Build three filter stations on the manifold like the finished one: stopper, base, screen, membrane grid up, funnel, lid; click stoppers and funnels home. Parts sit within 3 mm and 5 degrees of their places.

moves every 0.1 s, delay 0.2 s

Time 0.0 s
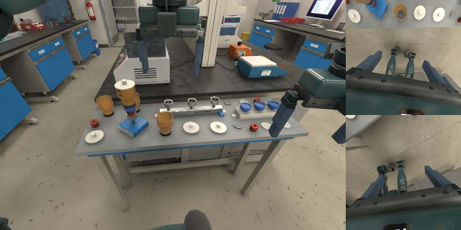C539 R566554302501600500599499486110e624511254 L498535335499600500599501486110e432500308

hold
B503498502
B510494506
B521488511
B531483517
B540478522
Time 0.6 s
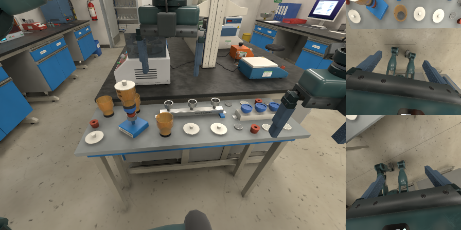C539 R566554302501600501599499486110e624511253 L498535336499600500599501486110e432500308

B547474525
B552471528
B555470530
B556470530
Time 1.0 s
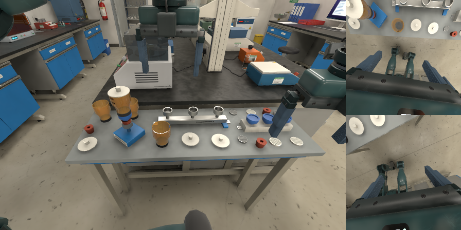C539 R566554302501600501599499486110e623511251 L498535336499600500599501486110e431500306

B554470529
B551472528
B546475526
B539479521
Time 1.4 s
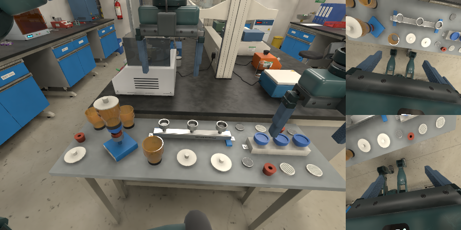C539 R566554302501600500599499486110e622511250 L498535335499600500599501486110e431500306

B531483517
B521488512
B511494506
hold
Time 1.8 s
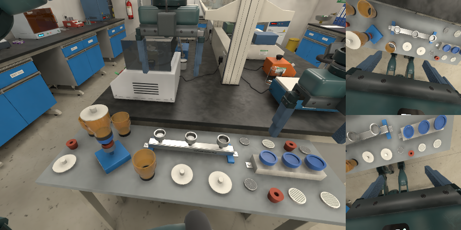C539 R566554302501600500599499486110e623511252 L498535335499600500599501486110e431500307

hold
hold
hold
hold
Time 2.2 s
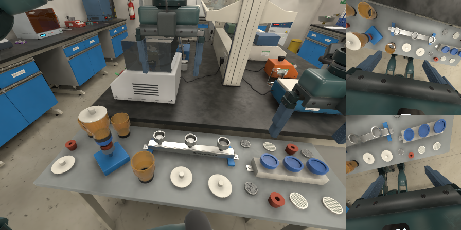C539 R566554302501600500599499486110e624511255 L498535336499600500599501486110e432500308

hold
hold
R506506505500500500460 L491506503500500500460
R513513511500501500460 L481512507500499500460
R521521517500502500460 L469519512500498500460
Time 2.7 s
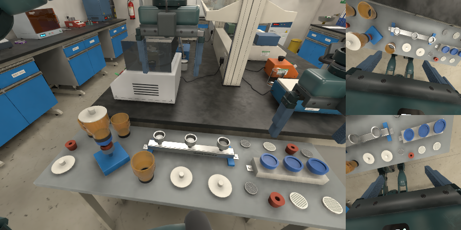C539 R566554302501600500599499486110e624511254 L498535335499600500599501486110e432500308

R527527522500502500460 L461524515500498500460
R530530524500503500460 L457527517500499500463
R531531525500503500468 L456527516500498500500e466516493
R532531525500503500500 L455527515e467515491
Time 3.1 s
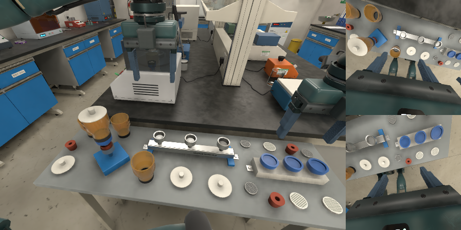C539 R575563309501600500599500484082e627516254 L486543340499600500599501488078e421506308

R532530525501503500500 L455527514500498500500
R531530525501502500500 L455527513500498500500
R531531525500502500500 L454528511500498501500
R531531526500503500500e496507512 L454528509500498501500
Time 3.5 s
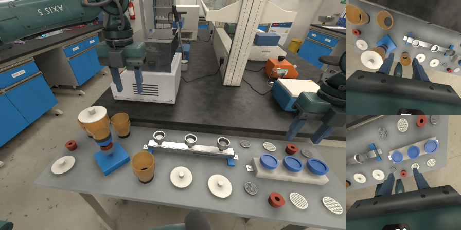C539 R589577320500600500598500479050e628523255 L466555347500600500600500491050e406514304

R531530526501503500500 L454527507500498500500
R531529525501503499500 L453527505500498500500
R531530525501503499500 L453527503500498500500
R530528525501502500500 L454527501500498500500e478512479
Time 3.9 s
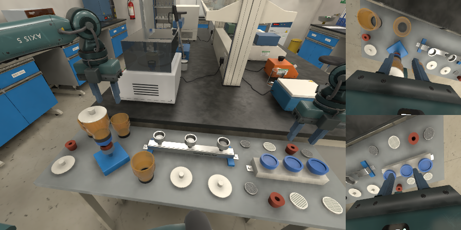C539 R603591332500600500597500476050e627527260 L446568351500600500600500494050e394522298

R528526523501502500500 L453527499501498501500
R520519517 L454527496501498501500
R512512511500501500500 L454529495500498500500
R505505506 L455530495500498500500
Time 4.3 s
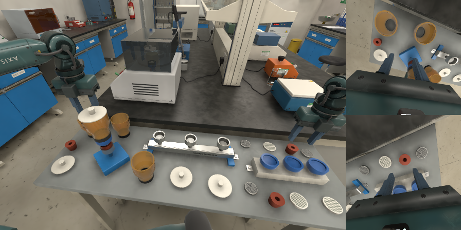C539 R616603342500600500596500472050e623533268 L425580352500600500600500497050e384528289

L457531495500498500500
R500500501 L462534496500498500500
L468535496500498500500
L480529497
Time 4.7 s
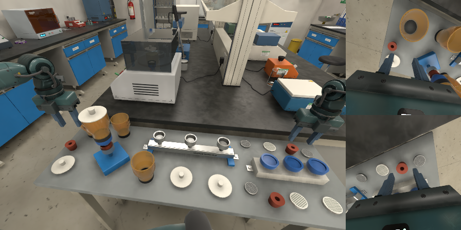C539 R619607345500600499596500471050e621535271 L405593350500600500600500500050e377534280

L491521499500499501500
L497511500
hold
hold
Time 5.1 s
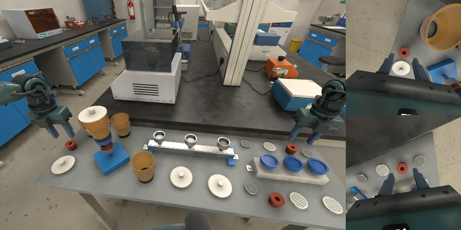C539 R619607345500600500596500471050e621535271 L395606348500600500600500502050e375538277

hold
hold
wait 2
R498506500
R496513500
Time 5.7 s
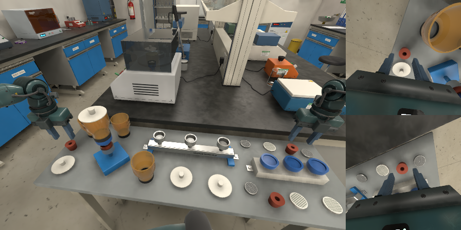C539 R619607345500600500596500471050e621535271 L395607348500600500600500502050e375538277

R497518500
R499520499
R500518500
R500513500501500499460
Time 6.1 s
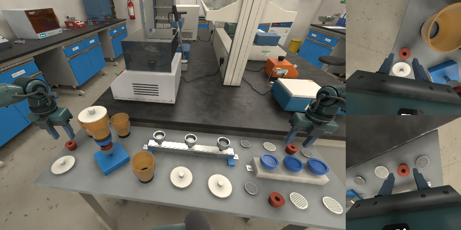C539 R618613345500600500596500471050e621537272 L395607348500600500600500502050e375538277

R500507500501500499460
R500504499500500500460
R500502500500500500460
hold
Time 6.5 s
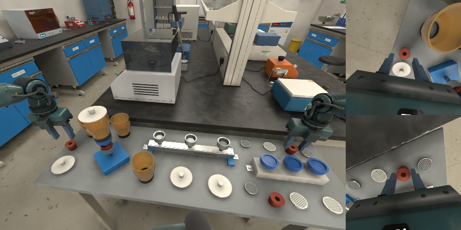C539 R618618345500600500596500471038e620539272 L395607348500600500600500502050e375538277

hold
hold
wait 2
R500497500
R499491500
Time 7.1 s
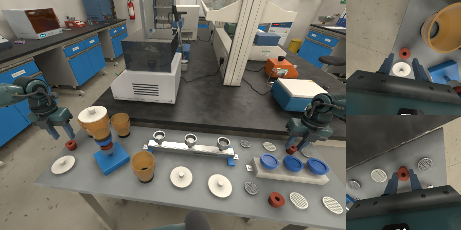C539 R618618345500600500596500471030e620539272 L395607348500600500600500502050e375538277

R491484500
R480480499500499501500e500486500 L500500500
R466480498500497501500 Le501497500
R456481498500497500500
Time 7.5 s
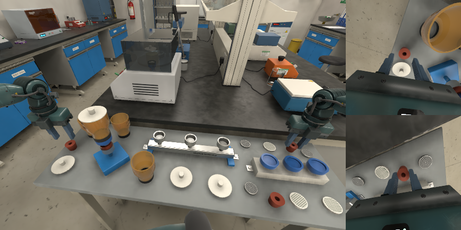C539 R615613345500600501596500471030e621538272 L395607348500600500600500502050e375538277

R453483497499497500500
R452484497499497500500
R451484498500497500500
R452484498500497500500
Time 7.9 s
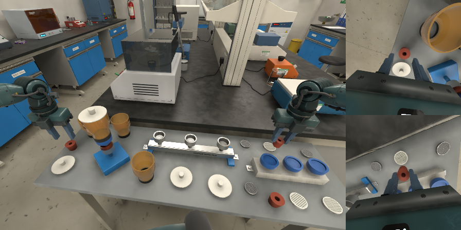C539 R596605344500600500597500476030e619532273 L395607348500600500600500502050e375537278

R452483498500497501500
R452483498500497501500
R453484497499497500500
R453484498499497500500e479486516
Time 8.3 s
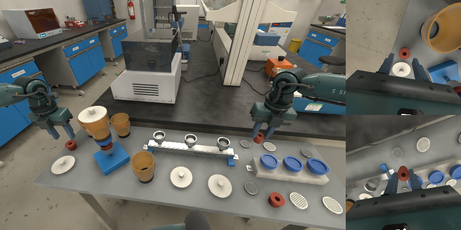C539 R575597343500600501598500480030e615528278 L395607348500600500600500502050e375537278

R454485499500497500500
R459486498500498500500
R469489498500498500500
R480493499
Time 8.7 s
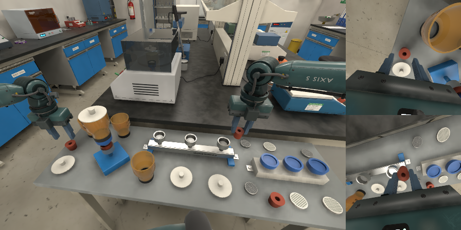C539 R554591341501600500599499485030e606522285 L395607348500600500600500502050e375537278

R490497500
hold
R500500500
hold
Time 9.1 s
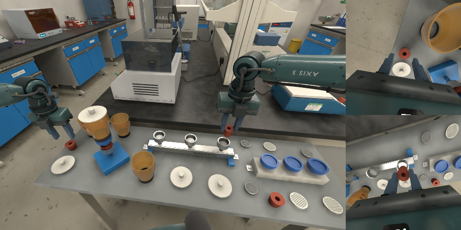C539 R546588341501600500599499486030e600521288 L395607348500600500600500502050e375537277

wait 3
R498508499
R497516499
R498521499
R499521499
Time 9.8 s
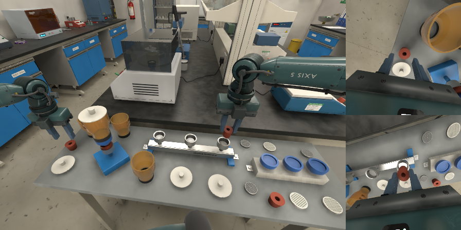C539 R546590341500600500599500486030e600521289 L395607348500600500600500502050e375537278

R499517500
R500513500
R500512500
R500511500
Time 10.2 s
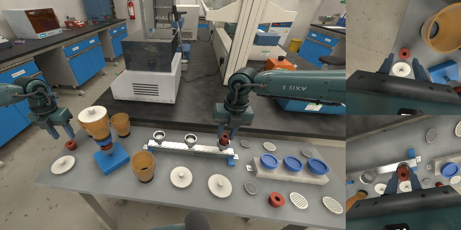C539 R545598341500600500599500486030e600525290 L395607348500600500600500502050e375537277

R500511500
R500514500
R500514500
R500514501
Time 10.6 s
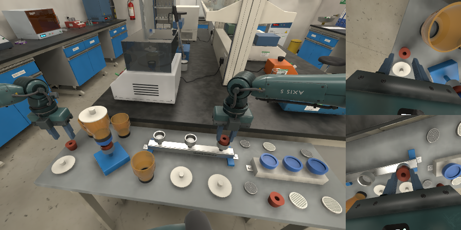C539 R545601341501600501599500486034e600527291 L395607349500600500600500502050e375537278

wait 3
R500509501
R500505501
R500501501
R500498501
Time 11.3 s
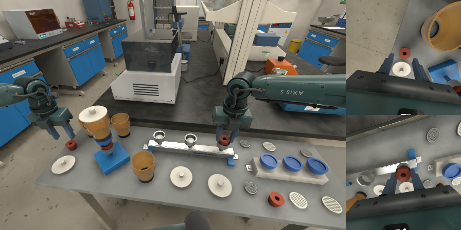C539 R545601341501600500599500486037e600527291 L395607349500600500600500502050e375537278

hold
hold
hold
hold
hold
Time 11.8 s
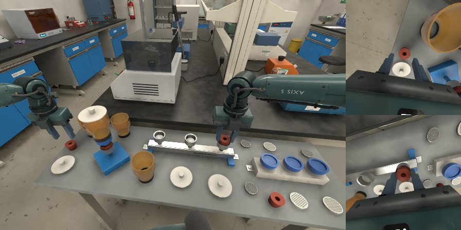C539 R545601340500600500599500486037e600527290 L395607348500600500600500502050e375537277

R500499501501500500513
R500500501
hold
hold
hold
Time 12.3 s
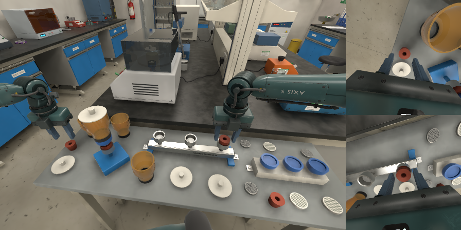C539 R545601340500600501599500486050e600527290 L395607348500600500600500502050e375537277

R500499500
R500491500
R501483498e502488496
R508484487
R517491476
R525499466499500501500
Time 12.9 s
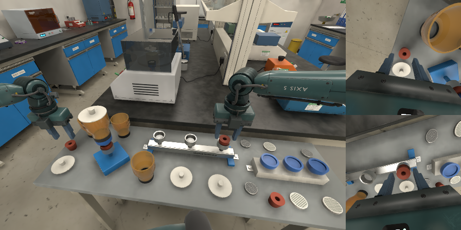C539 R545597340500600501599500486050e600524289 L395607348500600500600500502050e375537277

R529506461
R529509458
R529510458
R529509459
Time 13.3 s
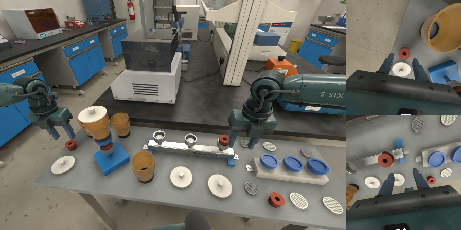C539 R556596327500600500599500486050e613523278 L395607348500600500600500502050e375537278

R529510459e526506458
R528513462
R524515466
R516516477
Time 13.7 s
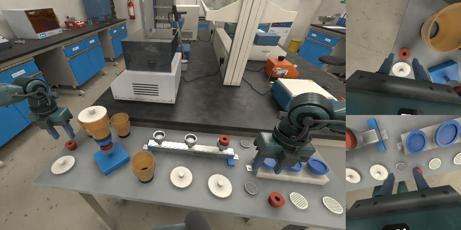C539 R569600308500600501599500486050e626526260 L395607348500600500600500502050e375537277

R509515488
R503508495
R501502499
hold
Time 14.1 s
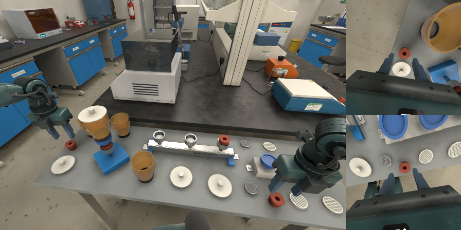C539 R577606298500600500599500486050e632531248 L395607348500600500600500502050e375537278

hold
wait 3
R500507500
R500513500
R501518500
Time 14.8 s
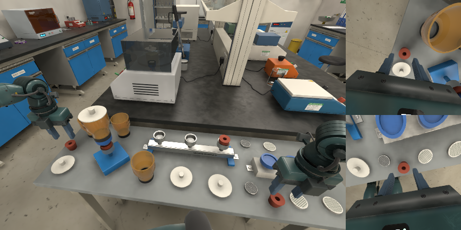C539 R577607297500600500599500486050e632532248 L395607348500600500600500502050e375537277

R501519500
R500517500
R500513500500500501460
R500507500500500501460
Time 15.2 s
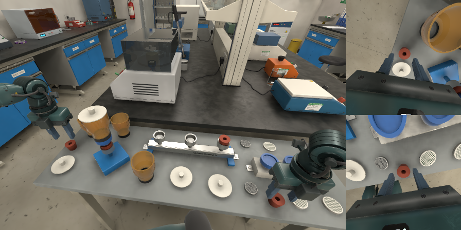C539 R578614297500600500599500486050e631534250 L395607348500600500600500502050e375537277

R500503500501500500460
R500501500501500500460
R500501500500500500500
hold
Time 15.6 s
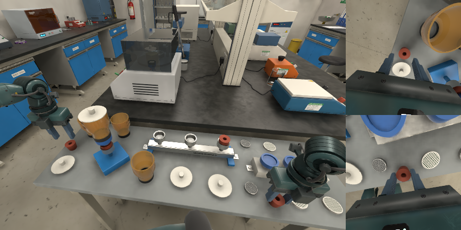C539 R578618297500600500599500486036e631535251 L395607348500600500600500502050e375537278

hold
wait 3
R500496500
R499491501
R492484506e495490510
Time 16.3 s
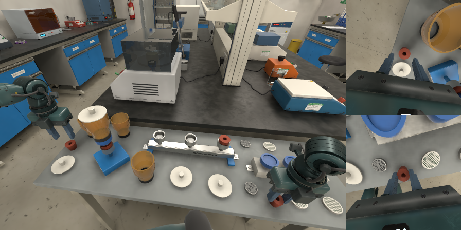C539 R578618297500600501599501486030e631535251 L395607348500600500600500502050e375537278

R483479513
R472479522
R464482529
R460483531
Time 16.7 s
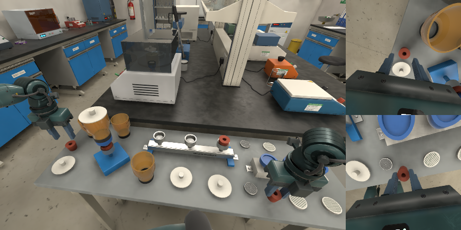C539 R574612300500600501599500486030e630532255 L395607349500600500600500502050e375537278

R459483531500500500500
R460483531e465488539
R460483532
R460483532
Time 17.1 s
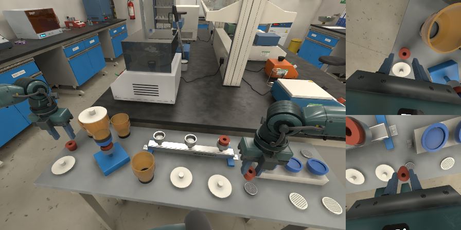C539 R556604313500600500599500486030e618527274 L395608348500600500600500502050e375537278

R460483531
R460484531
R460484532
R461484531
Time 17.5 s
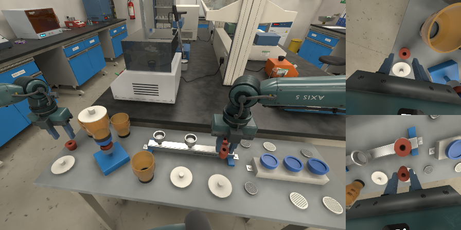C539 R538596327499600500599501486030e601523288 L395607348500600500600500502050e375537277

R464485528501499500500e459494516
R473489521
R482492515
R491496507
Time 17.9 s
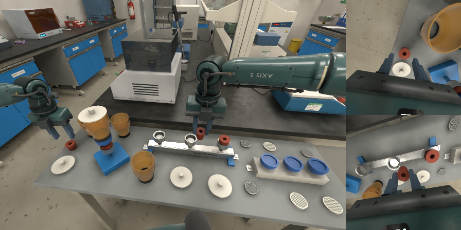C539 R520589340499600500599501487030e583522297 L395607348500600500600500502050e375537277

R498499502
hold
hold
hold
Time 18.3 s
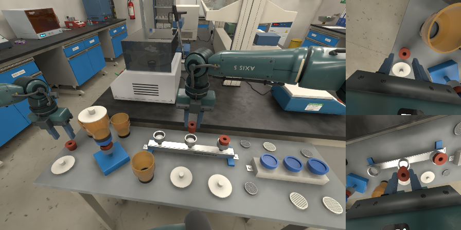C539 R515587344499600500599501487030e577521299 L395607348500600500600500502050e375537278

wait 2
R500508499
R500517499
R500522500
R500522500
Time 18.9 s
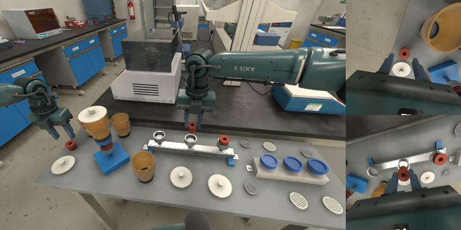C539 R515588344499600500599501487030e577522299 L395607348500600500600500502050e375537278

R500519500
R500514499
R500511500
R500510500
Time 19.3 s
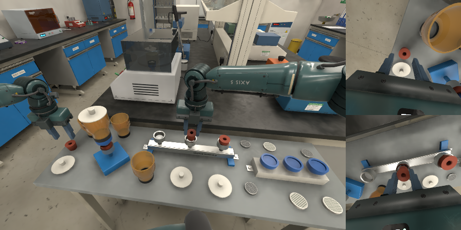C539 R515598344499600500599501487032e577527300 L395607348500600500600500502050e375537277

R500510500
R500511500
R501512500
R501511499499500499500
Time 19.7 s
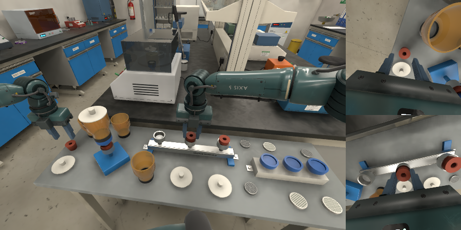C539 R515601344499600501599501487036e577529301 L395607349500600500600500502050e375537278

hold
hold
R501507499 L502507501
R501504499 L503513501
R500500499 L502518501
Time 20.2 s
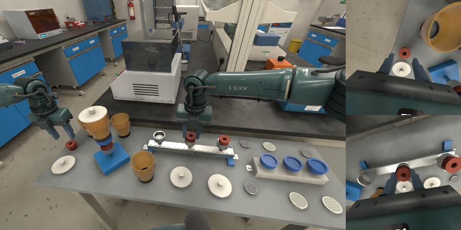C539 R515601344499600501599501487037e577529301 L395607349500600500600500502050e375537278

R500497499 L501520501
L501517499
L500512499500500500460
L500507500500500500460
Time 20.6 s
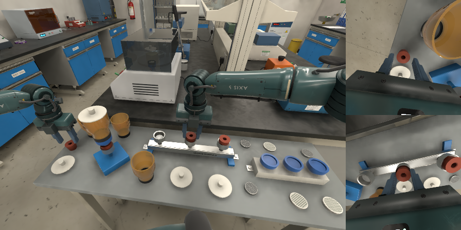C539 R515601343499600501599501487037e577528300 L396614348500600500600500502050e376539279

L500503500501500500460
L500501500501500500490
L500501499500500500490
L500501499500500500490
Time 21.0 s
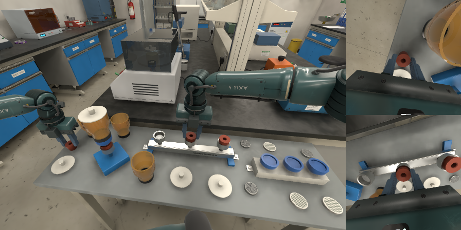C539 R515601343499600501599501487037e577528300 L396618348500600500600500502033e376540280

L500501499500500500490
L500501499500500500490
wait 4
R501498500500500499513 L500497499
R501499500 L500490499
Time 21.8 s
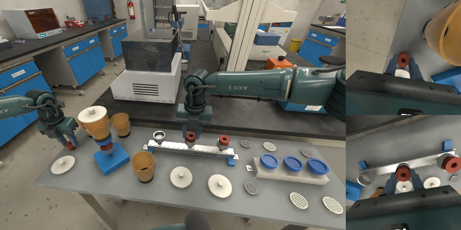C539 R515601343499600500599501487037e577529300 L396618348500600500600500503030e376540279

L501478501
L502469501500501500500
R500501500 L506460501499502500500
R500499499 L511453503499502500500
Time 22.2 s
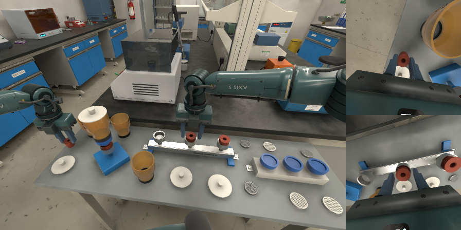C539 R515600344500600501599500487050e577528301 L397611349500600500600500502030e376539279

R500491499 L519454506500502500500e505487508
R502483500500501500513 L527459508500503500500e508485512
R512478497500503501500 L537470510500503500500e513488520
R526478493500506501500 L545482511500502500500e517489524
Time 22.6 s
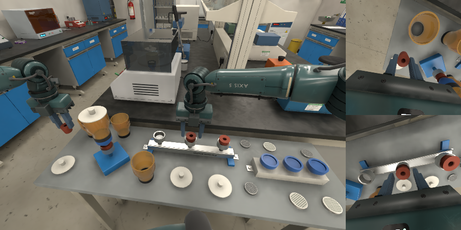C539 R516598343500600500599500487050e577528300 L403592350500600500600500499030e376535279

R540486490500507500500 L550492511500502499500
R548495488499507500500 L551498511500502499500
R551501487499507500500e541496478 L551503508500502499500
R552504487499507500500e540497475 L552503504500502500500
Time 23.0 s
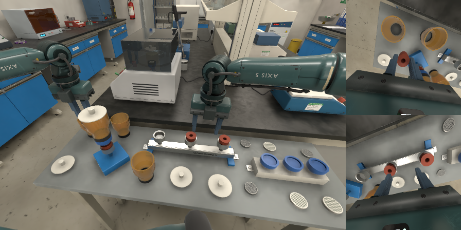C539 R529590340499600501598501478063e587522296 L423584355500600500600500495030e383529289

R552505487500507500500 L552503499500502500500
R552505487500506500500 L552503497500502499500
R552505487499506500500 L552503495500502499500
R552505487499507499500 L551503492500502500500
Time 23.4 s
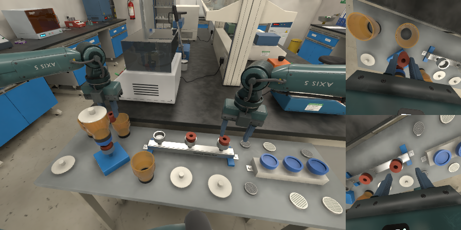C539 R552592335499600501595501468063e605522285 L446586356500600500600500492030e394528300

R552505487500507499500e527504468 L551503490500502500500e528495517
R551505487500506500500e524505468 L550502489500502499500
R551505487500506500500e522506467 L548502488500502499500
R552505487500507500500 L544503488
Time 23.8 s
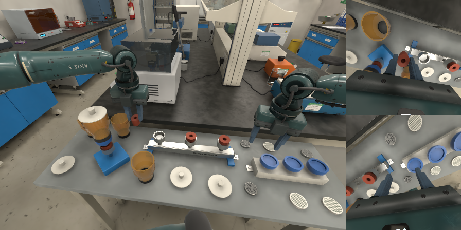C539 R576594329500600500591500458063e620525271 L469587353500600500599500489030e406527308

R552505488500507500500 L533502491500501500500
R551505488500506500500 L521500494
R549505488500506499500 L510500497
R546504489500506499500
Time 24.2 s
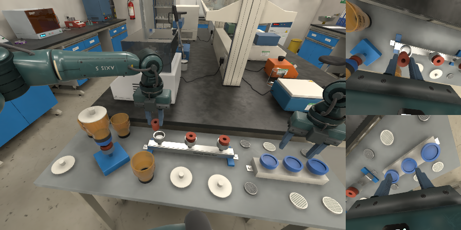C539 R599596324499600501586501449063e628528256 L485588348500600500599500487030e418526314

R535503492499504500500
R523502495499503500500
R511501497
hold
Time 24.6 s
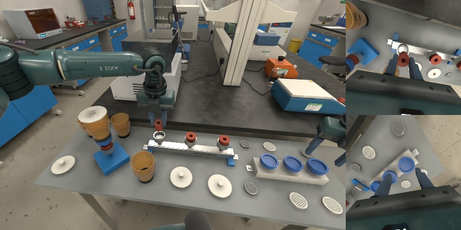C539 R617598320499600500582501443063e632532246 L487588348500600500599500487030e420526314

hold
hold
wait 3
L500508500
L500516501
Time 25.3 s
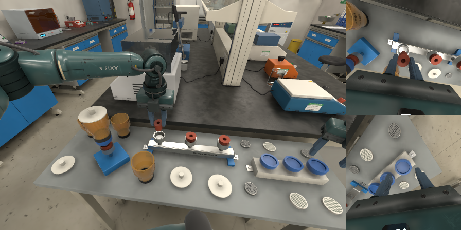C539 R619598319500600500582500442063e633532245 L487588348500600500599500487030e420526314

L500522501
L500522500
L500518500
L500513500
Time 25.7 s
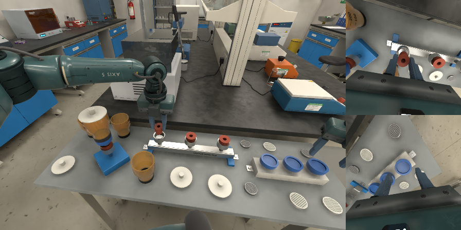C539 R619598319500600500582500442063e633532245 L487594348500600500599500487030e420529315

L500512500500501500490
L500512500500501500490
L500513501500500500490
R500502502500500500500 L500516501500500500490
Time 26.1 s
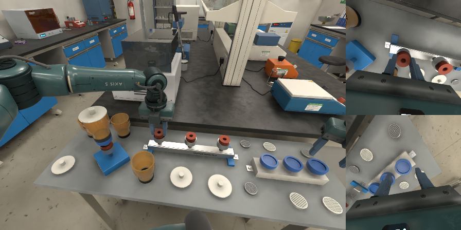C539 R619598319500600500582500442063e633532245 L487601348500600500599500487034e421532316

hold
hold
R501500501
hold
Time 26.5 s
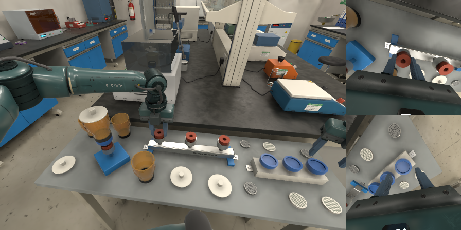C539 R619598320500600500582500442063e633533246 L487601348500600501599500487036e421533316

hold
hold
R500507502 L500509500
R501514502e499498503 L500505500
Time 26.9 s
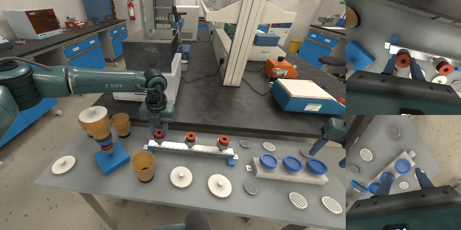C539 R619598319500600500582500442063e633532245 L487601348500600501599500487036e421533316

R501520501e499500504 L500501500
R500521501 L500498500
R500519500 L500497500
R500513500500500500486
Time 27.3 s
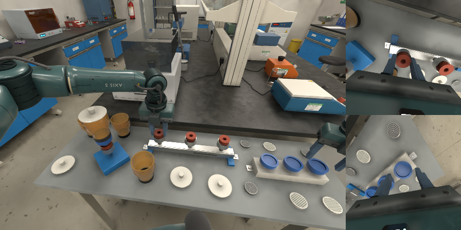C539 R619604319500600500582500442063e633532246 L487601348500600500599500487036e421533315

R500507499
R500504499
hold
R500502499500500500492
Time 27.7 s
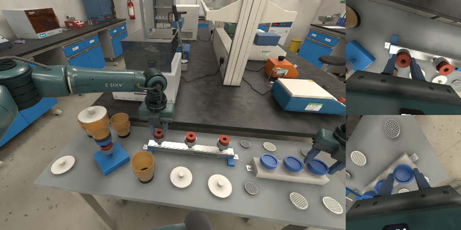C539 R619609319500600500582500442053e632534247 L487601348500600500599500487036e420533315

hold
hold
R500502500500500500504
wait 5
R500498499 L500498500500500500514
R500492499 L500499500
R500482500 L500500500
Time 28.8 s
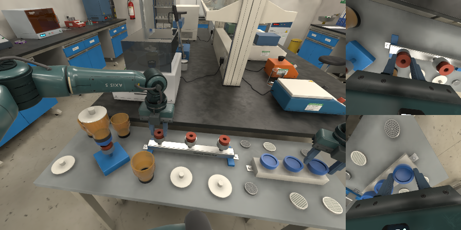C539 R619609319500600500582500442053e632534247 L487601348500600500599500487036e421533315

R499474500
R491468502500497500500
R481466505500495500500 L500499500
R469470508500493500500 L500492500
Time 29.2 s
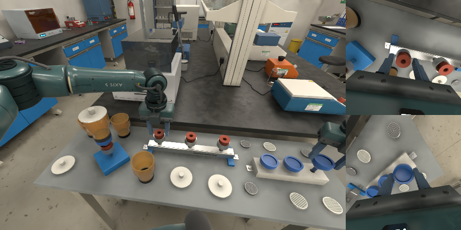C539 R619600319500600500582500443053e633533245 L487601348500600500599500487050e421533315

R460476510500493500500e492485519 L498483501500500500536
R455482511500494500500 L489477507500499500500
R453486511500494500500 L478476514500498500500e488487494
R452490511500493500500 L466483522500497500500
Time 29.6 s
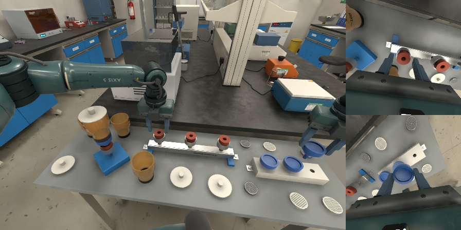C539 R604588323500600500587500451053e631528250 L486596348500600500599500487055e420531315

R452491511500494501500 L457492527500497500500
R452492511500494501500 L453498528500497500500
R452493512500494500500 L452501526500497500500
R452493512500494500500e475488531 L451502521500497500500
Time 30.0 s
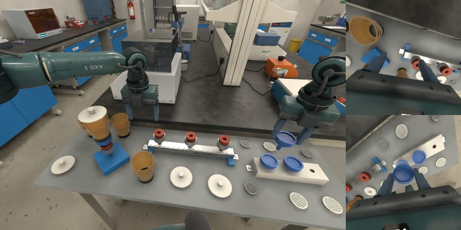C539 R582583328500600500592500460053e625523262 L470589359500600500600500491086e413528312

R452493512500494500500e472487530 L448501517500497501500
R452493512500495500500 L446501512500497501500
R452493512500495500500 L446501509500497500500
R452493512500494500500 L446501507500497500500
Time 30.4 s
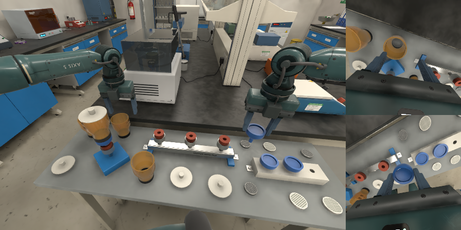C539 R561581333500600500595500469053e614518276 L448590367500600500600500495086e404530308

R452493512501494500500 L446501504500497501500
R452492512501494501500 L448502502501497501500e483499486
R453493512500494501500e461495520 L452502500
R455493511500495500500 L463500500500498500500
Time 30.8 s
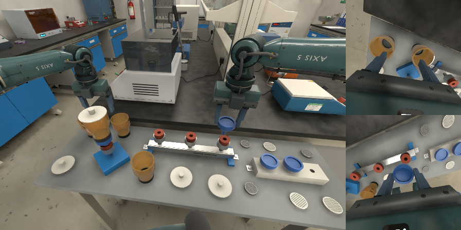C539 R539577338500600500597500477053e599516288 L424590370500600500600500500086e395532302

R458494511501495500500 L476500499
R469496508501496500500 L489500500
R480497505500498500500 L497500500
R490498503
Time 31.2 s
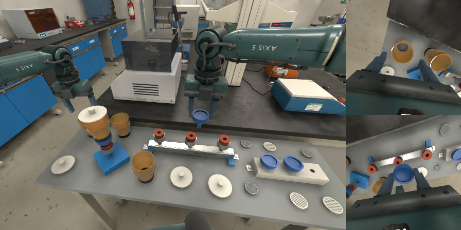C539 R519575342500600500599500485053e582515296 L410591370501600500600499502086e391531297

hold
L500500500
hold
hold
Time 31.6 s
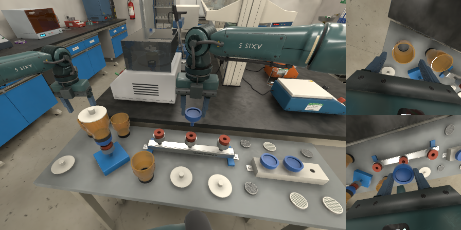C539 R515574343500600500599500486053e576515298 L409591370500600500600500502086e390532297

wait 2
R500508500
R500517500
R500523501
R500524500
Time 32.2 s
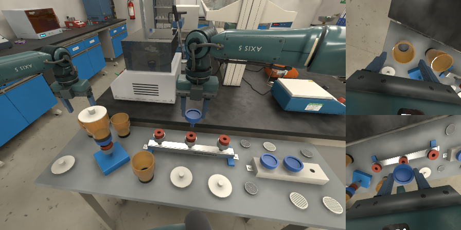C539 R515577343500600500599500486053e576515298 L409591370500600500600500502086e390532297

R499521500
R500516500
R500514500
R500513500
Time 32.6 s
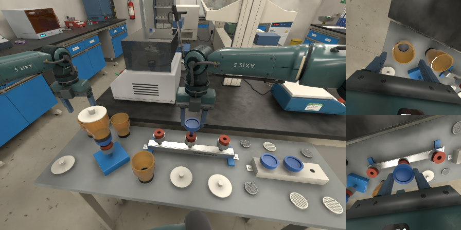C539 R515586343500600500599500486053e576520299 L409591370500600500600500502086e390532297

R500511500
R500508500500499500510
hold
R500499500
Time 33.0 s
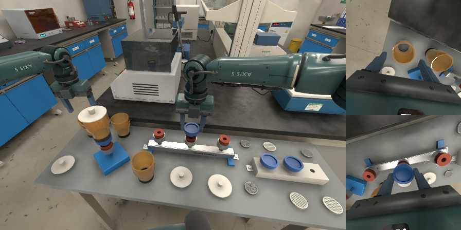C539 R515592343500600500599500486053e576523300 L409591370500600500600500502086e390532297

hold
hold
hold
R500499500
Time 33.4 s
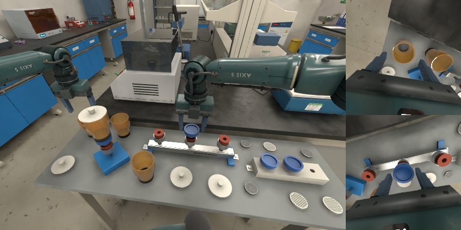C539 R515592343500600500599500487063e576524300 L409591370500600500600500502086e390532297

R500496500
R500491500e500492498
R500487500
R502486499500501500500
R513487496500503500500
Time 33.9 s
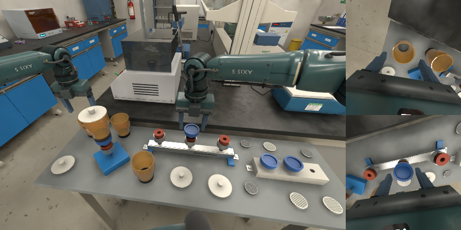C539 R515589343500600500599500487063e576522300 L409591370500600500600500502086e390532297

R526490493500506500500
R537498490500507501500
R545506488500507500500
R549509487500508500500
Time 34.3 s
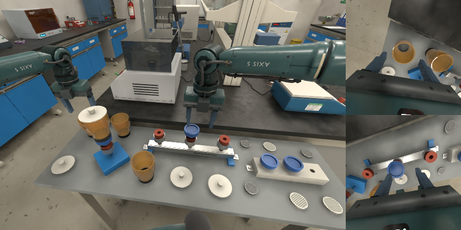C539 R523584341500600500598500481063e582519297 L409591370500600500600500502086e390532297

R548509487500508500500e539500477
R548508487499508500500e536500475
R548509487499507500500
R548510487500507500500
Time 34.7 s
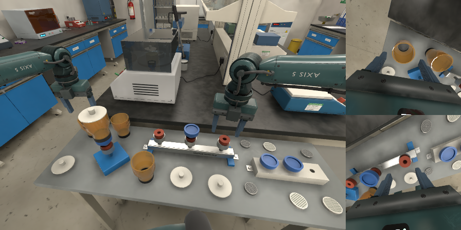C539 R545588336500600501595501469063e600519288 L409591370500600500600500502086e390532297

R548509487500508500500
R548508487499508500500
R548509487499507500500e524505470
R548509488500507500500
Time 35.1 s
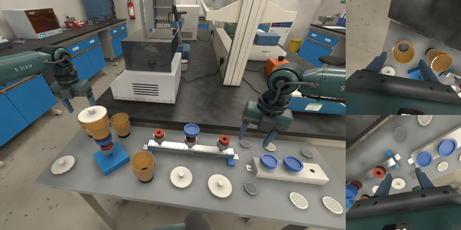C539 R567592331499600501591501458063e615522276 L409591370500600500600500502086e390532297

R547508488500507500500
R545509488500507499500
R542509489500507499500
R532506491500505500500
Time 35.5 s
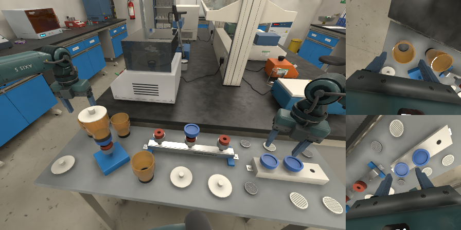C539 R588595325499600500586501448063e625525262 L409591370500600500600500502086e390532297

R521504495500503500500
R510502498
hold
hold
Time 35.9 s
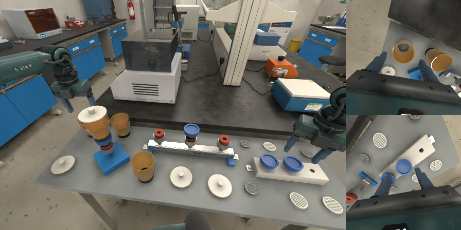C539 R601598322499600501582501443063e630529253 L409591370500600500600500502086e390532297

hold
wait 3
R499506500
R499513500
R500519500
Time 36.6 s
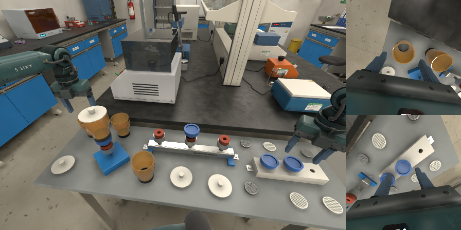C539 R601598322500600501582501443063e630529252 L409591370500600500600500502086e390532297

R500522500e498503506
R500519500
R500513500500501500486
R500508500
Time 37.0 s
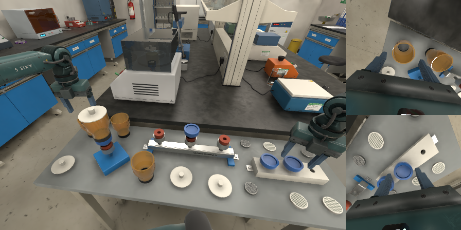C539 R600606322500600500582500443063e630531254 L409591370500600500600500502086e390532297

hold
R500501500500500500492
hold
hold
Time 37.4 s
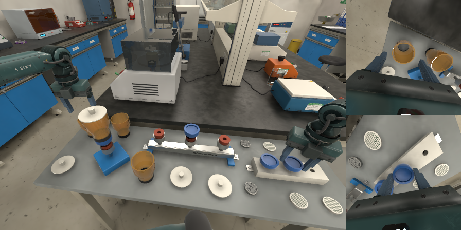C539 R600609322500600500582500442053e629531255 L409591370500600500600500502086e390532297

R500497500500500500504
R500491500
R500482500
R498474501500499500500
R490470503500495500500
R481469506500492500500
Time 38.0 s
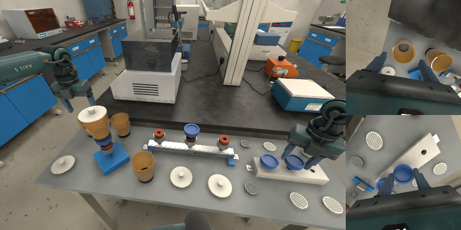C539 R601605322500600500582500442053e630531254 L409591370500600500600500502086e390532297

R470472510500490500500
R463476513499489500500e485485526
R459480514500490500500e482483528
R457482515500490500500
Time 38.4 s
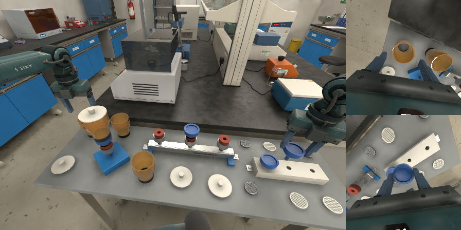C539 R592592325500600501587501451053e628526257 L409591370500600500600500502086e390532297

R457484515500490500500
R457485515500490500500
R457485515500490500500
R457484514501491500500
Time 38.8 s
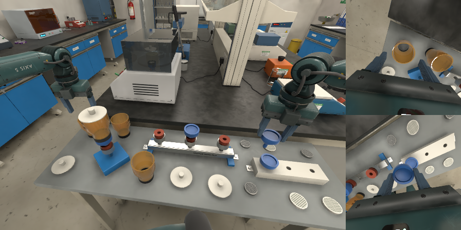C539 R573584331500600500594500466053e619520270 L409591370500600500600500502086e390532297

R459485514501491500500e471489523
R463487513500492500500e472490520
R473490510500494500500
R483493506500496500500
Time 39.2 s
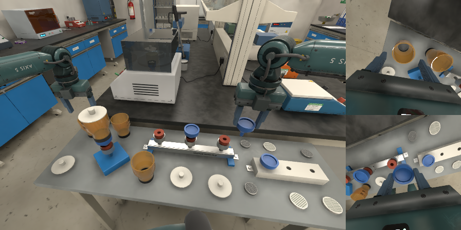C539 R554577337500600500598500480053e606516282 L409591370500600500600500502086e390532297

R492497503
R497499501
hold
hold
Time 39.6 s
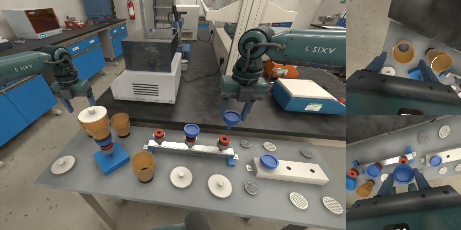C539 R545574340500600500599500486053e599514287 L409591370500600500600500502086e390532297

hold
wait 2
R501509500
R500518500
R500523500
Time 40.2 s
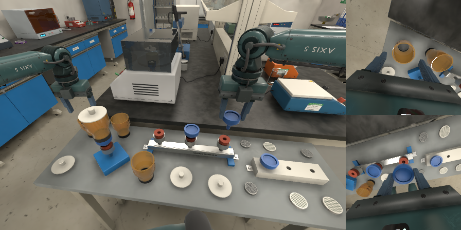C539 R545574340500600500599500486053e599514287 L409591370500600500600500502086e390532297

R500524500
R500521500
R500516500
R500514500
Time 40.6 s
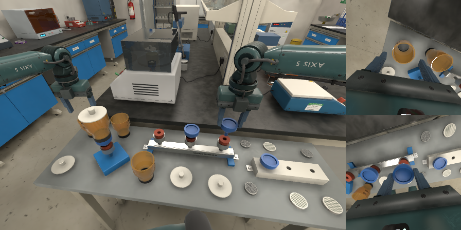C539 R545584340500600500599500486053e600519288 L409591370500600500600500502086e390532297

R500513500
R500511500
R500508500500500500510
hold
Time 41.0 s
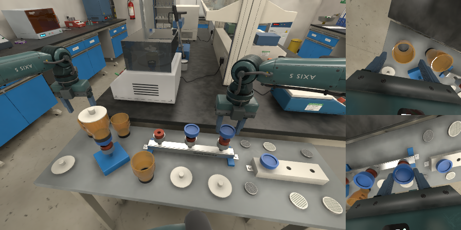C539 R545591340500600500599500486053e600522289 L409591370500600500600500502086e390532297

R500499500
Re500496499
hold
hold
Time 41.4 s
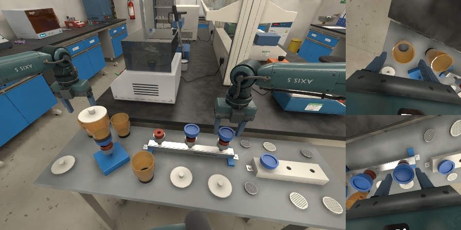C539 R545592340500600500599500486063e600523289 L409591370500600500600500502086e390532297

hold
R500496500
R500491500
R500487500
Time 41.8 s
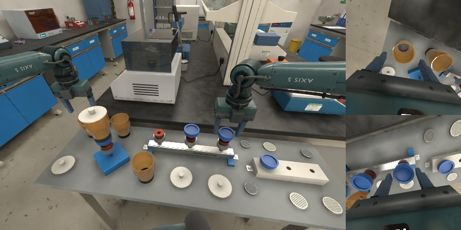C539 R545592340500600500599500486063e600522289 L409591370500600500600500502086e390532297

R502486499
R513486494
R525489489
R537496484
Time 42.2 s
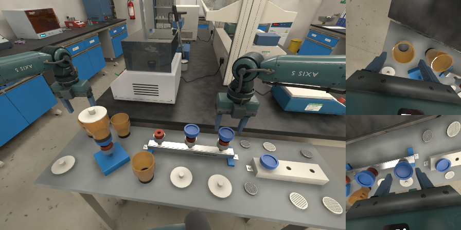C539 R546587340500600500599500486063e600520288 L409591370500600500600500502086e390532297

R545504480500499501500e533501469
R548508479e533505466
R546511479500500500500e530510467
R541518482e524512471
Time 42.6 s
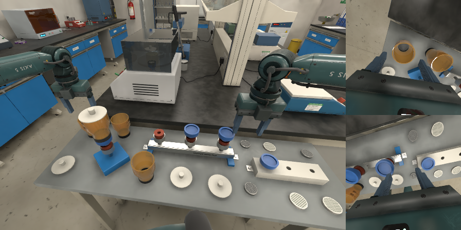C539 R561585333500600500599500487063e612519277 L409591370500600500600500502086e390532297

R534524485
R521523491
R510519496
R503511499
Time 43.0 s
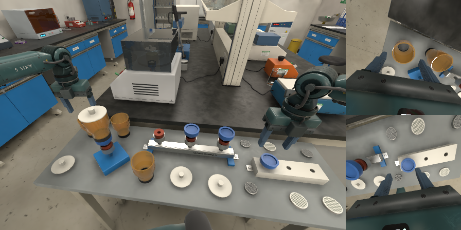C539 R580592326500600501599500487063e624524264 L409591370500600500600500502086e390532297

hold
hold
hold
hold
hold
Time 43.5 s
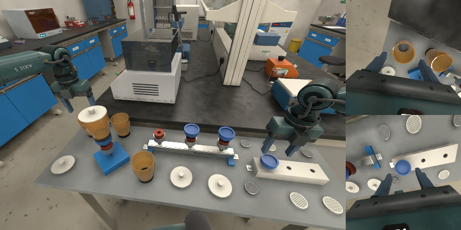C539 R582598325500600500599500487063e625527263 L409591370500600500600500502086e390532297

hold
R499507500
R499515499
R499520499
R499521500
R500519501
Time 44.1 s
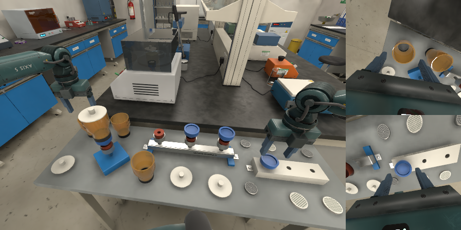C539 R582601324500600500599500487063e625528264 L409591370500600500600500502086e390532297

R501514500500500500486
R500508500
R500504500
hold
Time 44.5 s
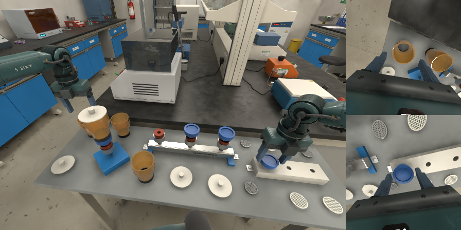C539 R582609325500600500599500487063e624531265 L409591370500600500600500502086e390532297

R500501500500500500492
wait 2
R500497500
R500491500
R500481500
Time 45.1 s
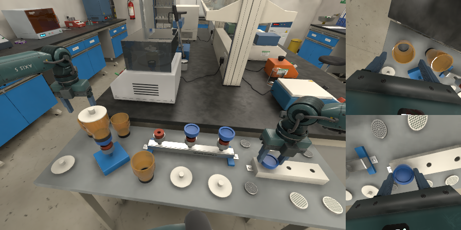C539 R582610325500600500599500487053e624531265 L409591370500600500600500502086e390532297

R498474500e500488497
R488469500e496484502
R475468500
R462473500
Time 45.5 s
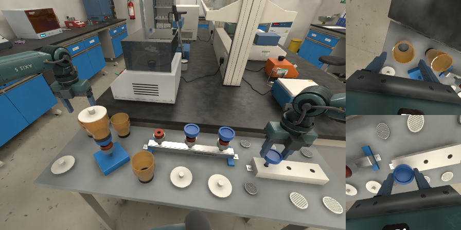C539 R581601325500600500599500486053e624528264 L409591370500600500600500502086e390532297

R454479499
R450484500
R449486501e473485527
R448487502
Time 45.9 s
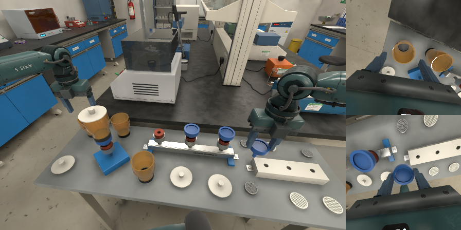C539 R563589324500600500599500487053e619522271 L409591370500600500600500502086e390532297

R449487504
R449487507
R450487511500500500500
R450487514e457491523
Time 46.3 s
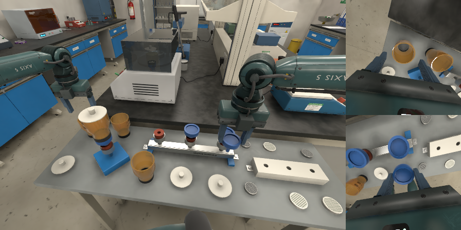C539 R540584325500600500599500487053e606517283 L409591370500600500600500502086e390532297

R451487517e455492520
R452486519
R453487521
R454487524
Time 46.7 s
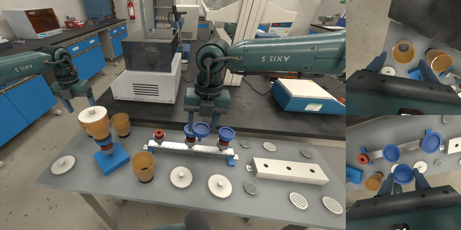C539 R518578331500600500599500487053e586513294 L409591370500600500600500502086e390532297

R455488525
R457491524501500500500
R460495523
R471502517
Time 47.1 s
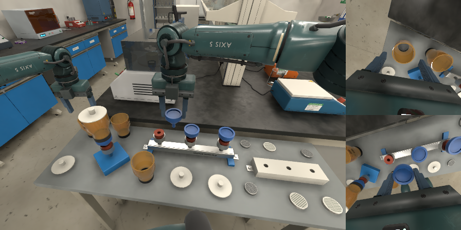C539 R497573341500600499599500486053e564514299 L409591370500600500600500502086e390532297

R484508510
R495507505
hold
hold
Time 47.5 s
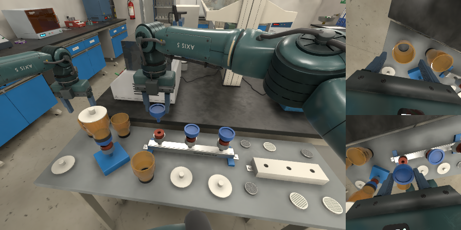C539 R486574347500600500599500486053e546519300 L409591370500600500600500502086e390532297

hold
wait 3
R499508500
R498518499
R499524498
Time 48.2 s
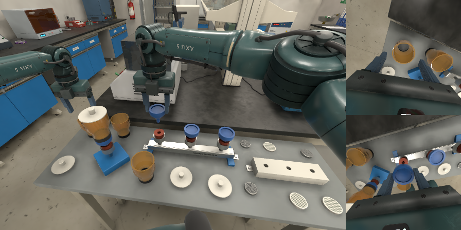C539 R486574347500600500599500486053e546519300 L409591370500600500600500502086e390532297

R500524499
R500520500
R500516500
R500514500
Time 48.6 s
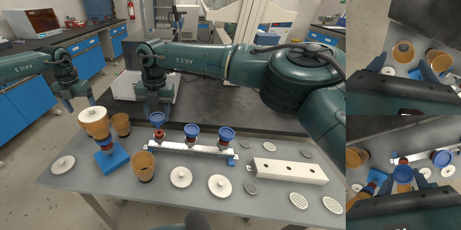C539 R485584347500600500599500486053e546524301 L409591370500600500600500502086e390532297

R500513500e500503500
R500512500
R500508500500500500510
hold
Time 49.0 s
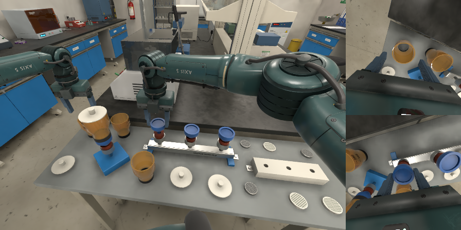C539 R485590347500600500599500486053e546526302 L409591370500600500600500502086e390532297

R500499500
hold
hold
hold
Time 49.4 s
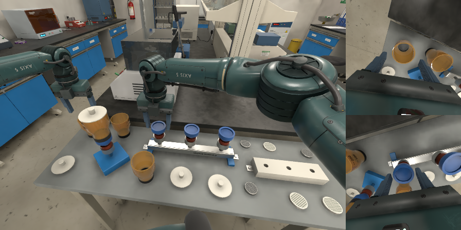C539 R485592347500600500599500486063e546527302 L409591370500600500600500502086e390532297

R500499500
R500496500
R500491500
R500487500
R501485498500500500489
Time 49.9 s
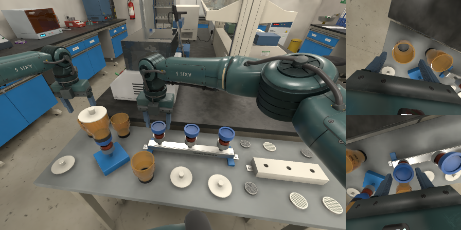C539 R485591347500600500599500486063e546527302 L409591370500600500600500502086e390532297

R509484491
R519486482
R530497473
R536509466
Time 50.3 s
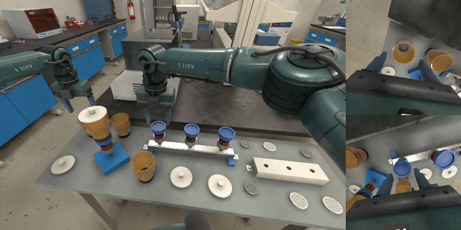C539 R487585345500600500599500487052e549522301 L409591370500600500600500502086e390532297

R538515465
R539518465e546496491
R541519468499500500500e542497489
R543520472
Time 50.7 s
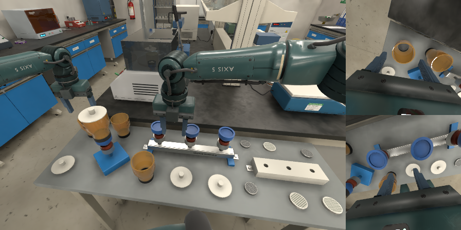C539 R502587332500600501599500487052e570518300 L409591370500600500600500502086e390532297

R544520475
R545520478
R546519480
R547519482499500500500e539506476
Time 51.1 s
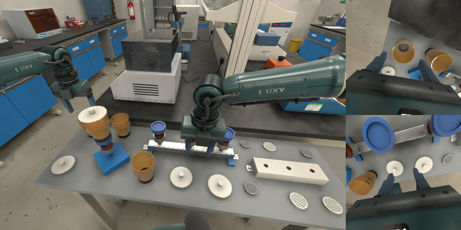C539 R521595320499600501599501487052e590518294 L409591370500600500600500502086e390532297

R548519485
R548518487
R547518488
R543516491
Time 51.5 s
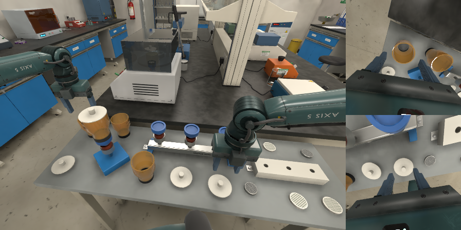C539 R542604312499600500599501487052e607521283 L409591370500600500600500502086e390532297

R533513493
R522509496e513503484
R511504498e506499492
hold
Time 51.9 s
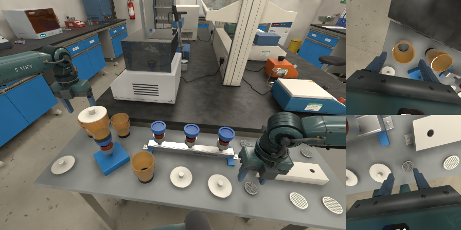C539 R561611308499600500599501487052e620527270 L409591370500600500600500502086e390532297

hold
hold
hold
hold
hold
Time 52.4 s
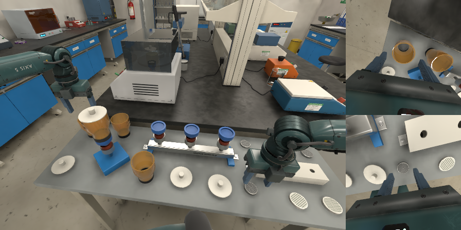C539 R564612307500600500599500487052e622527268 L409591370500600500600500502086e390532297

R500506500
R500512500
R500516500
R500518500
R500516500e501513502
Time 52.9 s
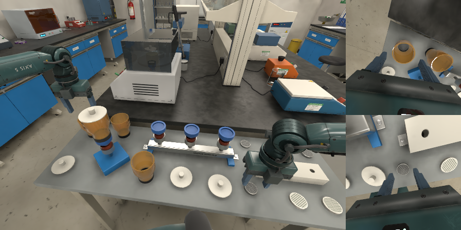C539 R564615307500600500599500487052e621528269 L409591370500600500600500502086e390532297

R500511500500500500483e503514499
R500507500
hold
R500501500
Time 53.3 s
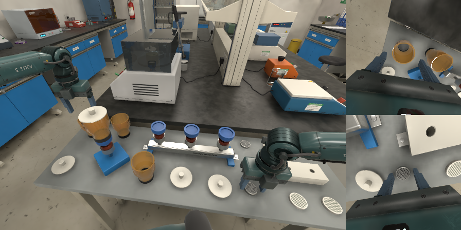C539 R564622307500600500599500487047e621533270 L409591370500600500600500502086e390532297

R500501500500500500494
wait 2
R500496500
R498490500
R491483502
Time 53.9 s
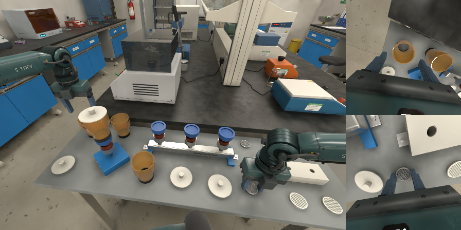C539 R564622307500600500599500486039e621534270 L409591370500600500600500502086e390532297

R482479504
R470478506
R460479508
R456480510e469486530
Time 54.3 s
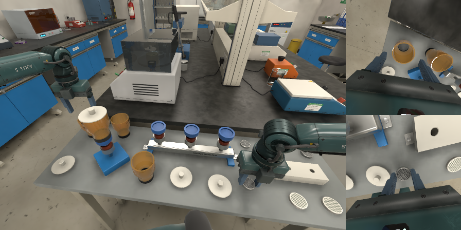C539 R558614309500600500599500486039e620531272 L409591370500600500600500502086e390532297

R456481510
R456480512
R457480514
R457481518
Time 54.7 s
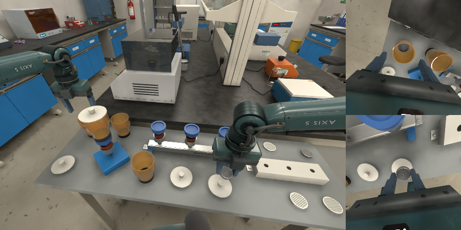C539 R538605312500600500599500486039e607525285 L409591370500600500600500502086e390532297

R459481520
R460480523
R461480525501500500500
R462480527e459493512
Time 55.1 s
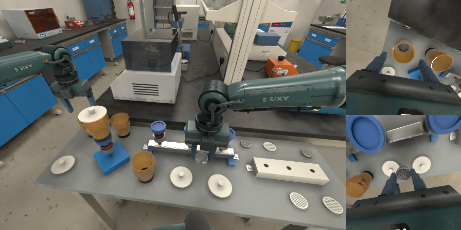C539 R519596320500600499599500486039e591523294 L409591370500600500600500502086e390532297

R463480528
R464480529
R466481530
R468482530
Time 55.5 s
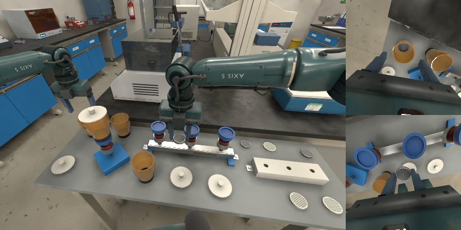C539 R502587332500600499599500486039e573520300 L409591370500600500600500502086e390532297

R471483528
R478487522
R486492514
R494496507
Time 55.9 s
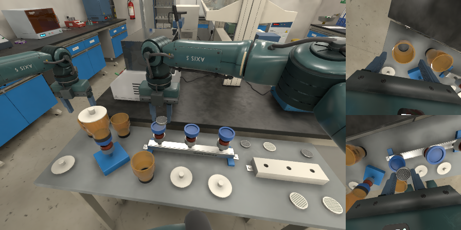C539 R488580344500600499599500486039e553521301 L409591370500600500600500502086e390532297

R499498503501500500500
hold
R500500500
hold
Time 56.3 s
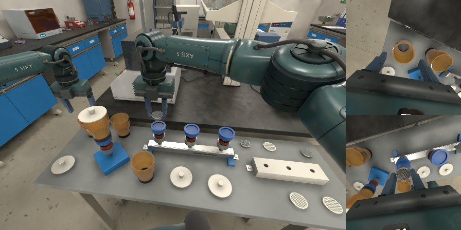C539 R485578347500600500599500486039e546522301 L409591370500600500600500502086e390532297

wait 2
R500507500
R500514500
R500518500
R500519501
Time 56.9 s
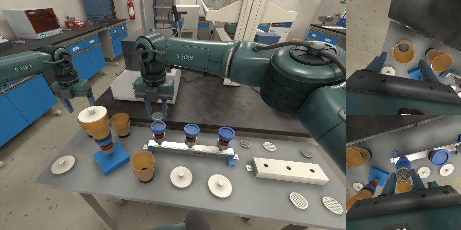C539 R485580347500600500599500486039e546522301 L409591370500600500600500502086e390532297

R500515500
R500510500
R500508500
R500506500500500500513
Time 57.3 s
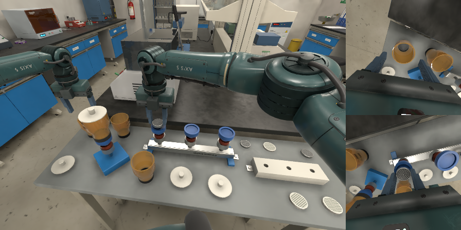C539 R485587347500600500599500486039e547526302 L409591370500600500600500502086e390532297

hold
R500499500
hold
hold
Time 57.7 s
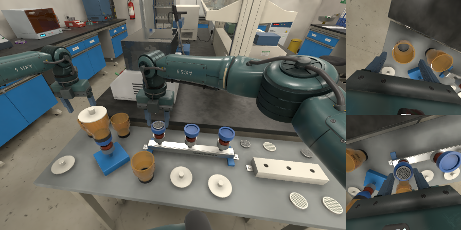C539 R485589347500600500599500486052e547528302 L409591370500600500600500502086e390532297

hold
R500499500
R500493500
R502487501
R513486504
R526490509
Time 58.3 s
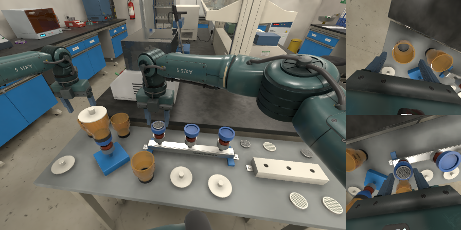C539 R485588347500600500599500486052e547527302 L409591370500600500600500502086e390532297

R539498514
R547505516
R549508516e532501500
R549508516
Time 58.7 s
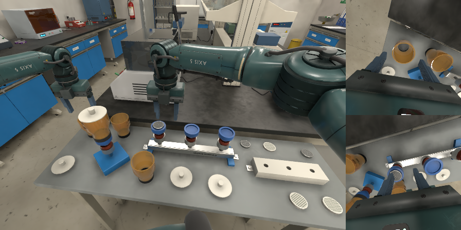C539 R496584351500600500599500486052e555525302 L409591370500600500600500502086e390532297

R550508513
R551509510
R551509507
R551509504
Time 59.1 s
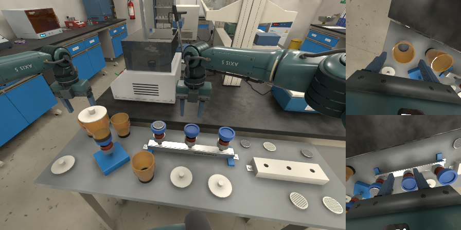C539 R518587358500600500599500486052e570526302 L409591370500600500600500502086e390532297

R551509500
R551509497
R551509493
R551510491e534500482
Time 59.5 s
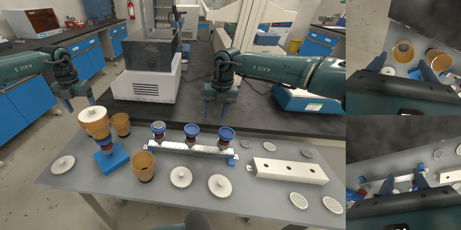C539 R541591360500600500599500486052e585528298 L409591370500600500600500502086e390532297

R548514490
R545520491
R537529493
R529533494
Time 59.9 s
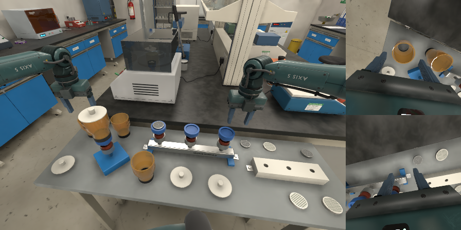C539 R564596357500600501599500486052e600529290 L409591370500600500600500502086e390532297

R516529497
R506521499500500500500
R501511500
R500503500
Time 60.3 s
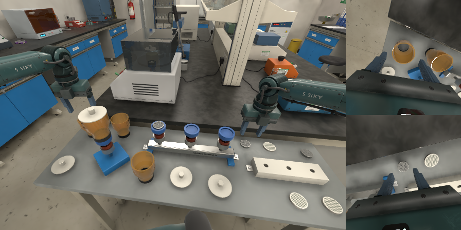C539 R576609354500600500599500486052e606535286 L409591370500600500600500502086e390532297

hold
hold
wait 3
R499506500
R497512499
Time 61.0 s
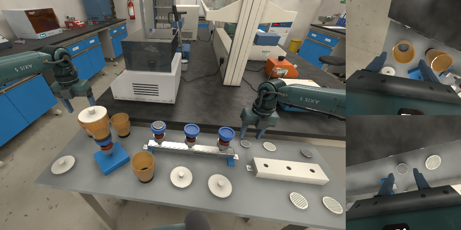C539 R577612354500600500599500487052e606537287 L409591370500600500600500502086e390532297

R497517499
R499518500
R500516500
R500511500500500500483
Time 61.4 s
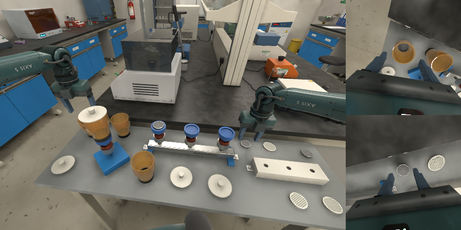C539 R576616354500600500599500487052e606539287 L409591370500600500600500502086e390532297

R500507500
R500504500
hold
hold
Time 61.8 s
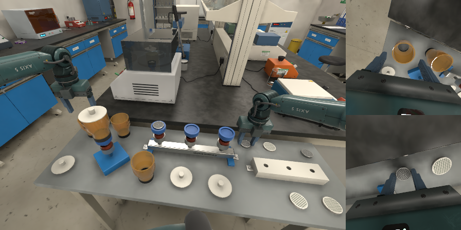C539 R576622354500600500599500487040e605542288 L409591370500600500600500502086e390532297

R500502500500500500494
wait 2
R500497500
R500491500
R497479501
R492470501
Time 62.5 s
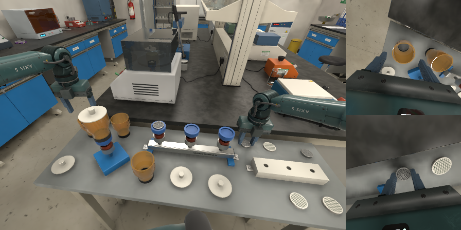C539 R576621354500600500599500487039e605542288 L409591370500600500600500502086e390532297

R482465504e494480503
R471463507
R462467509
R457474508
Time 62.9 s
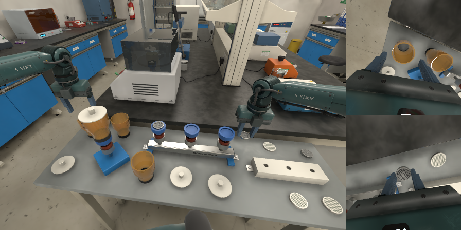C539 R570608355500600500599500487039e604536288 L409591370500600500600500502086e390532297

R455477504
R454478499
R454478494
R455478489
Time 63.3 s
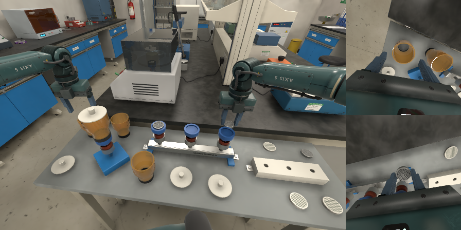C539 R551596357500600500599500486039e594530294 L409591370500600500600500502086e390532297

R456478485e481484505
R458479482e482483503
R460480480
R464482481
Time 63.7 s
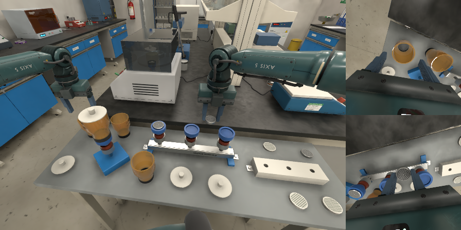C539 R531586352500600500599500486039e585524297 L409591370500600500600500502086e390532297

R473486485
R482491490
R492496495
hold
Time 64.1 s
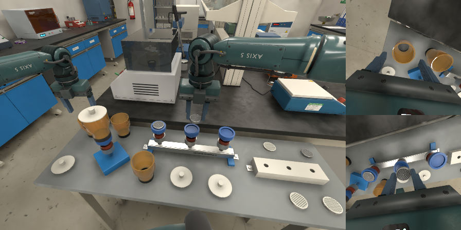C539 R517579344500600500599500486039e578519298 L409591370500600500600500502086e390532297

R500500500
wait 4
R500507500
R499514501
R499518501
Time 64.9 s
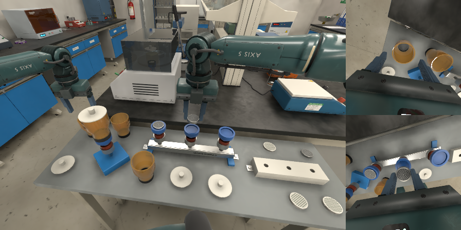C539 R515578343500600500599500486039e577518298 L409591370500600500600500502086e390532297

R500518500
R500515500
R501510500
R500507500
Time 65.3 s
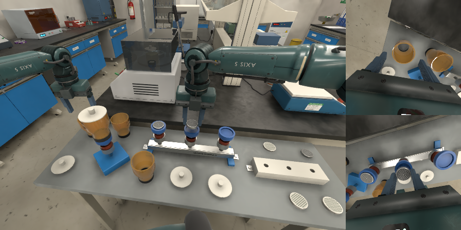C539 R515585343500600500599500487039e577521299 L409591370500600500600500502086e390532297

R500506500500500500514
hold
R500499500
hold
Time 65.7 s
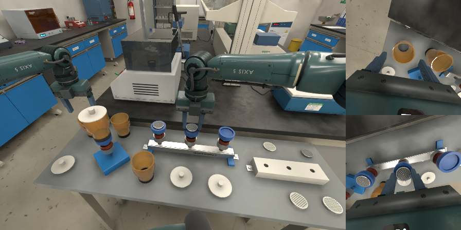C539 R515589343500600500599500487045e577523300 L409591370500600500600500502086e390532297

hold
hold
R500499500
R500493500
R502487499500500500506
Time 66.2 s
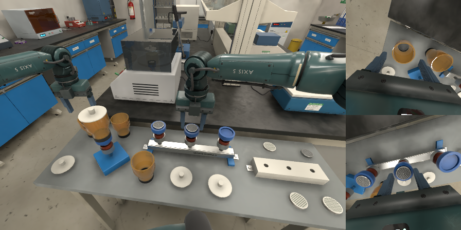C539 R515589343500600500599500487053e577523300 L409591370500600500600500502086e390532297

R510484495
R520484488
R532494481e534491485
R540505477e541495481
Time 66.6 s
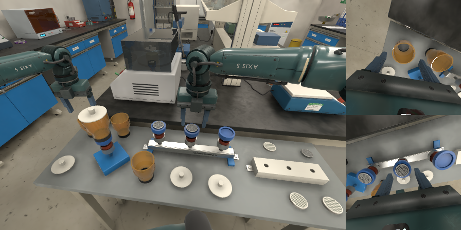C539 R517584343500600500599500487059e579521298 L409591370500600500600500502086e390532297

R543512475
R542514475
R541515475
R541516475
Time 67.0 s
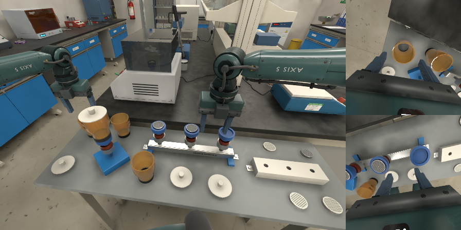C539 R534585333500600501599500487059e596519290 L409591370500600500600500502086e390532297

R542516475499500500500
R542516476e533508467
R541516476e530508465
R541515476e528511463
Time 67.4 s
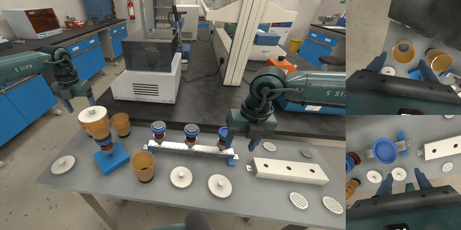C539 R552592323500600501599501487059e613523278 L409591370500600500600500502086e390532297

R541515476e526511460
R541516476500500500500
R541516476
R541516476
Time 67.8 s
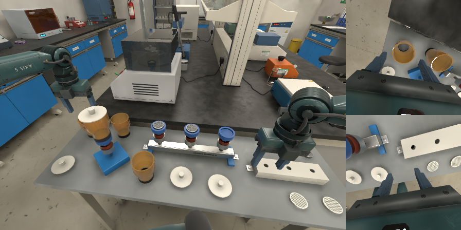C539 R571598312500600500599500487059e626528261 L409591370500600500600500502086e390532297

R538518478
R532520481
R522519487
R511515494500500500500
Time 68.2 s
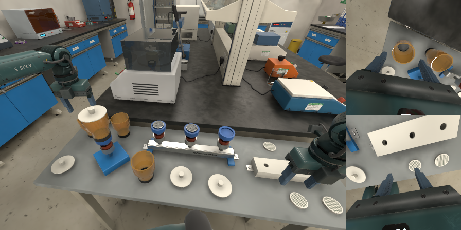C539 R590606302500600501599500487059e634534242 L409590370500600500600500502086e390532297

R504509498
hold
hold
hold
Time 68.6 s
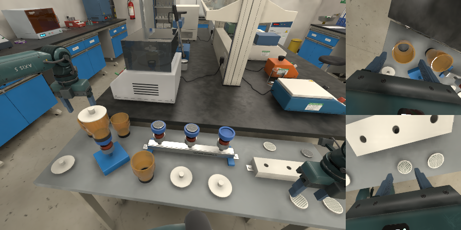C539 R596612298500600500599500487059e635537235 L409590370500600500600500502086e390531297

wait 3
R502506501
R504512501
R503516501
R501517501
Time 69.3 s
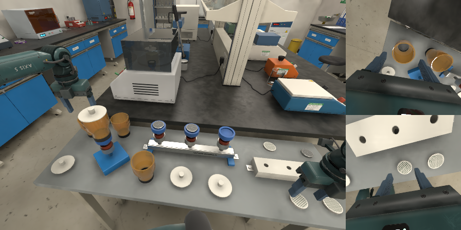C539 R596613298500600500599500487059e635537236 L409590370500600500600500502086e390532297

R501516500e499500505
R501512500500500500485e499498505
R500507500
hold
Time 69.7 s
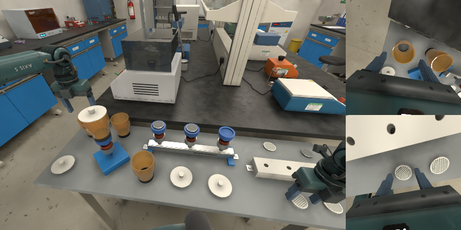C539 R597621298500600500599500487059e634538238 L409591370500600500600500502086e390532297

R500501500
R500501500500500500496
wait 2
R500496500
R498490500
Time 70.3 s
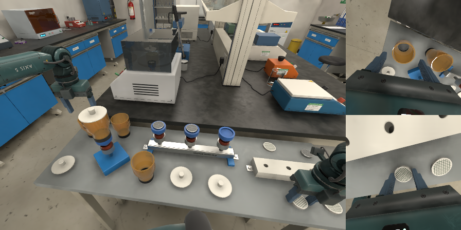C539 R597623299500600500599500487046e634538239 L409591370500600500600500502086e390532297

R490483502
R480478505
R468477509
R458478511
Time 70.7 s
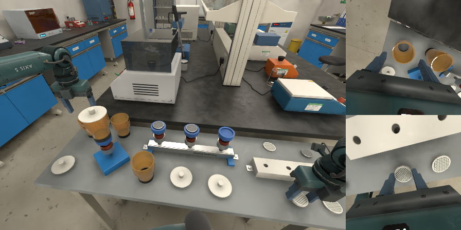C539 R594617299500600500599500487046e634538239 L409591370500600500600500502086e390532297

R454478512
R453479512e483484542
R454479514
R455479517500500500500
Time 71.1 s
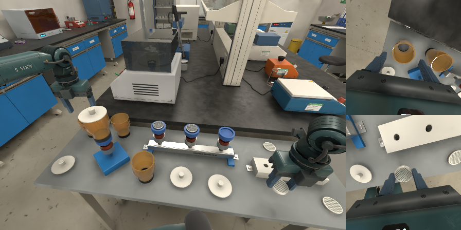C539 R576607304500600500599500487046e631534252 L409591370500600500600500502086e390532297

R456480520
R457479522
R459479525e466484535
R460479527
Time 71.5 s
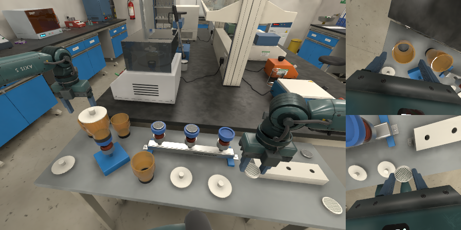C539 R555598312500600500599500487046e620527271 L409591370500600500600500502086e390532297

R461479529
R462479531
R464479532
R464479533
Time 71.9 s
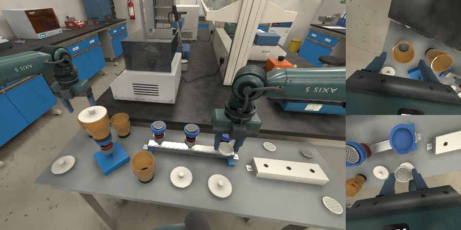C539 R537589324500600500599500487046e605521285 L409591370500600500600500502086e390532297

R466480533
R470482531
R477486523501500500500
R485491515
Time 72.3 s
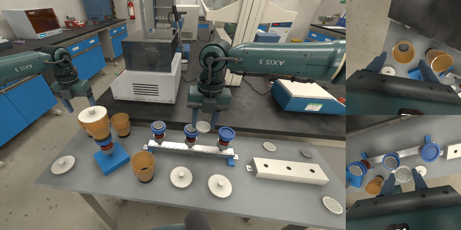C539 R521580338499600499599500487046e587519295 L409591370500600500600500502086e390532297

R493496508
hold
R500500500
hold
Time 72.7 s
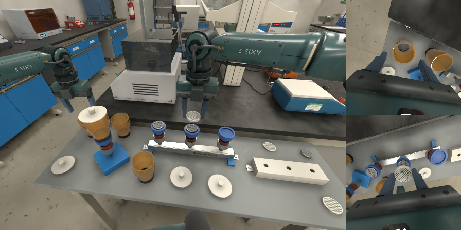C539 R515576343500600500599500487046e577518298 L409591370500600500600500502086e390532297

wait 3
R500509500 L501507500
R500518501 L501516500
R500523501e499507502 L501523500
R500523501 L501526500
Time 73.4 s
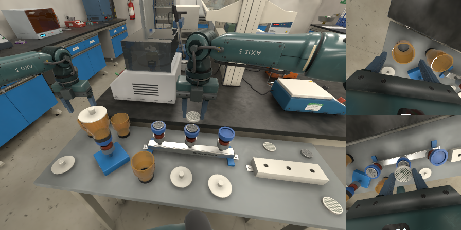C539 R515578343499600500599501487046e577519299 L410592370500600500600500502086e390532297

R500518500 L500524500
R500512500 L500519500500500500482
R500508500 L500511499
R500507500500500500513 L500505500
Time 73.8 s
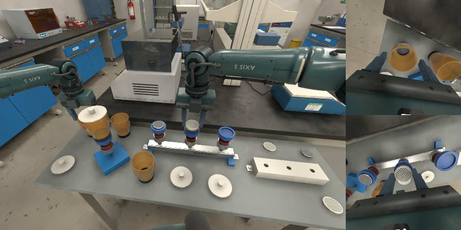C539 R515587344500600500599500487046e577522299 L410602370500600500600500502086e391536298

R501503500
R500499500 L500502500500500500493
hold
R500499500
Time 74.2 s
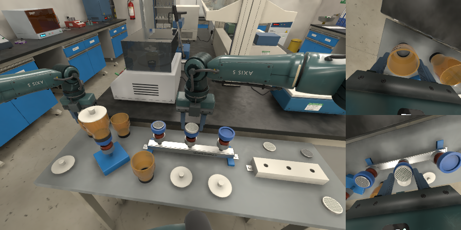C539 R515590344499600500599501487056e577524300 L410605370500600500600500502072e391537298

hold
hold
R500493501 L500497500
R502485500 L500490500
R512482494 L501478500
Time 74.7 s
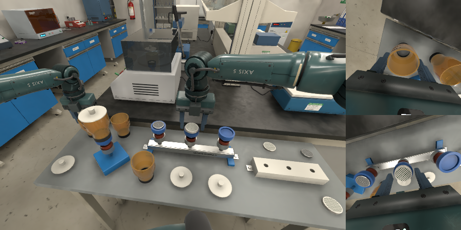C539 R515589344499600500599501487059e577523300 L410605370500600500600500502072e391537298

R524484487 L505468499500501500500
R537494482 L514460496500502500500
R544505479 L522457495500502500500
R547513477 L531461493500502500500
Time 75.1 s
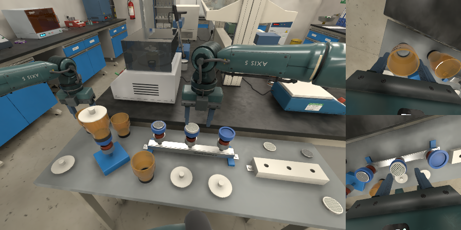C539 R521582341500600500599500487059e583520297 L411597369500600500600500502072e391534297

R548516476e542504474 L539467491500502500500e507483504
R547516477e539504472 L544474489500502500500
R546515477 L547479488500502500500
R546516477 L548485488499502500500
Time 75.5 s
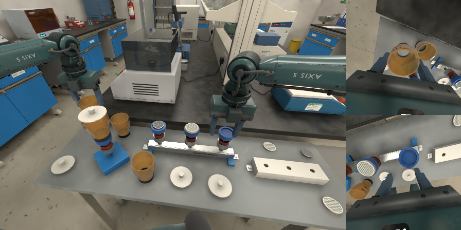C539 R541587331499600500599501487059e603521286 L424580366500600500600500499072e392527298

R546516478 L549488488499502500500
R547516478 L551490488500502499500
R547516477 L551491488500502499500
R546516477e523510459 L550492488500502500500e525490513
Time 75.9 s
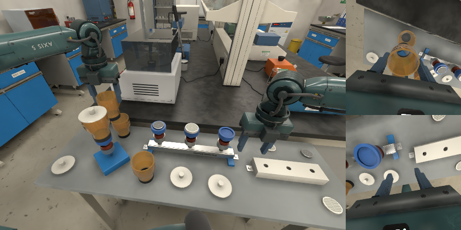C539 R562594322500600501599500487059e619526272 L445573361499600500600501495072e398523302

R546516478e520510458 L550492488500502500500e527489512
R546515479e517512457 L550491488500502499500e529491512
R546516478e514513457 L550491488500502499500e531493512
R546515478500500500500e510513458 L550491488e534492511
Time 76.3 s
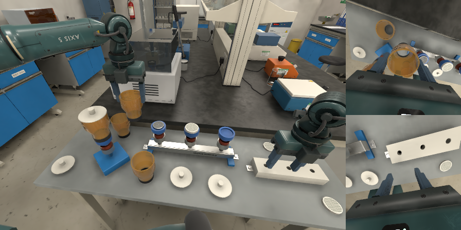C539 R584600312500600500599500487059e630531253 L467569355499600500600501492072e409519308

R546516478e507512459 L550492487500502500500e536492509
R545515479500500500500 L550492487e538493508
R541514481 L550492488500502499500e539494506
R532511485 L548492489500502499500e538494503
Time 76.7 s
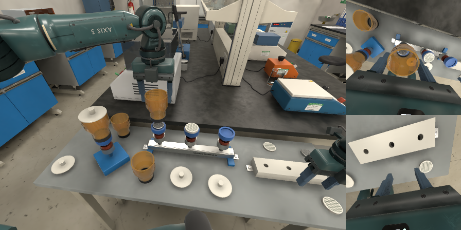C539 R605607302500600500599500487059e635536234 L490565350499600500599501490072e425515313

R521507490 L543493489
R510503496 L532494492500501500500
L521496495
L511498497
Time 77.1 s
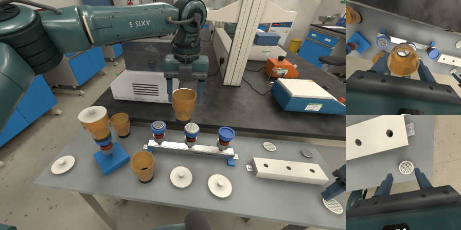C539 R619612295500600500599500487059e635540223 L511562345500600500599500488072e442513315

hold
R500500500
hold
hold
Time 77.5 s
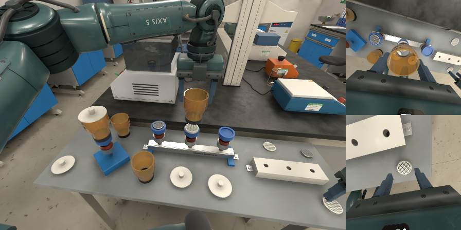C539 R620613295500600500599500487059e635540223 L517560343500600500599500487072e448513315

hold
hold
R501505500 L499507501
R503511500 L499514501
R503516500 L500518501
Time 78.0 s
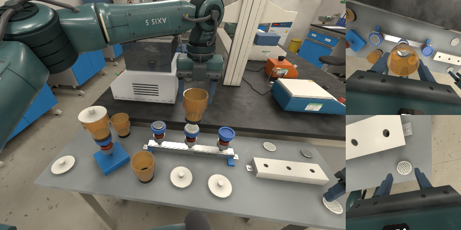C539 R620613295500600500599500487059e635540223 L517561343500600500599500487072e448513315

R501519500 L500518500
R500516500 L500516500
R500511500500500500484 L500513500
R500506500 L500511500
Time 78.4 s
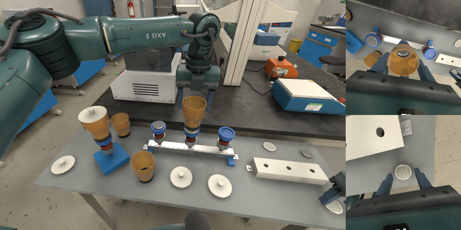C539 R621620295500600500599500487059e635540224 L516569343500600500599500487072e447516316

R500503500 L500510500
R500502500 L500506500
hold
L500502500
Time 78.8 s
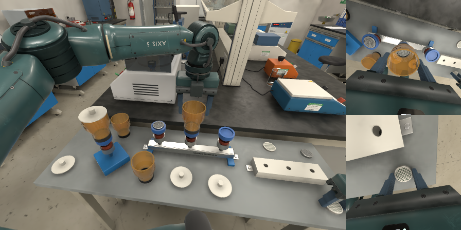C539 R621623296500600500599500487046e635540226 L516572344500600501599500487072e447518317

R500501500500500500496 L500499500
L500498500
hold
hold
hold
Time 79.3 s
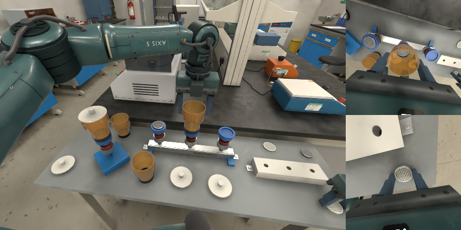C539 R621622295500600500599500487046e635540225 L516572343500600500599500487072e446518316

hold
R500497500 L500501500
R498491500 L500503500500501500514
R488484498 L500502500
R477481496 L500500500
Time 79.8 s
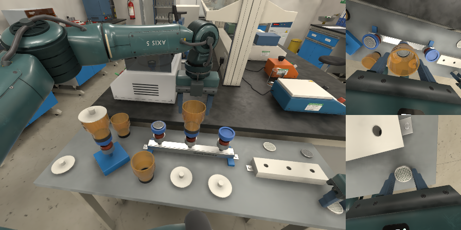C539 R621622295500600500599500487046e635540225 L516572343500600500599500487072e446518316

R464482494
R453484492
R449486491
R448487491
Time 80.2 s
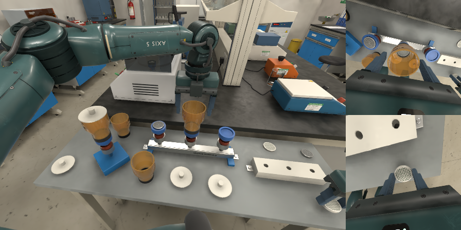C539 R611614294500600500599500487046e635540224 L516572344500600500599500486086e446518316

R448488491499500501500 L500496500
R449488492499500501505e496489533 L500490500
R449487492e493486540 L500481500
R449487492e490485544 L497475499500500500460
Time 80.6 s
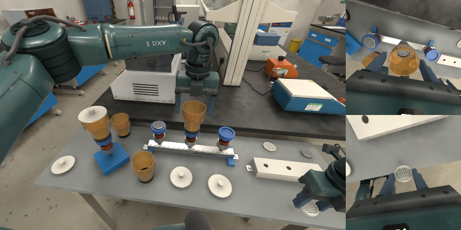C539 R588608290500600500599500487047e635538232 L516571343500600500599500486086e446518316

R449487495500500500500 L484479491500500500460
R449486499 L469488482500500500460
R448486504 L458498477500500500460
R449486509e464483556 L454505474500500500464e448499489
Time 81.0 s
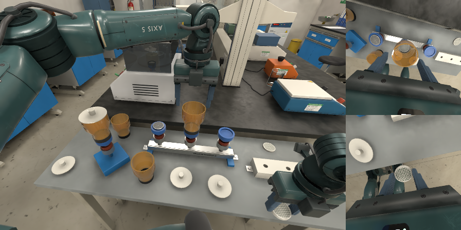C539 R565603287500600500599500487046e630532252 L513563342500600500599500486075e443514315

R451486514500501500500 L453508473e449500486
R453485519 L453508473
R455485525 L453508475
R457486529 L451508477
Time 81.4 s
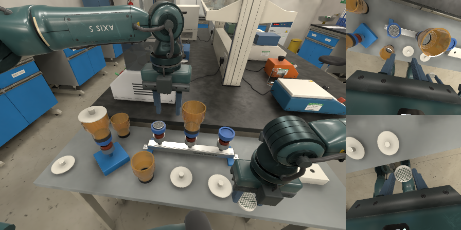C539 R542596290500600500599500486046e615524276 L494563331500600501599500486039e421512311

R460487533 L449508480
R463487537 L448509484
R465486540e463494517 L447510489e456514466
R467487541 L447509493
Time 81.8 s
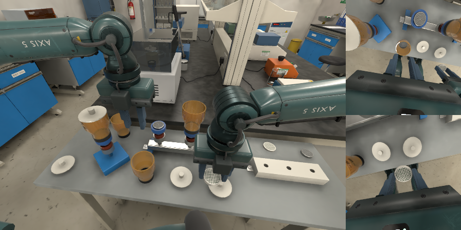C539 R522590302500600500599500486046e597521291 L472567321500600501599500486030e400517301

R468487542 L446508497
R468487542 L446509501
R468487543 L446509506500499501500
R468487543 L447508510
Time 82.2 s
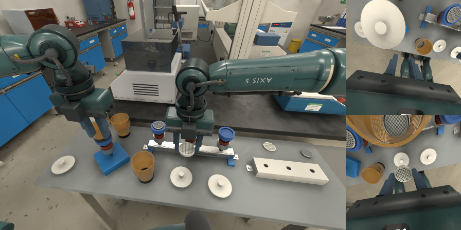C539 R507584320500600499599500486046e580520298 L449571317501600500599499486030e381525285

R469488541 L448510512500500501500
R472489537 L449513514
R479491529 L451519514
R486494520502499500500 L455525513
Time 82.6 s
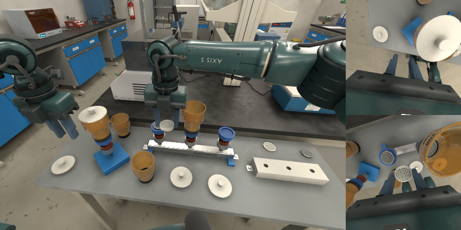C539 R492578338500600499599500486046e559521302 L425575321501600500599499486030e372533269

R494497511 L461533511
L467540509
L477545507
L486545504
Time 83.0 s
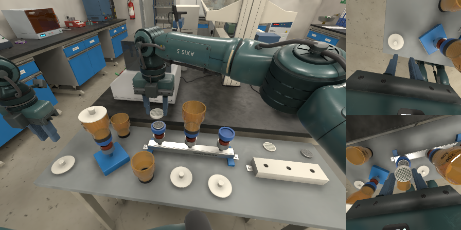C539 R485576346500600500599500487046e547523301 L406586326501600500599499486030e369538261

L493535502
L497523501
L500511500
L501504500500500501500
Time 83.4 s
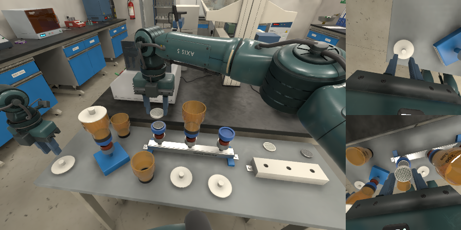C539 R485576347500600500599500487046e547522301 L398605328501600500599499486030e369540260

L501500500
hold
hold
hold
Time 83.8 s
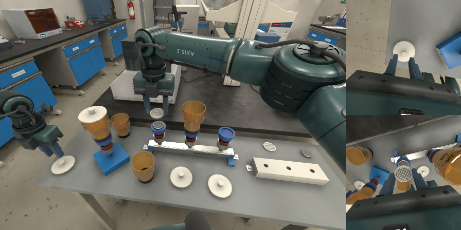C539 R485576347500600500599500487046e547522301 L398608328500600500599500486030e369540260

hold
R500509500 L501506500
R500518501 L502513499
R501524501 L501519499
R501524500 L501521499
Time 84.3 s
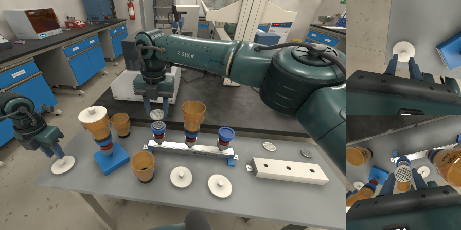C539 R485578347500600500599500487046e547523301 L398610328500600500599500486030e369540261

R500518500 L500518499
R500511500 L500514500500500500483
R500509500 L500508500
R500508500500501500513 L500504500
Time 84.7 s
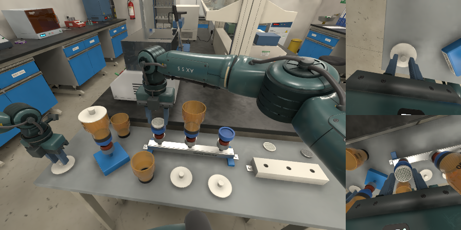C539 R486587347500600500599500487046e547528302 L398618328500600500599500487028e369541262

R500502500
R500498500
L500501500500500500494
hold
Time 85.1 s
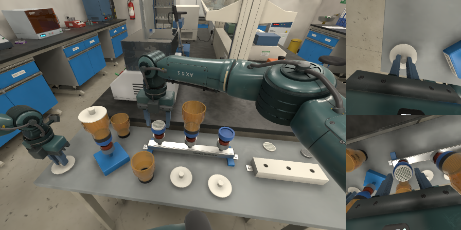C539 R486589347500600500599500486059e547529303 L398619328500600500599500487017e369541263

hold
R500492501 L500497500
R500483501500500500493 L500490500
R500473499 L500477500
R501465499500501500500 L500466500
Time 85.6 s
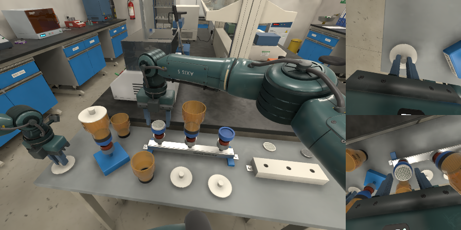C539 R486588347500600500599501486059e548529302 L399619328500600500599500487016e370541263

R506456500500502500500 L500456500
R512452499500503500500 L500449500
R521454498500504500500 L501446500
R531462498500504500500 L503446500
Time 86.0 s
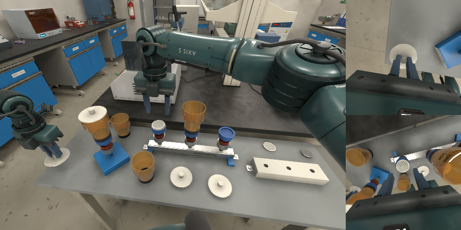C539 R487573347500600500599500485052e548521301 L399605328500600500599500486016e369540260

R542475498499503500500 L507446501
R548487498499503500500 L512448502
R551500498500503500500 L520451503
R551508497500503500500e547501492 L528455504e508484525
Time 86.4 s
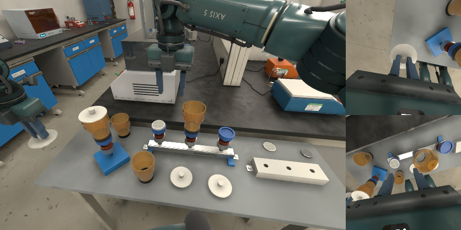C539 R500556346500600500598500479052e559513299 L400580328500600500599500486016e369538261

R551514497499503500500e544504491 L537462505500500499500
R550516498499502500500 L543469506
R549518498500502499500 L549478507
R549519498500503499500 L552485507
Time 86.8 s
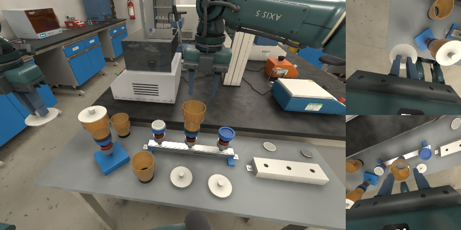C539 R523558345499600500597501475052e580513296 L412560330500600500599500486016e373531271

R549518498 L553491507
R549517497499502500500 L554495507
R549517497499503500500 L555497507e529484530
R549517498 L554498507
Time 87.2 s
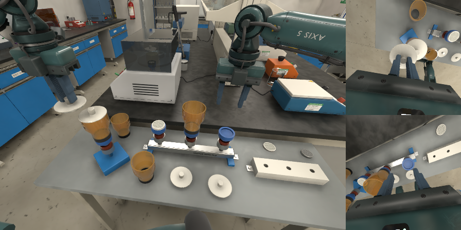C539 R545566345500600501596500472052e597518290 L434553333500600500599500486016e382524286

R549518498500502500500e526509480 L554497507
R549517498500503500500e523508480 L554497507
R549517498e521509480 L554497507
R549517498500502500500 L554498507
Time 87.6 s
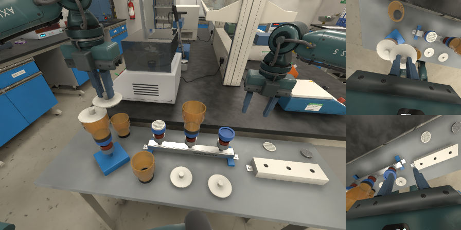C539 R567574344500600500595500468052e610523281 L458551336499600500599501486016e397518299

R549517498500503500500 L554498507500500499500
R549518498 L554497507
R549518498500502500500 L554497507
R549518498500503500500 L553498507e550492509
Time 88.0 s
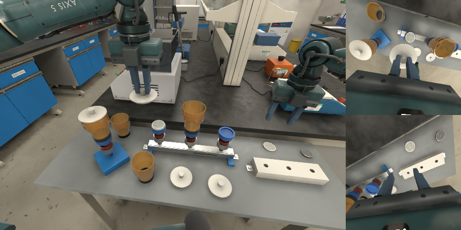C539 R589581343499600500593500464052e619528273 L483550339500600500599500487016e416514309

R548519498500503499500 L551501506e549494505
R547522498501502499500 L547504506
R545525498501502500500 L533509505
R543528499500503500500 L518511503
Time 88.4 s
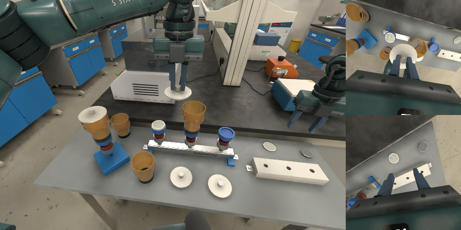C539 R611590342500600500592500461052e623532267 L506549342500600500599500487016e439511314

R536532499500503499500 L506508501
R527534500500502499500 L501503500
R516529500500502499500
R507521500
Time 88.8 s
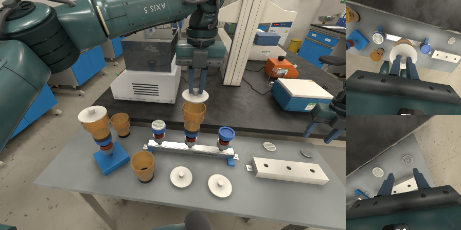C539 R630602342499600500591500458052e624538266 L516553343500600500599500487016e448512314

R502510500
hold
hold
R500500500
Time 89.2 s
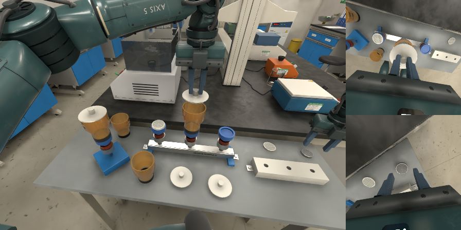C539 R634612342500600500590500456052e623542268 L516553343500600500599500487016e448513315

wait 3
R498505500e499497502 L500506500
R497512500e499502501 L500512500
R497517501e498507501 L500516500
R499518500e498509501 L501517500
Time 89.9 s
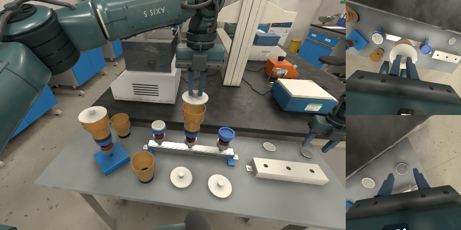C539 R634614342500600500590500456052e623542268 L516555343500600500599500487016e448513315

R499515500e497504503 L501513500
R500512500500500500483e497504503 L500512500
R500507501 L500509500
R500504500 L500507500500500500514
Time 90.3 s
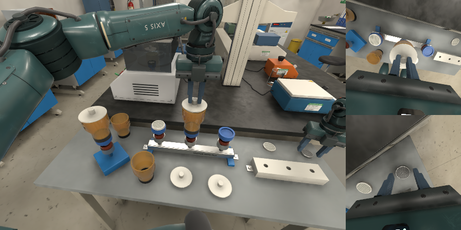C539 R633622342500600500590500456052e622545269 L516562343500600500599500487016e447517316

R500501500
L500500500
hold
R500501500500500500494
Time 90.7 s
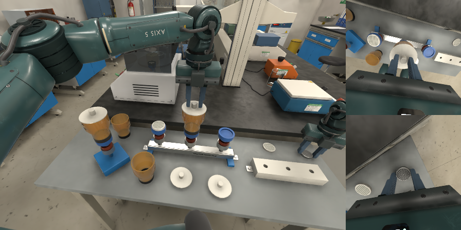C539 R633623342500600500590500456039e621546270 L516565343500600500599500487029e446518316

hold
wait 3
R500496500 L500496500
R499490499 L500491500
R490482499500499500500 L500487500
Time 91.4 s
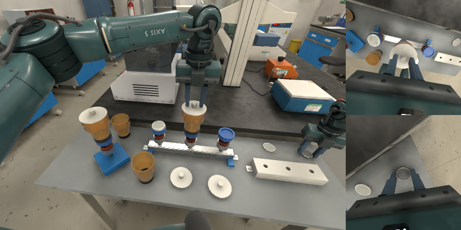C539 R633623342500600500590500456038e621546270 L516564343500600500599500487030e446518316

R478477500500497501500 L498485500500500500540
R464476500500495501500 L490485504500498500540
R454477499500495500500 L478487508500496500540
R449477499500495500500 L466498512500495500540
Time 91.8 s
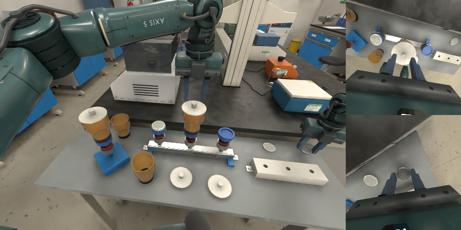C539 R626615342500600500591500459038e623543268 L515558343500600500599500487041e447516316

R449478499500495500500 L459510515500494500500
R449478499499495501500e494489509 L456518516499494500500
R449478500499495501500e491487513 L457520515500495500500
R450478499500495500500 L457521515500496501500
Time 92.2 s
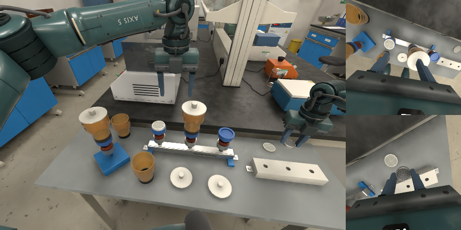C539 R604605341500600501594500466038e624538267 L500559349500600500600500495077e436516315

R449478499500495500500 L457521515500496501500
R450479500500494500500 L457521516500495500500
R450478500500494501500 L457521516500495500500
R449477499500495501500 L457521515500495500500e475508491
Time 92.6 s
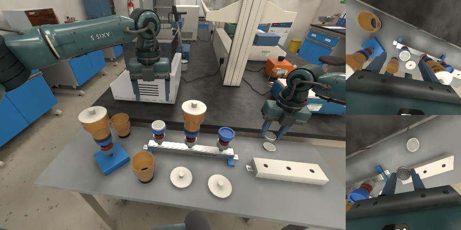C539 R582594341500600500596500474038e619533273 L481568356500600500600500502085e421521314

R450479499500495500500 L457520515500495500500
R452479500500495500500e476486520 L457520515500495501500
R456481500499496500500e475487519 L458522515500495501500
R466485500499497500500e480491514 L462523514500495500500
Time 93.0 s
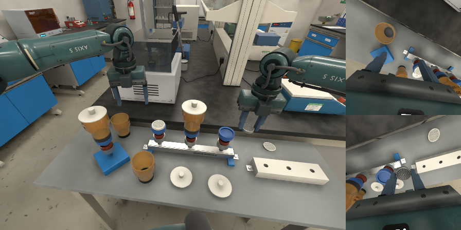C539 R559584340500600501598500482038e611528281 L462577363500600500600500510085e410526310

R478490500500498500500e487494508 L467524512501496500500
R489495500e493496504 L479521507501497500500
L490516503500498500500
R500500500500499501500 L496508502
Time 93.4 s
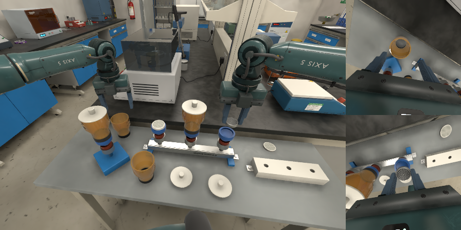C539 R546578340500600500599500486038e602523288 L446587368500600500599500517085e403531307

hold
R500500500500500500500 L500500500
hold
hold
hold
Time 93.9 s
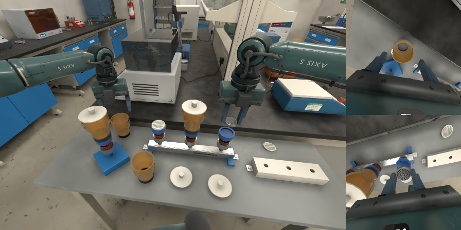C539 R545578340500600500599500486038e602523288 L444590369500600500598500518085e402533307

hold
R500507500 L500508500
R500514500 L499516500
R500519501 L499523500
R500519500 L500526500
R500515500 L500525500
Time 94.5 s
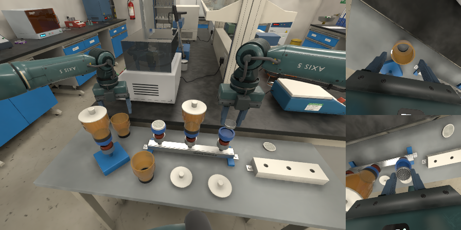C539 R545581340500600500599500486038e602525288 L444594369500600500598500518085e402534307

R500511500 L500520500500500501482
R500508500 L500511500
R500506500500500500514 L500505500
hold
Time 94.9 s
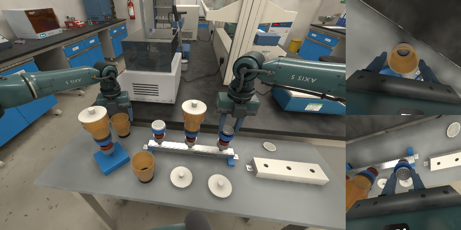C539 R545588340500600500599500486038e602528289 L444604369500600500598500518080e403539307

R500499500
L500502500500500500491
hold
hold
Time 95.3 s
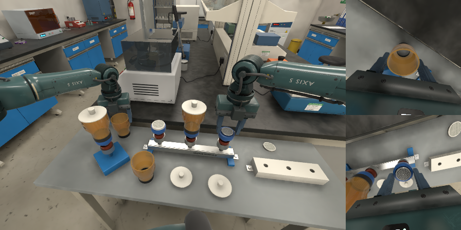C539 R545590340500600500599500487052e602529289 L444605369499600500598501518073e403539308

R500493501 L500497500
R502487501500500500507 L500490500
R514486502 L502477500
R529490504 L505467500
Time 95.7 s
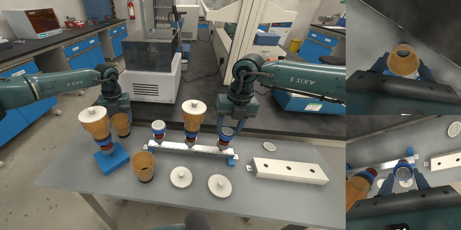C539 R545588340500600500599500486052e602528289 L444605369499600500598501518073e403539307

R541498507 L512458500500502500500
R548505509 L520454500500504500500
R552509509e519504483 L531458500500505500500
R552510509 L540467499500506500500
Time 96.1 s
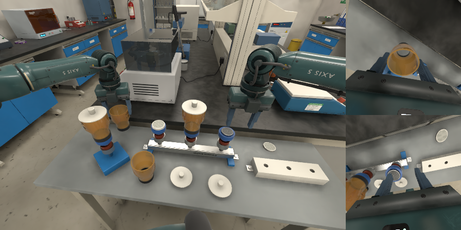C539 R557584342500600500599500486059e607527285 L447591369500600500599500517073e404534308

R551512510 L545473493500508500500e526483510
R550516510 L545475486500509500500
R547523508501500500500 L542476477500509500500
R541530507 L538477471500509499500
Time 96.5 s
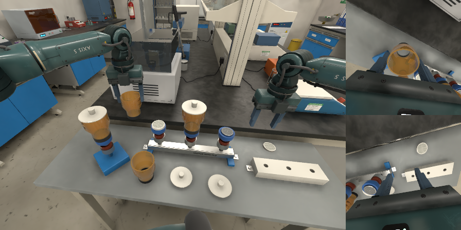C539 R580589346500600500599500487059e614530279 L463576368499600500600500507073e413526312

R531537506 L534478468500509499500
R521540504 L529480468499508500500
R511533502 L521484474499506500500
R504523501 L513490482
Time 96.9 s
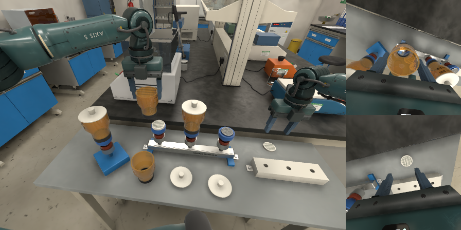C539 R598602350499600500599501487059e617537277 L480565356500600501600500493073e419520313

R500511501 L506495491500502500500
hold
hold
hold
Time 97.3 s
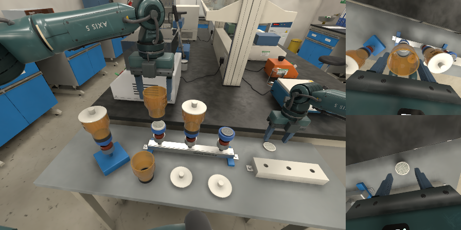C539 R601613350499600500599501487059e616542277 L487561347499600500599501487073e421518313

R500500500
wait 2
R498506499 L500507500
R497512499 L500514500
R498517499 L500518500
R500518500 L500518500
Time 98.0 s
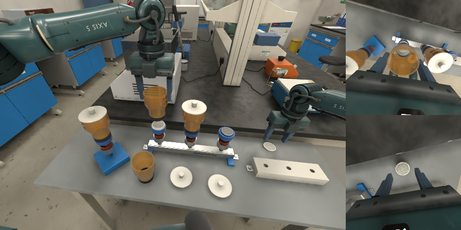C539 R600614350499600500599501487059e616542277 L487562347499600500599501486073e421518313

R500516500 L500516500
R500511500500500500484 L500512500
R500507500 L500511500
R500504500 L500510500
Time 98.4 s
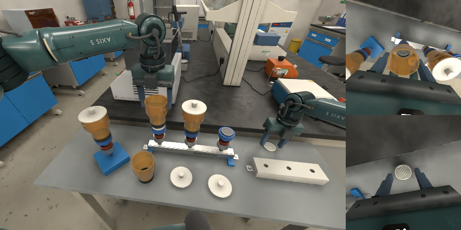C539 R600621350499600500599501487059e615545278 L487569347499600500599501486073e420522313

L500507500
R500501500500500500496 L500506500
L500502500
L500499500
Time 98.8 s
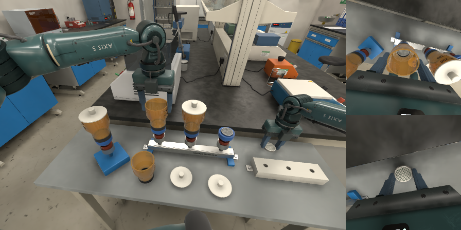C539 R600623350500600500599501487046e615546279 L487572348499600500599501486073e420523314

L500498500
hold
hold
hold
hold
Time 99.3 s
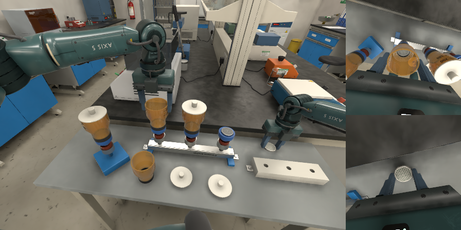C539 R600623350500600500599501486046e615546278 L487572347499600500599501486073e420523314

R500496500 L500501500
R499490500 L500503500500500500513
R497480500e502486499 L500502500
R495472499e503483498 L500500500
R487465498
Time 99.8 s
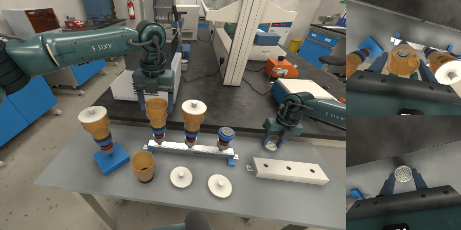C539 R600620350500600500599500487046e615545278 L487572347499600500599501486084e420523314

R478461496
R471462495
R466466493 L500499500
R462470493 L500496500
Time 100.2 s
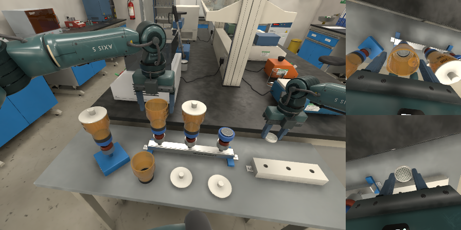C539 R592604349500600501599500486046e616538277 L487573347499600500599501486086e420524314

R460473493 L500490500
R459476492 L500481500
R458478492 L499475497
R457479493e484486512 L494482483e489489493
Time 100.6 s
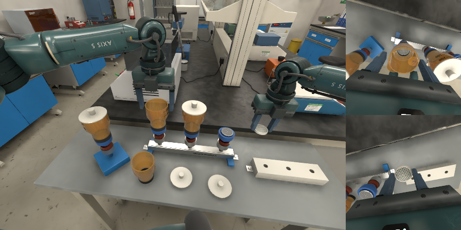C539 R576591346500600501599500486046e614532279 L487569347499600500599501486086e420523314

R457480493 L489494467e478493489
R459480493 L485506457e470500487
R463482493 L484516454
R472488495 L486527458499499499500
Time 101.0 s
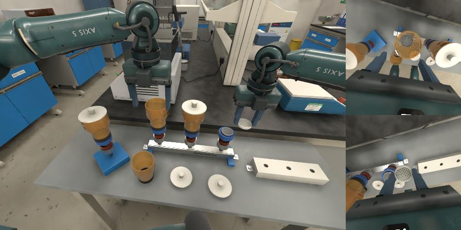C539 R556581342500600501599500486046e608526284 L483563337499600501599501486086e416518311

R482492497 L489537465
R492496499 L492544476499500500500
L495544485
L498535493e498513501
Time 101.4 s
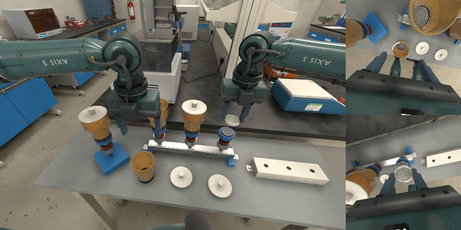C539 R546576340500600501599500486046e602523288 L478576320500600500599500487086e404523306

L499524497
L500512499
hold
hold
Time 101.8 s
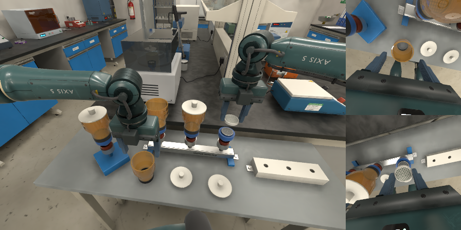C539 R545576340499600500599501486046e602523288 L477590317500600500599500487086e402529306

hold
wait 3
R500508500 L499508500
R500517499 L498516501
R500523500 L498524501
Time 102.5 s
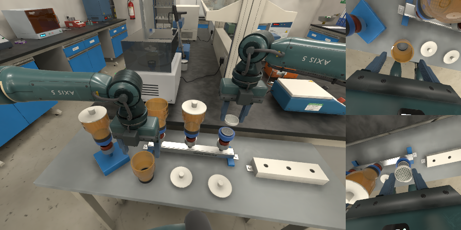C539 R545577340499600501599501486046e602523288 L477591318500600500599500487086e402530307

R500524500 L499527500
R499518500 L499525500
R500511500 L500520500500500500482
R500508500 L500511500
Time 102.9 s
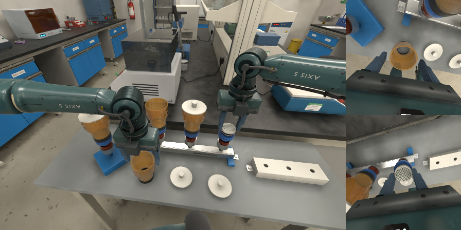C539 R545587340499600500599501487046e602527288 L476601318500600500599500487086e402535307

R500507500500500500513 L500504500
R500503500 L500501500
R500500500 L500501500500500500493
hold
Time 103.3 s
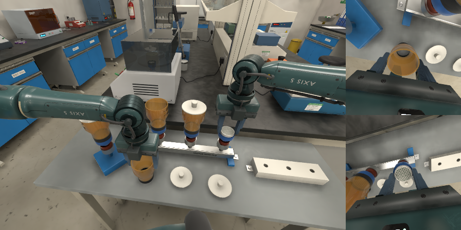C539 R545590340499600500599501487051e602529289 L476606318500600500599500487072e403537307

hold
R500499500
hold
hold
hold
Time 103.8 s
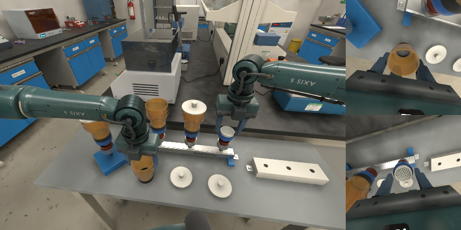C539 R545589340499600500599501487059e602529289 L476605318500600500599500487072e403537307

R500493501 L500496500
R502486499 L501491499
R511483490 L509483497
R522486480 L520477494e517486509
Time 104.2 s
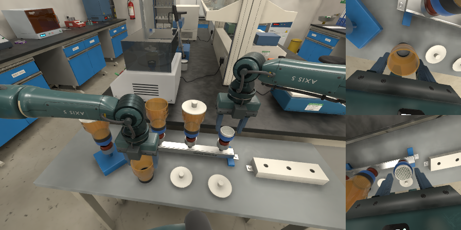C539 R545587340499600500599501487059e602528289 L476604318500600500599500487072e403537307

R532492472 L533475490e530485515
R538498467 L543476487e538485517
R540501465e534501460 L547478486
R540502465499500500500 L547478487
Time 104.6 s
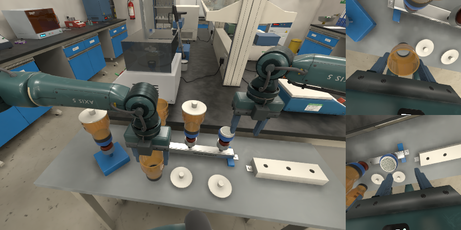C539 R557582330500600501599501487059e611526281 L487595314500600500599500487072e410533311

R540501465 L547476493
R540502465 L546476500
R538501467 L545475509
R535501469 L543476516
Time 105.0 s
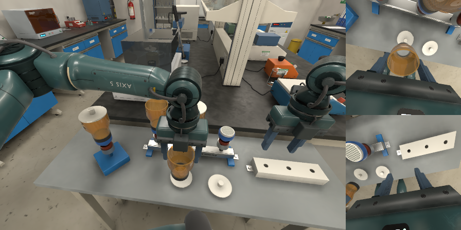C539 R575583315500600501599500486059e626528262 L508585310499600500599501487072e431526317

R527501477 L541476522
R518500485 L538476527
R508500492 L535477532
L533478535
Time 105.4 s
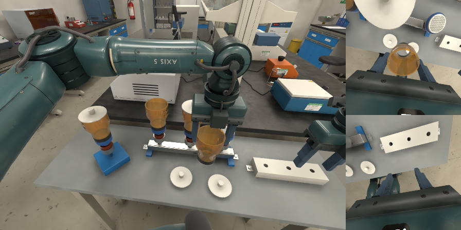C539 R589583303500600501599500486059e633533242 L527574318499600500599501487072e450522317

L531479535
L527481534
L520486527
L512491518
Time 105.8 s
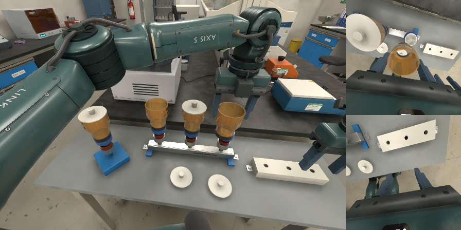C539 R590583302500600500599500486059e634533239 L541564333500600499599500487072e467519313

L505495510
hold
L500500501
hold
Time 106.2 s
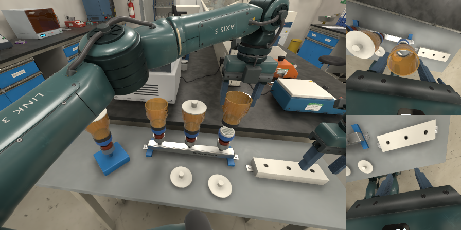C539 R590583302500600500599500486059e634533240 L546560339500600500599500487072e479518308

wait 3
L500507501
L500514501
L500518501
L500518500
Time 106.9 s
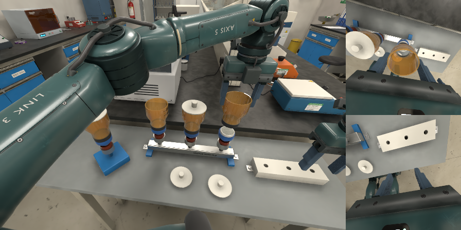C539 R590583302500600500599500486059e634533240 L546562339500600500599500487072e479519308

L500516500
L500513500
L500511499
L500510500
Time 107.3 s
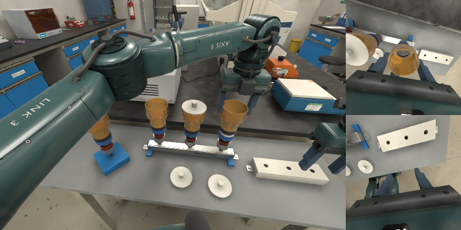C539 R590583302500600500599500486059e634533240 L546569340500600500599500487072e478523310

L500507500
L500505500
L501502500
L500499500
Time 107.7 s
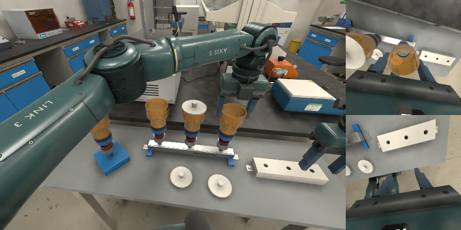C539 R590583302500600500599500486059e634533240 L546572340500600500599500487072e477524311

L500498500
hold
hold
hold
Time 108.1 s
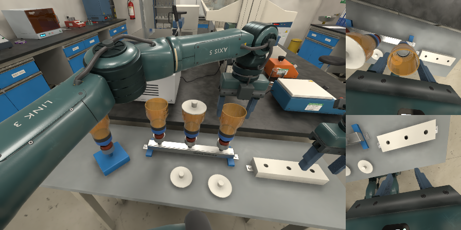C539 R590583302500600500599500486059e634533240 L546572339500600500599500487072e477524310

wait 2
L500501500
L500503500500500500514
L500502500
L500500500
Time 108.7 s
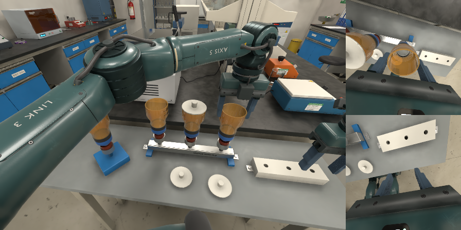C539 R590583302500600500599500486059e634533240 L546572340500600500599500487073e477524310

L500499500
hold
hold
L500499500
L500496500
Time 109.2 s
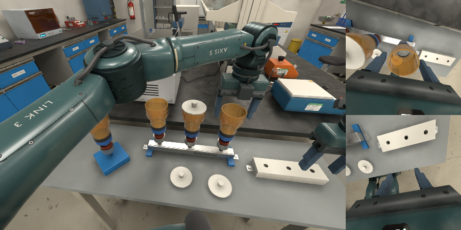C539 R590583302500600500599500486059e634533240 L546572340500600500599500487086e477524310

L500490500
L500481500
L499474498500500500460
L493476487500500500460
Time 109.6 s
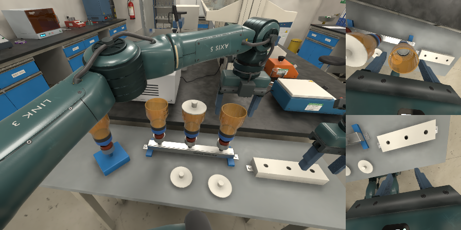C539 R590583302500600500599500486059e634533240 L546569340500600500599500487086e477523310

L486483476500500500460
L479499468500500500460
L475513463500500500467
L470521465e461502511
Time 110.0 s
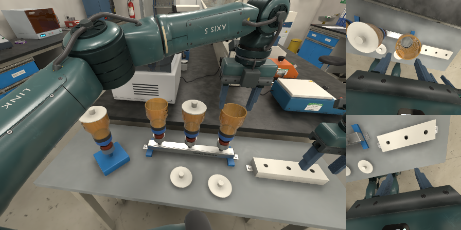C539 R590583302500600500599500486059e634533240 L542560332500600501599500487058e473518311

L465523471
L459523481
L457524489
L460531494
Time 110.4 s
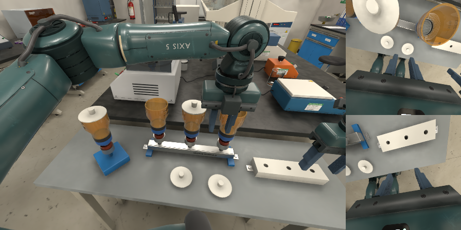C539 R590583302500600500599500486059e634533240 L528569318500600501599500486030e455518316

L466537498
L475543499
L483547499
L490548499
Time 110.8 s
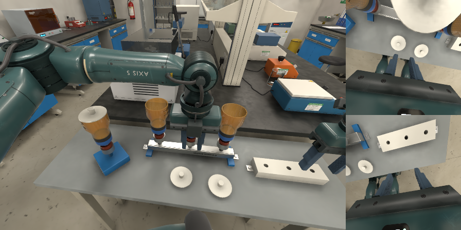C539 R590583302500600500599500486059e634533240 L511583316500600501599500487030e437525318

L495544500e498518501
Re500498500 L498533500e501514501
L499521500e501512501
L500511500e501506501
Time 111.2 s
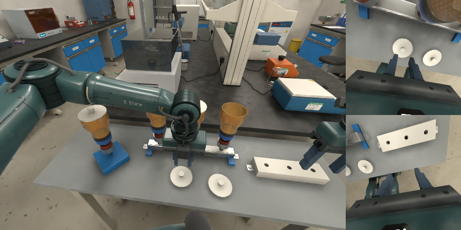C539 R590582302500600500599500486059e634533240 L507602316500600500599500487030e433533318

Re500499499 L500504500e501501500
hold
hold
hold
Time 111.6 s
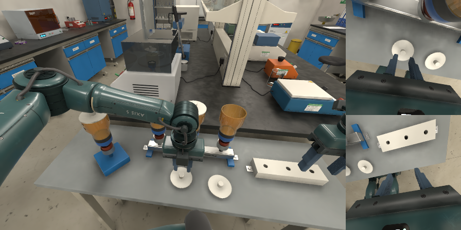C539 R590584302500600500599500486059e634532239 L507608316500600500599500487030e434538319

hold
hold
L499507500
L498514501
L498519501
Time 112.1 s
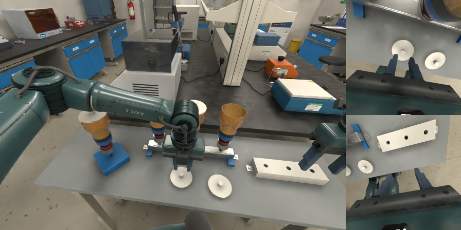C539 R590583302500600500599500486059e634532239 L507608316500600500599500487030e434538319

L499521501
L500518500
L500513500500500500483
L500508500
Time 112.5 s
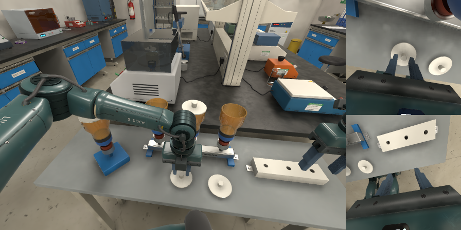C539 R590583302500600500599500486059e634532239 L507616316500600500599500487030e434542319

hold
L500501500
hold
hold
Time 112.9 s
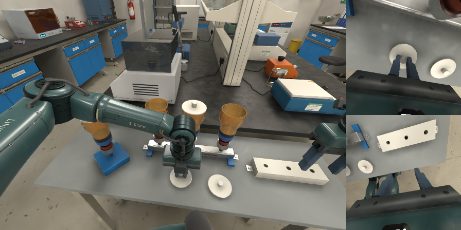C539 R590583302500600500599500486059e634532240 L507619317500600500599500487017e434544319

R493504502500500500471 L500496500500500500494
R484508503 L500490500
R473513504 L500480500
R464517505 L500471500
R460519506 L500461500
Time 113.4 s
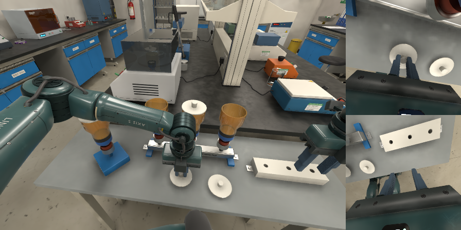C539 R585586303500600500599500486040e633532242 L507616316500600500599500487016e434543319

R459519506 L500454501
R459519506500500500500 L499451502
R459520506 L498451504
R458520507 L496451506
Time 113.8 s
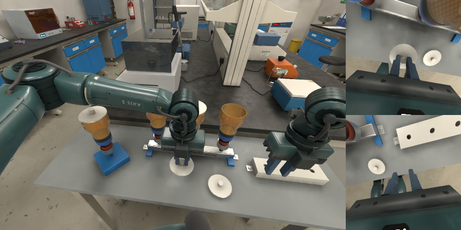C539 R567594305500600500599500487030e628532257 L507598317500600501599500487016e432535318

R459519507500500500500 L494453509e493474494
R462518506 L492454513
R466517505 L489455517
R474512505e481503520 L486460522
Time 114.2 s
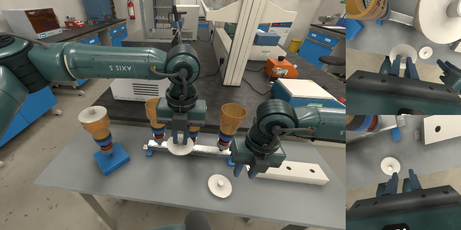C539 R549603308500600500599499486030e618534275 L505576320500600500599500487016e430523316

R484507503 L483465527
R492504502 L479471532
L477477535
L477482536
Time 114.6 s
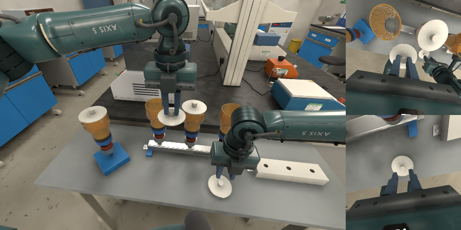C539 R538608310500600500599500486030e609536284 L498559330500600500599500486016e426516314

L478487533
L485497523
L491505514
L496506506
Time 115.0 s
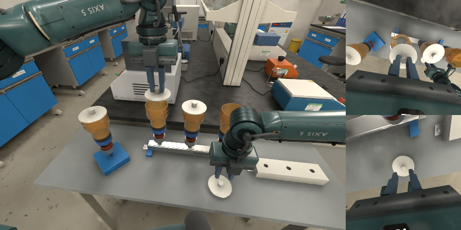C539 R538608310500600500599500486030e608536285 L488552345501600500599499487016e423515312

hold
hold
hold
hold
hold
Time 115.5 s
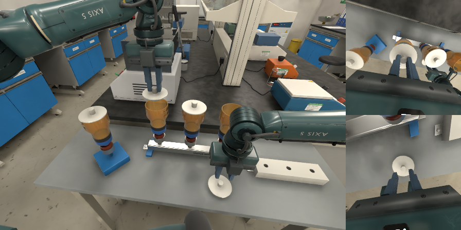C539 R538608310500600500599500487030e608536285 L487554347500600500599500487016e422516313

hold
R500506499 L501506500
R499513499 L501512500
R499519499 L501516500
R500521500 L500516500
R500518500 L500514500
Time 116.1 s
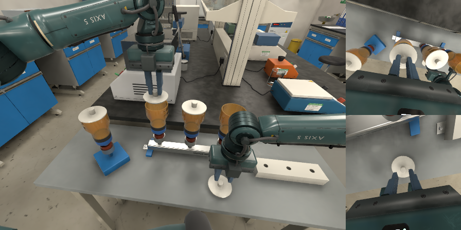C539 R538612309500600500599500487030e608538285 L487557347500600500599500486016e422518313

R500513500500500500483 L500511500
R500508500 L500508500
R500504500 L500507500500500500514
hold
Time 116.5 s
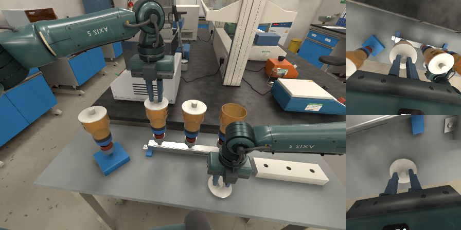C539 R538619309500600500599500486024e607542286 L487563347500600500599500487016e421521313

L500500500
hold
R500501500500500500494
hold
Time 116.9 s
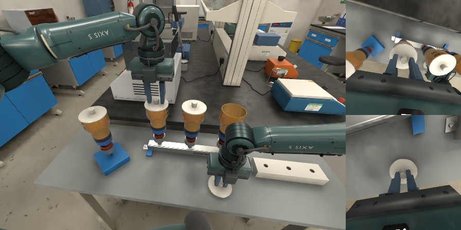C539 R538619309500600500599500486017e607542286 L487564347500600500599500487030e421521314

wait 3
R500496500 L501495500
R500490499 L501491500
R500478499 L500487500
R500468500 L498485499500500500540
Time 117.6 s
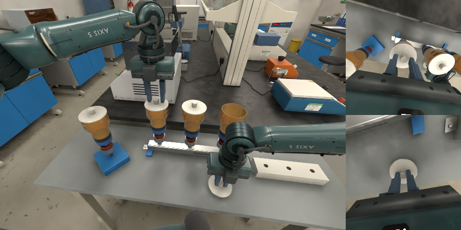C539 R538618309500600500599500486016e607542286 L487562347500600500599500486030e421521313

R500458500 L491485493
R499450500e502473496 L483487485e482491491
R499447501e500471496 L474492477
R500447502e500473495 L468497472
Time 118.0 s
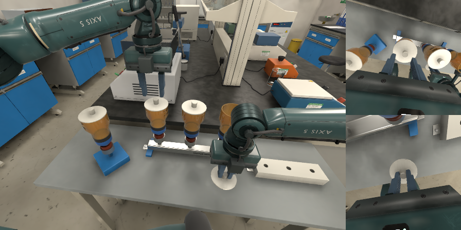C539 R538603309500600500599500486016e609536284 L484556345500600500599500486045e420518312

R501448505 L465500470
R502449509 L466501470
R504451515 L468501471
R505454522 L471501474
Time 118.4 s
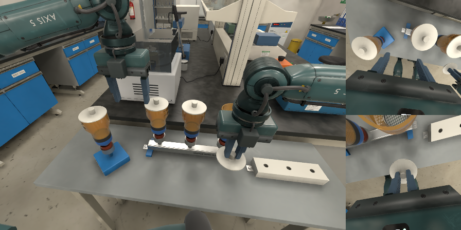C539 R538579311500600500599500486016e609524282 L470555333500600500599500486070e405518305

R507460531 L478501481
R509467538e487486505 L486500488
R511477543501500500500 L493500494
R511485542 L498500498500500501500
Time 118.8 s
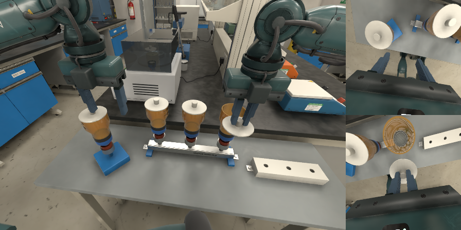C539 R541559322500600499599500486016e606516282 L459555323501600500599500486070e392521297

R509493534
R506498523
R503500511
hold
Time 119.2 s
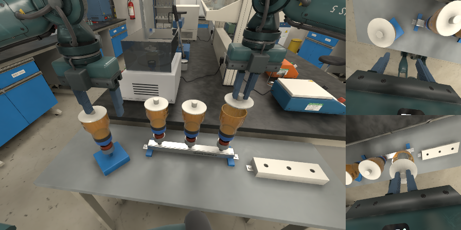C539 R545553338500600500599500486016e600514286 L458555322500600500599500486070e391521295

hold
hold
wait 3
R500506501
R500513501
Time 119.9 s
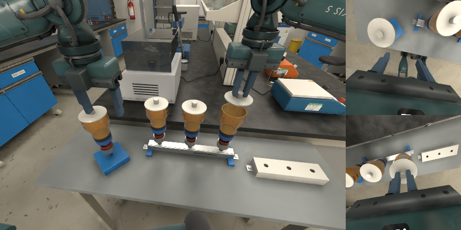C539 R545553340500600500599500486016e599514287 L458555322500600500599500486070e391521295

R500517500
R500517500
R500514500
R500511500
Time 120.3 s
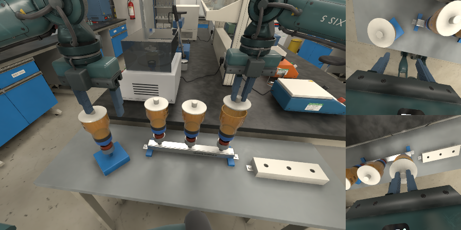C539 R545558340500600500599500486016e599516287 L458555322500600500599500486070e391521295

R500509500
R500507500500500500514
hold
R500499500
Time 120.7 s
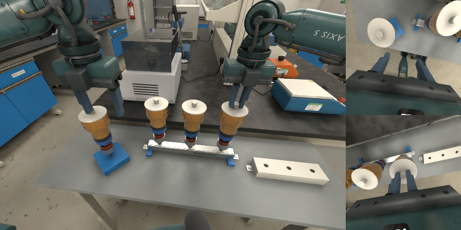C539 R545563340500600500599500486016e600519288 L458555322500600500599500486070e391521295

hold
hold
hold
R500499500
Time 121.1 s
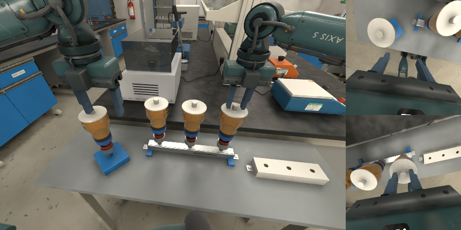C539 R545564340500600500599500486030e600519288 L458555322500600500599500486070e391521295

R500496500
R500491500
R500487500
R501485498500500500540e499490497
R506486490
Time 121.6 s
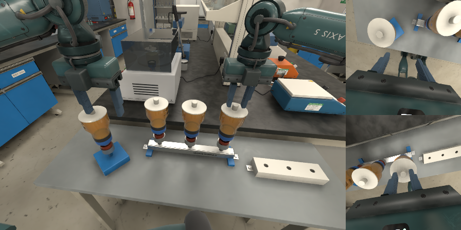C539 R545562340500600500599500487030e600518288 L458555322500600500599500486070e391521295

R512487481
R519492471
R523498463
R524501460
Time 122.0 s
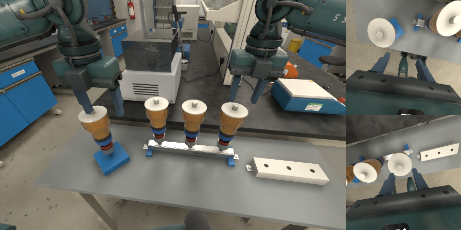C539 R548556336500600500599500486052e603515284 L458555322500600500599500486070e391521295

R524502460
R522502462499500500500
R520501466
R515501475e515502477
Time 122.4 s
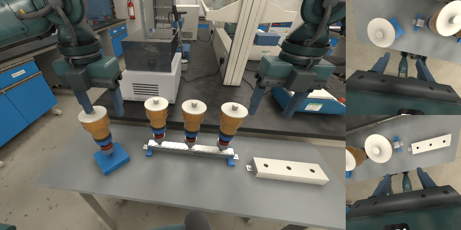C539 R559555319500600501599500486070e617517272 L458555322500600500599500486070e391521295

R510501484
R505500492
hold
hold
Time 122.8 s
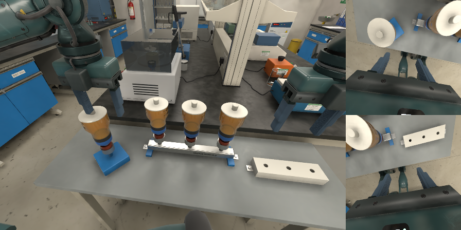C539 R566556308500600501599500486070e624519261 L458555322500600500599500486070e391521295

hold
hold
hold
hold
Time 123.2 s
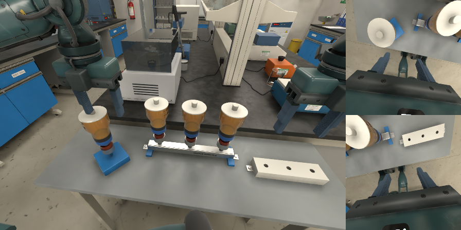C539 R566556307500600500599500486070e624519261 L458555322500600500599500486070e391521295

hold
hold
hold
hold
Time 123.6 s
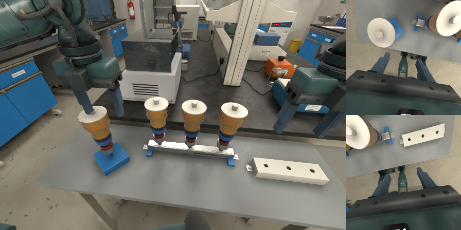C539 R566556307500600500599500486070e624519261 L458555322500600500599500486070e391521295

done
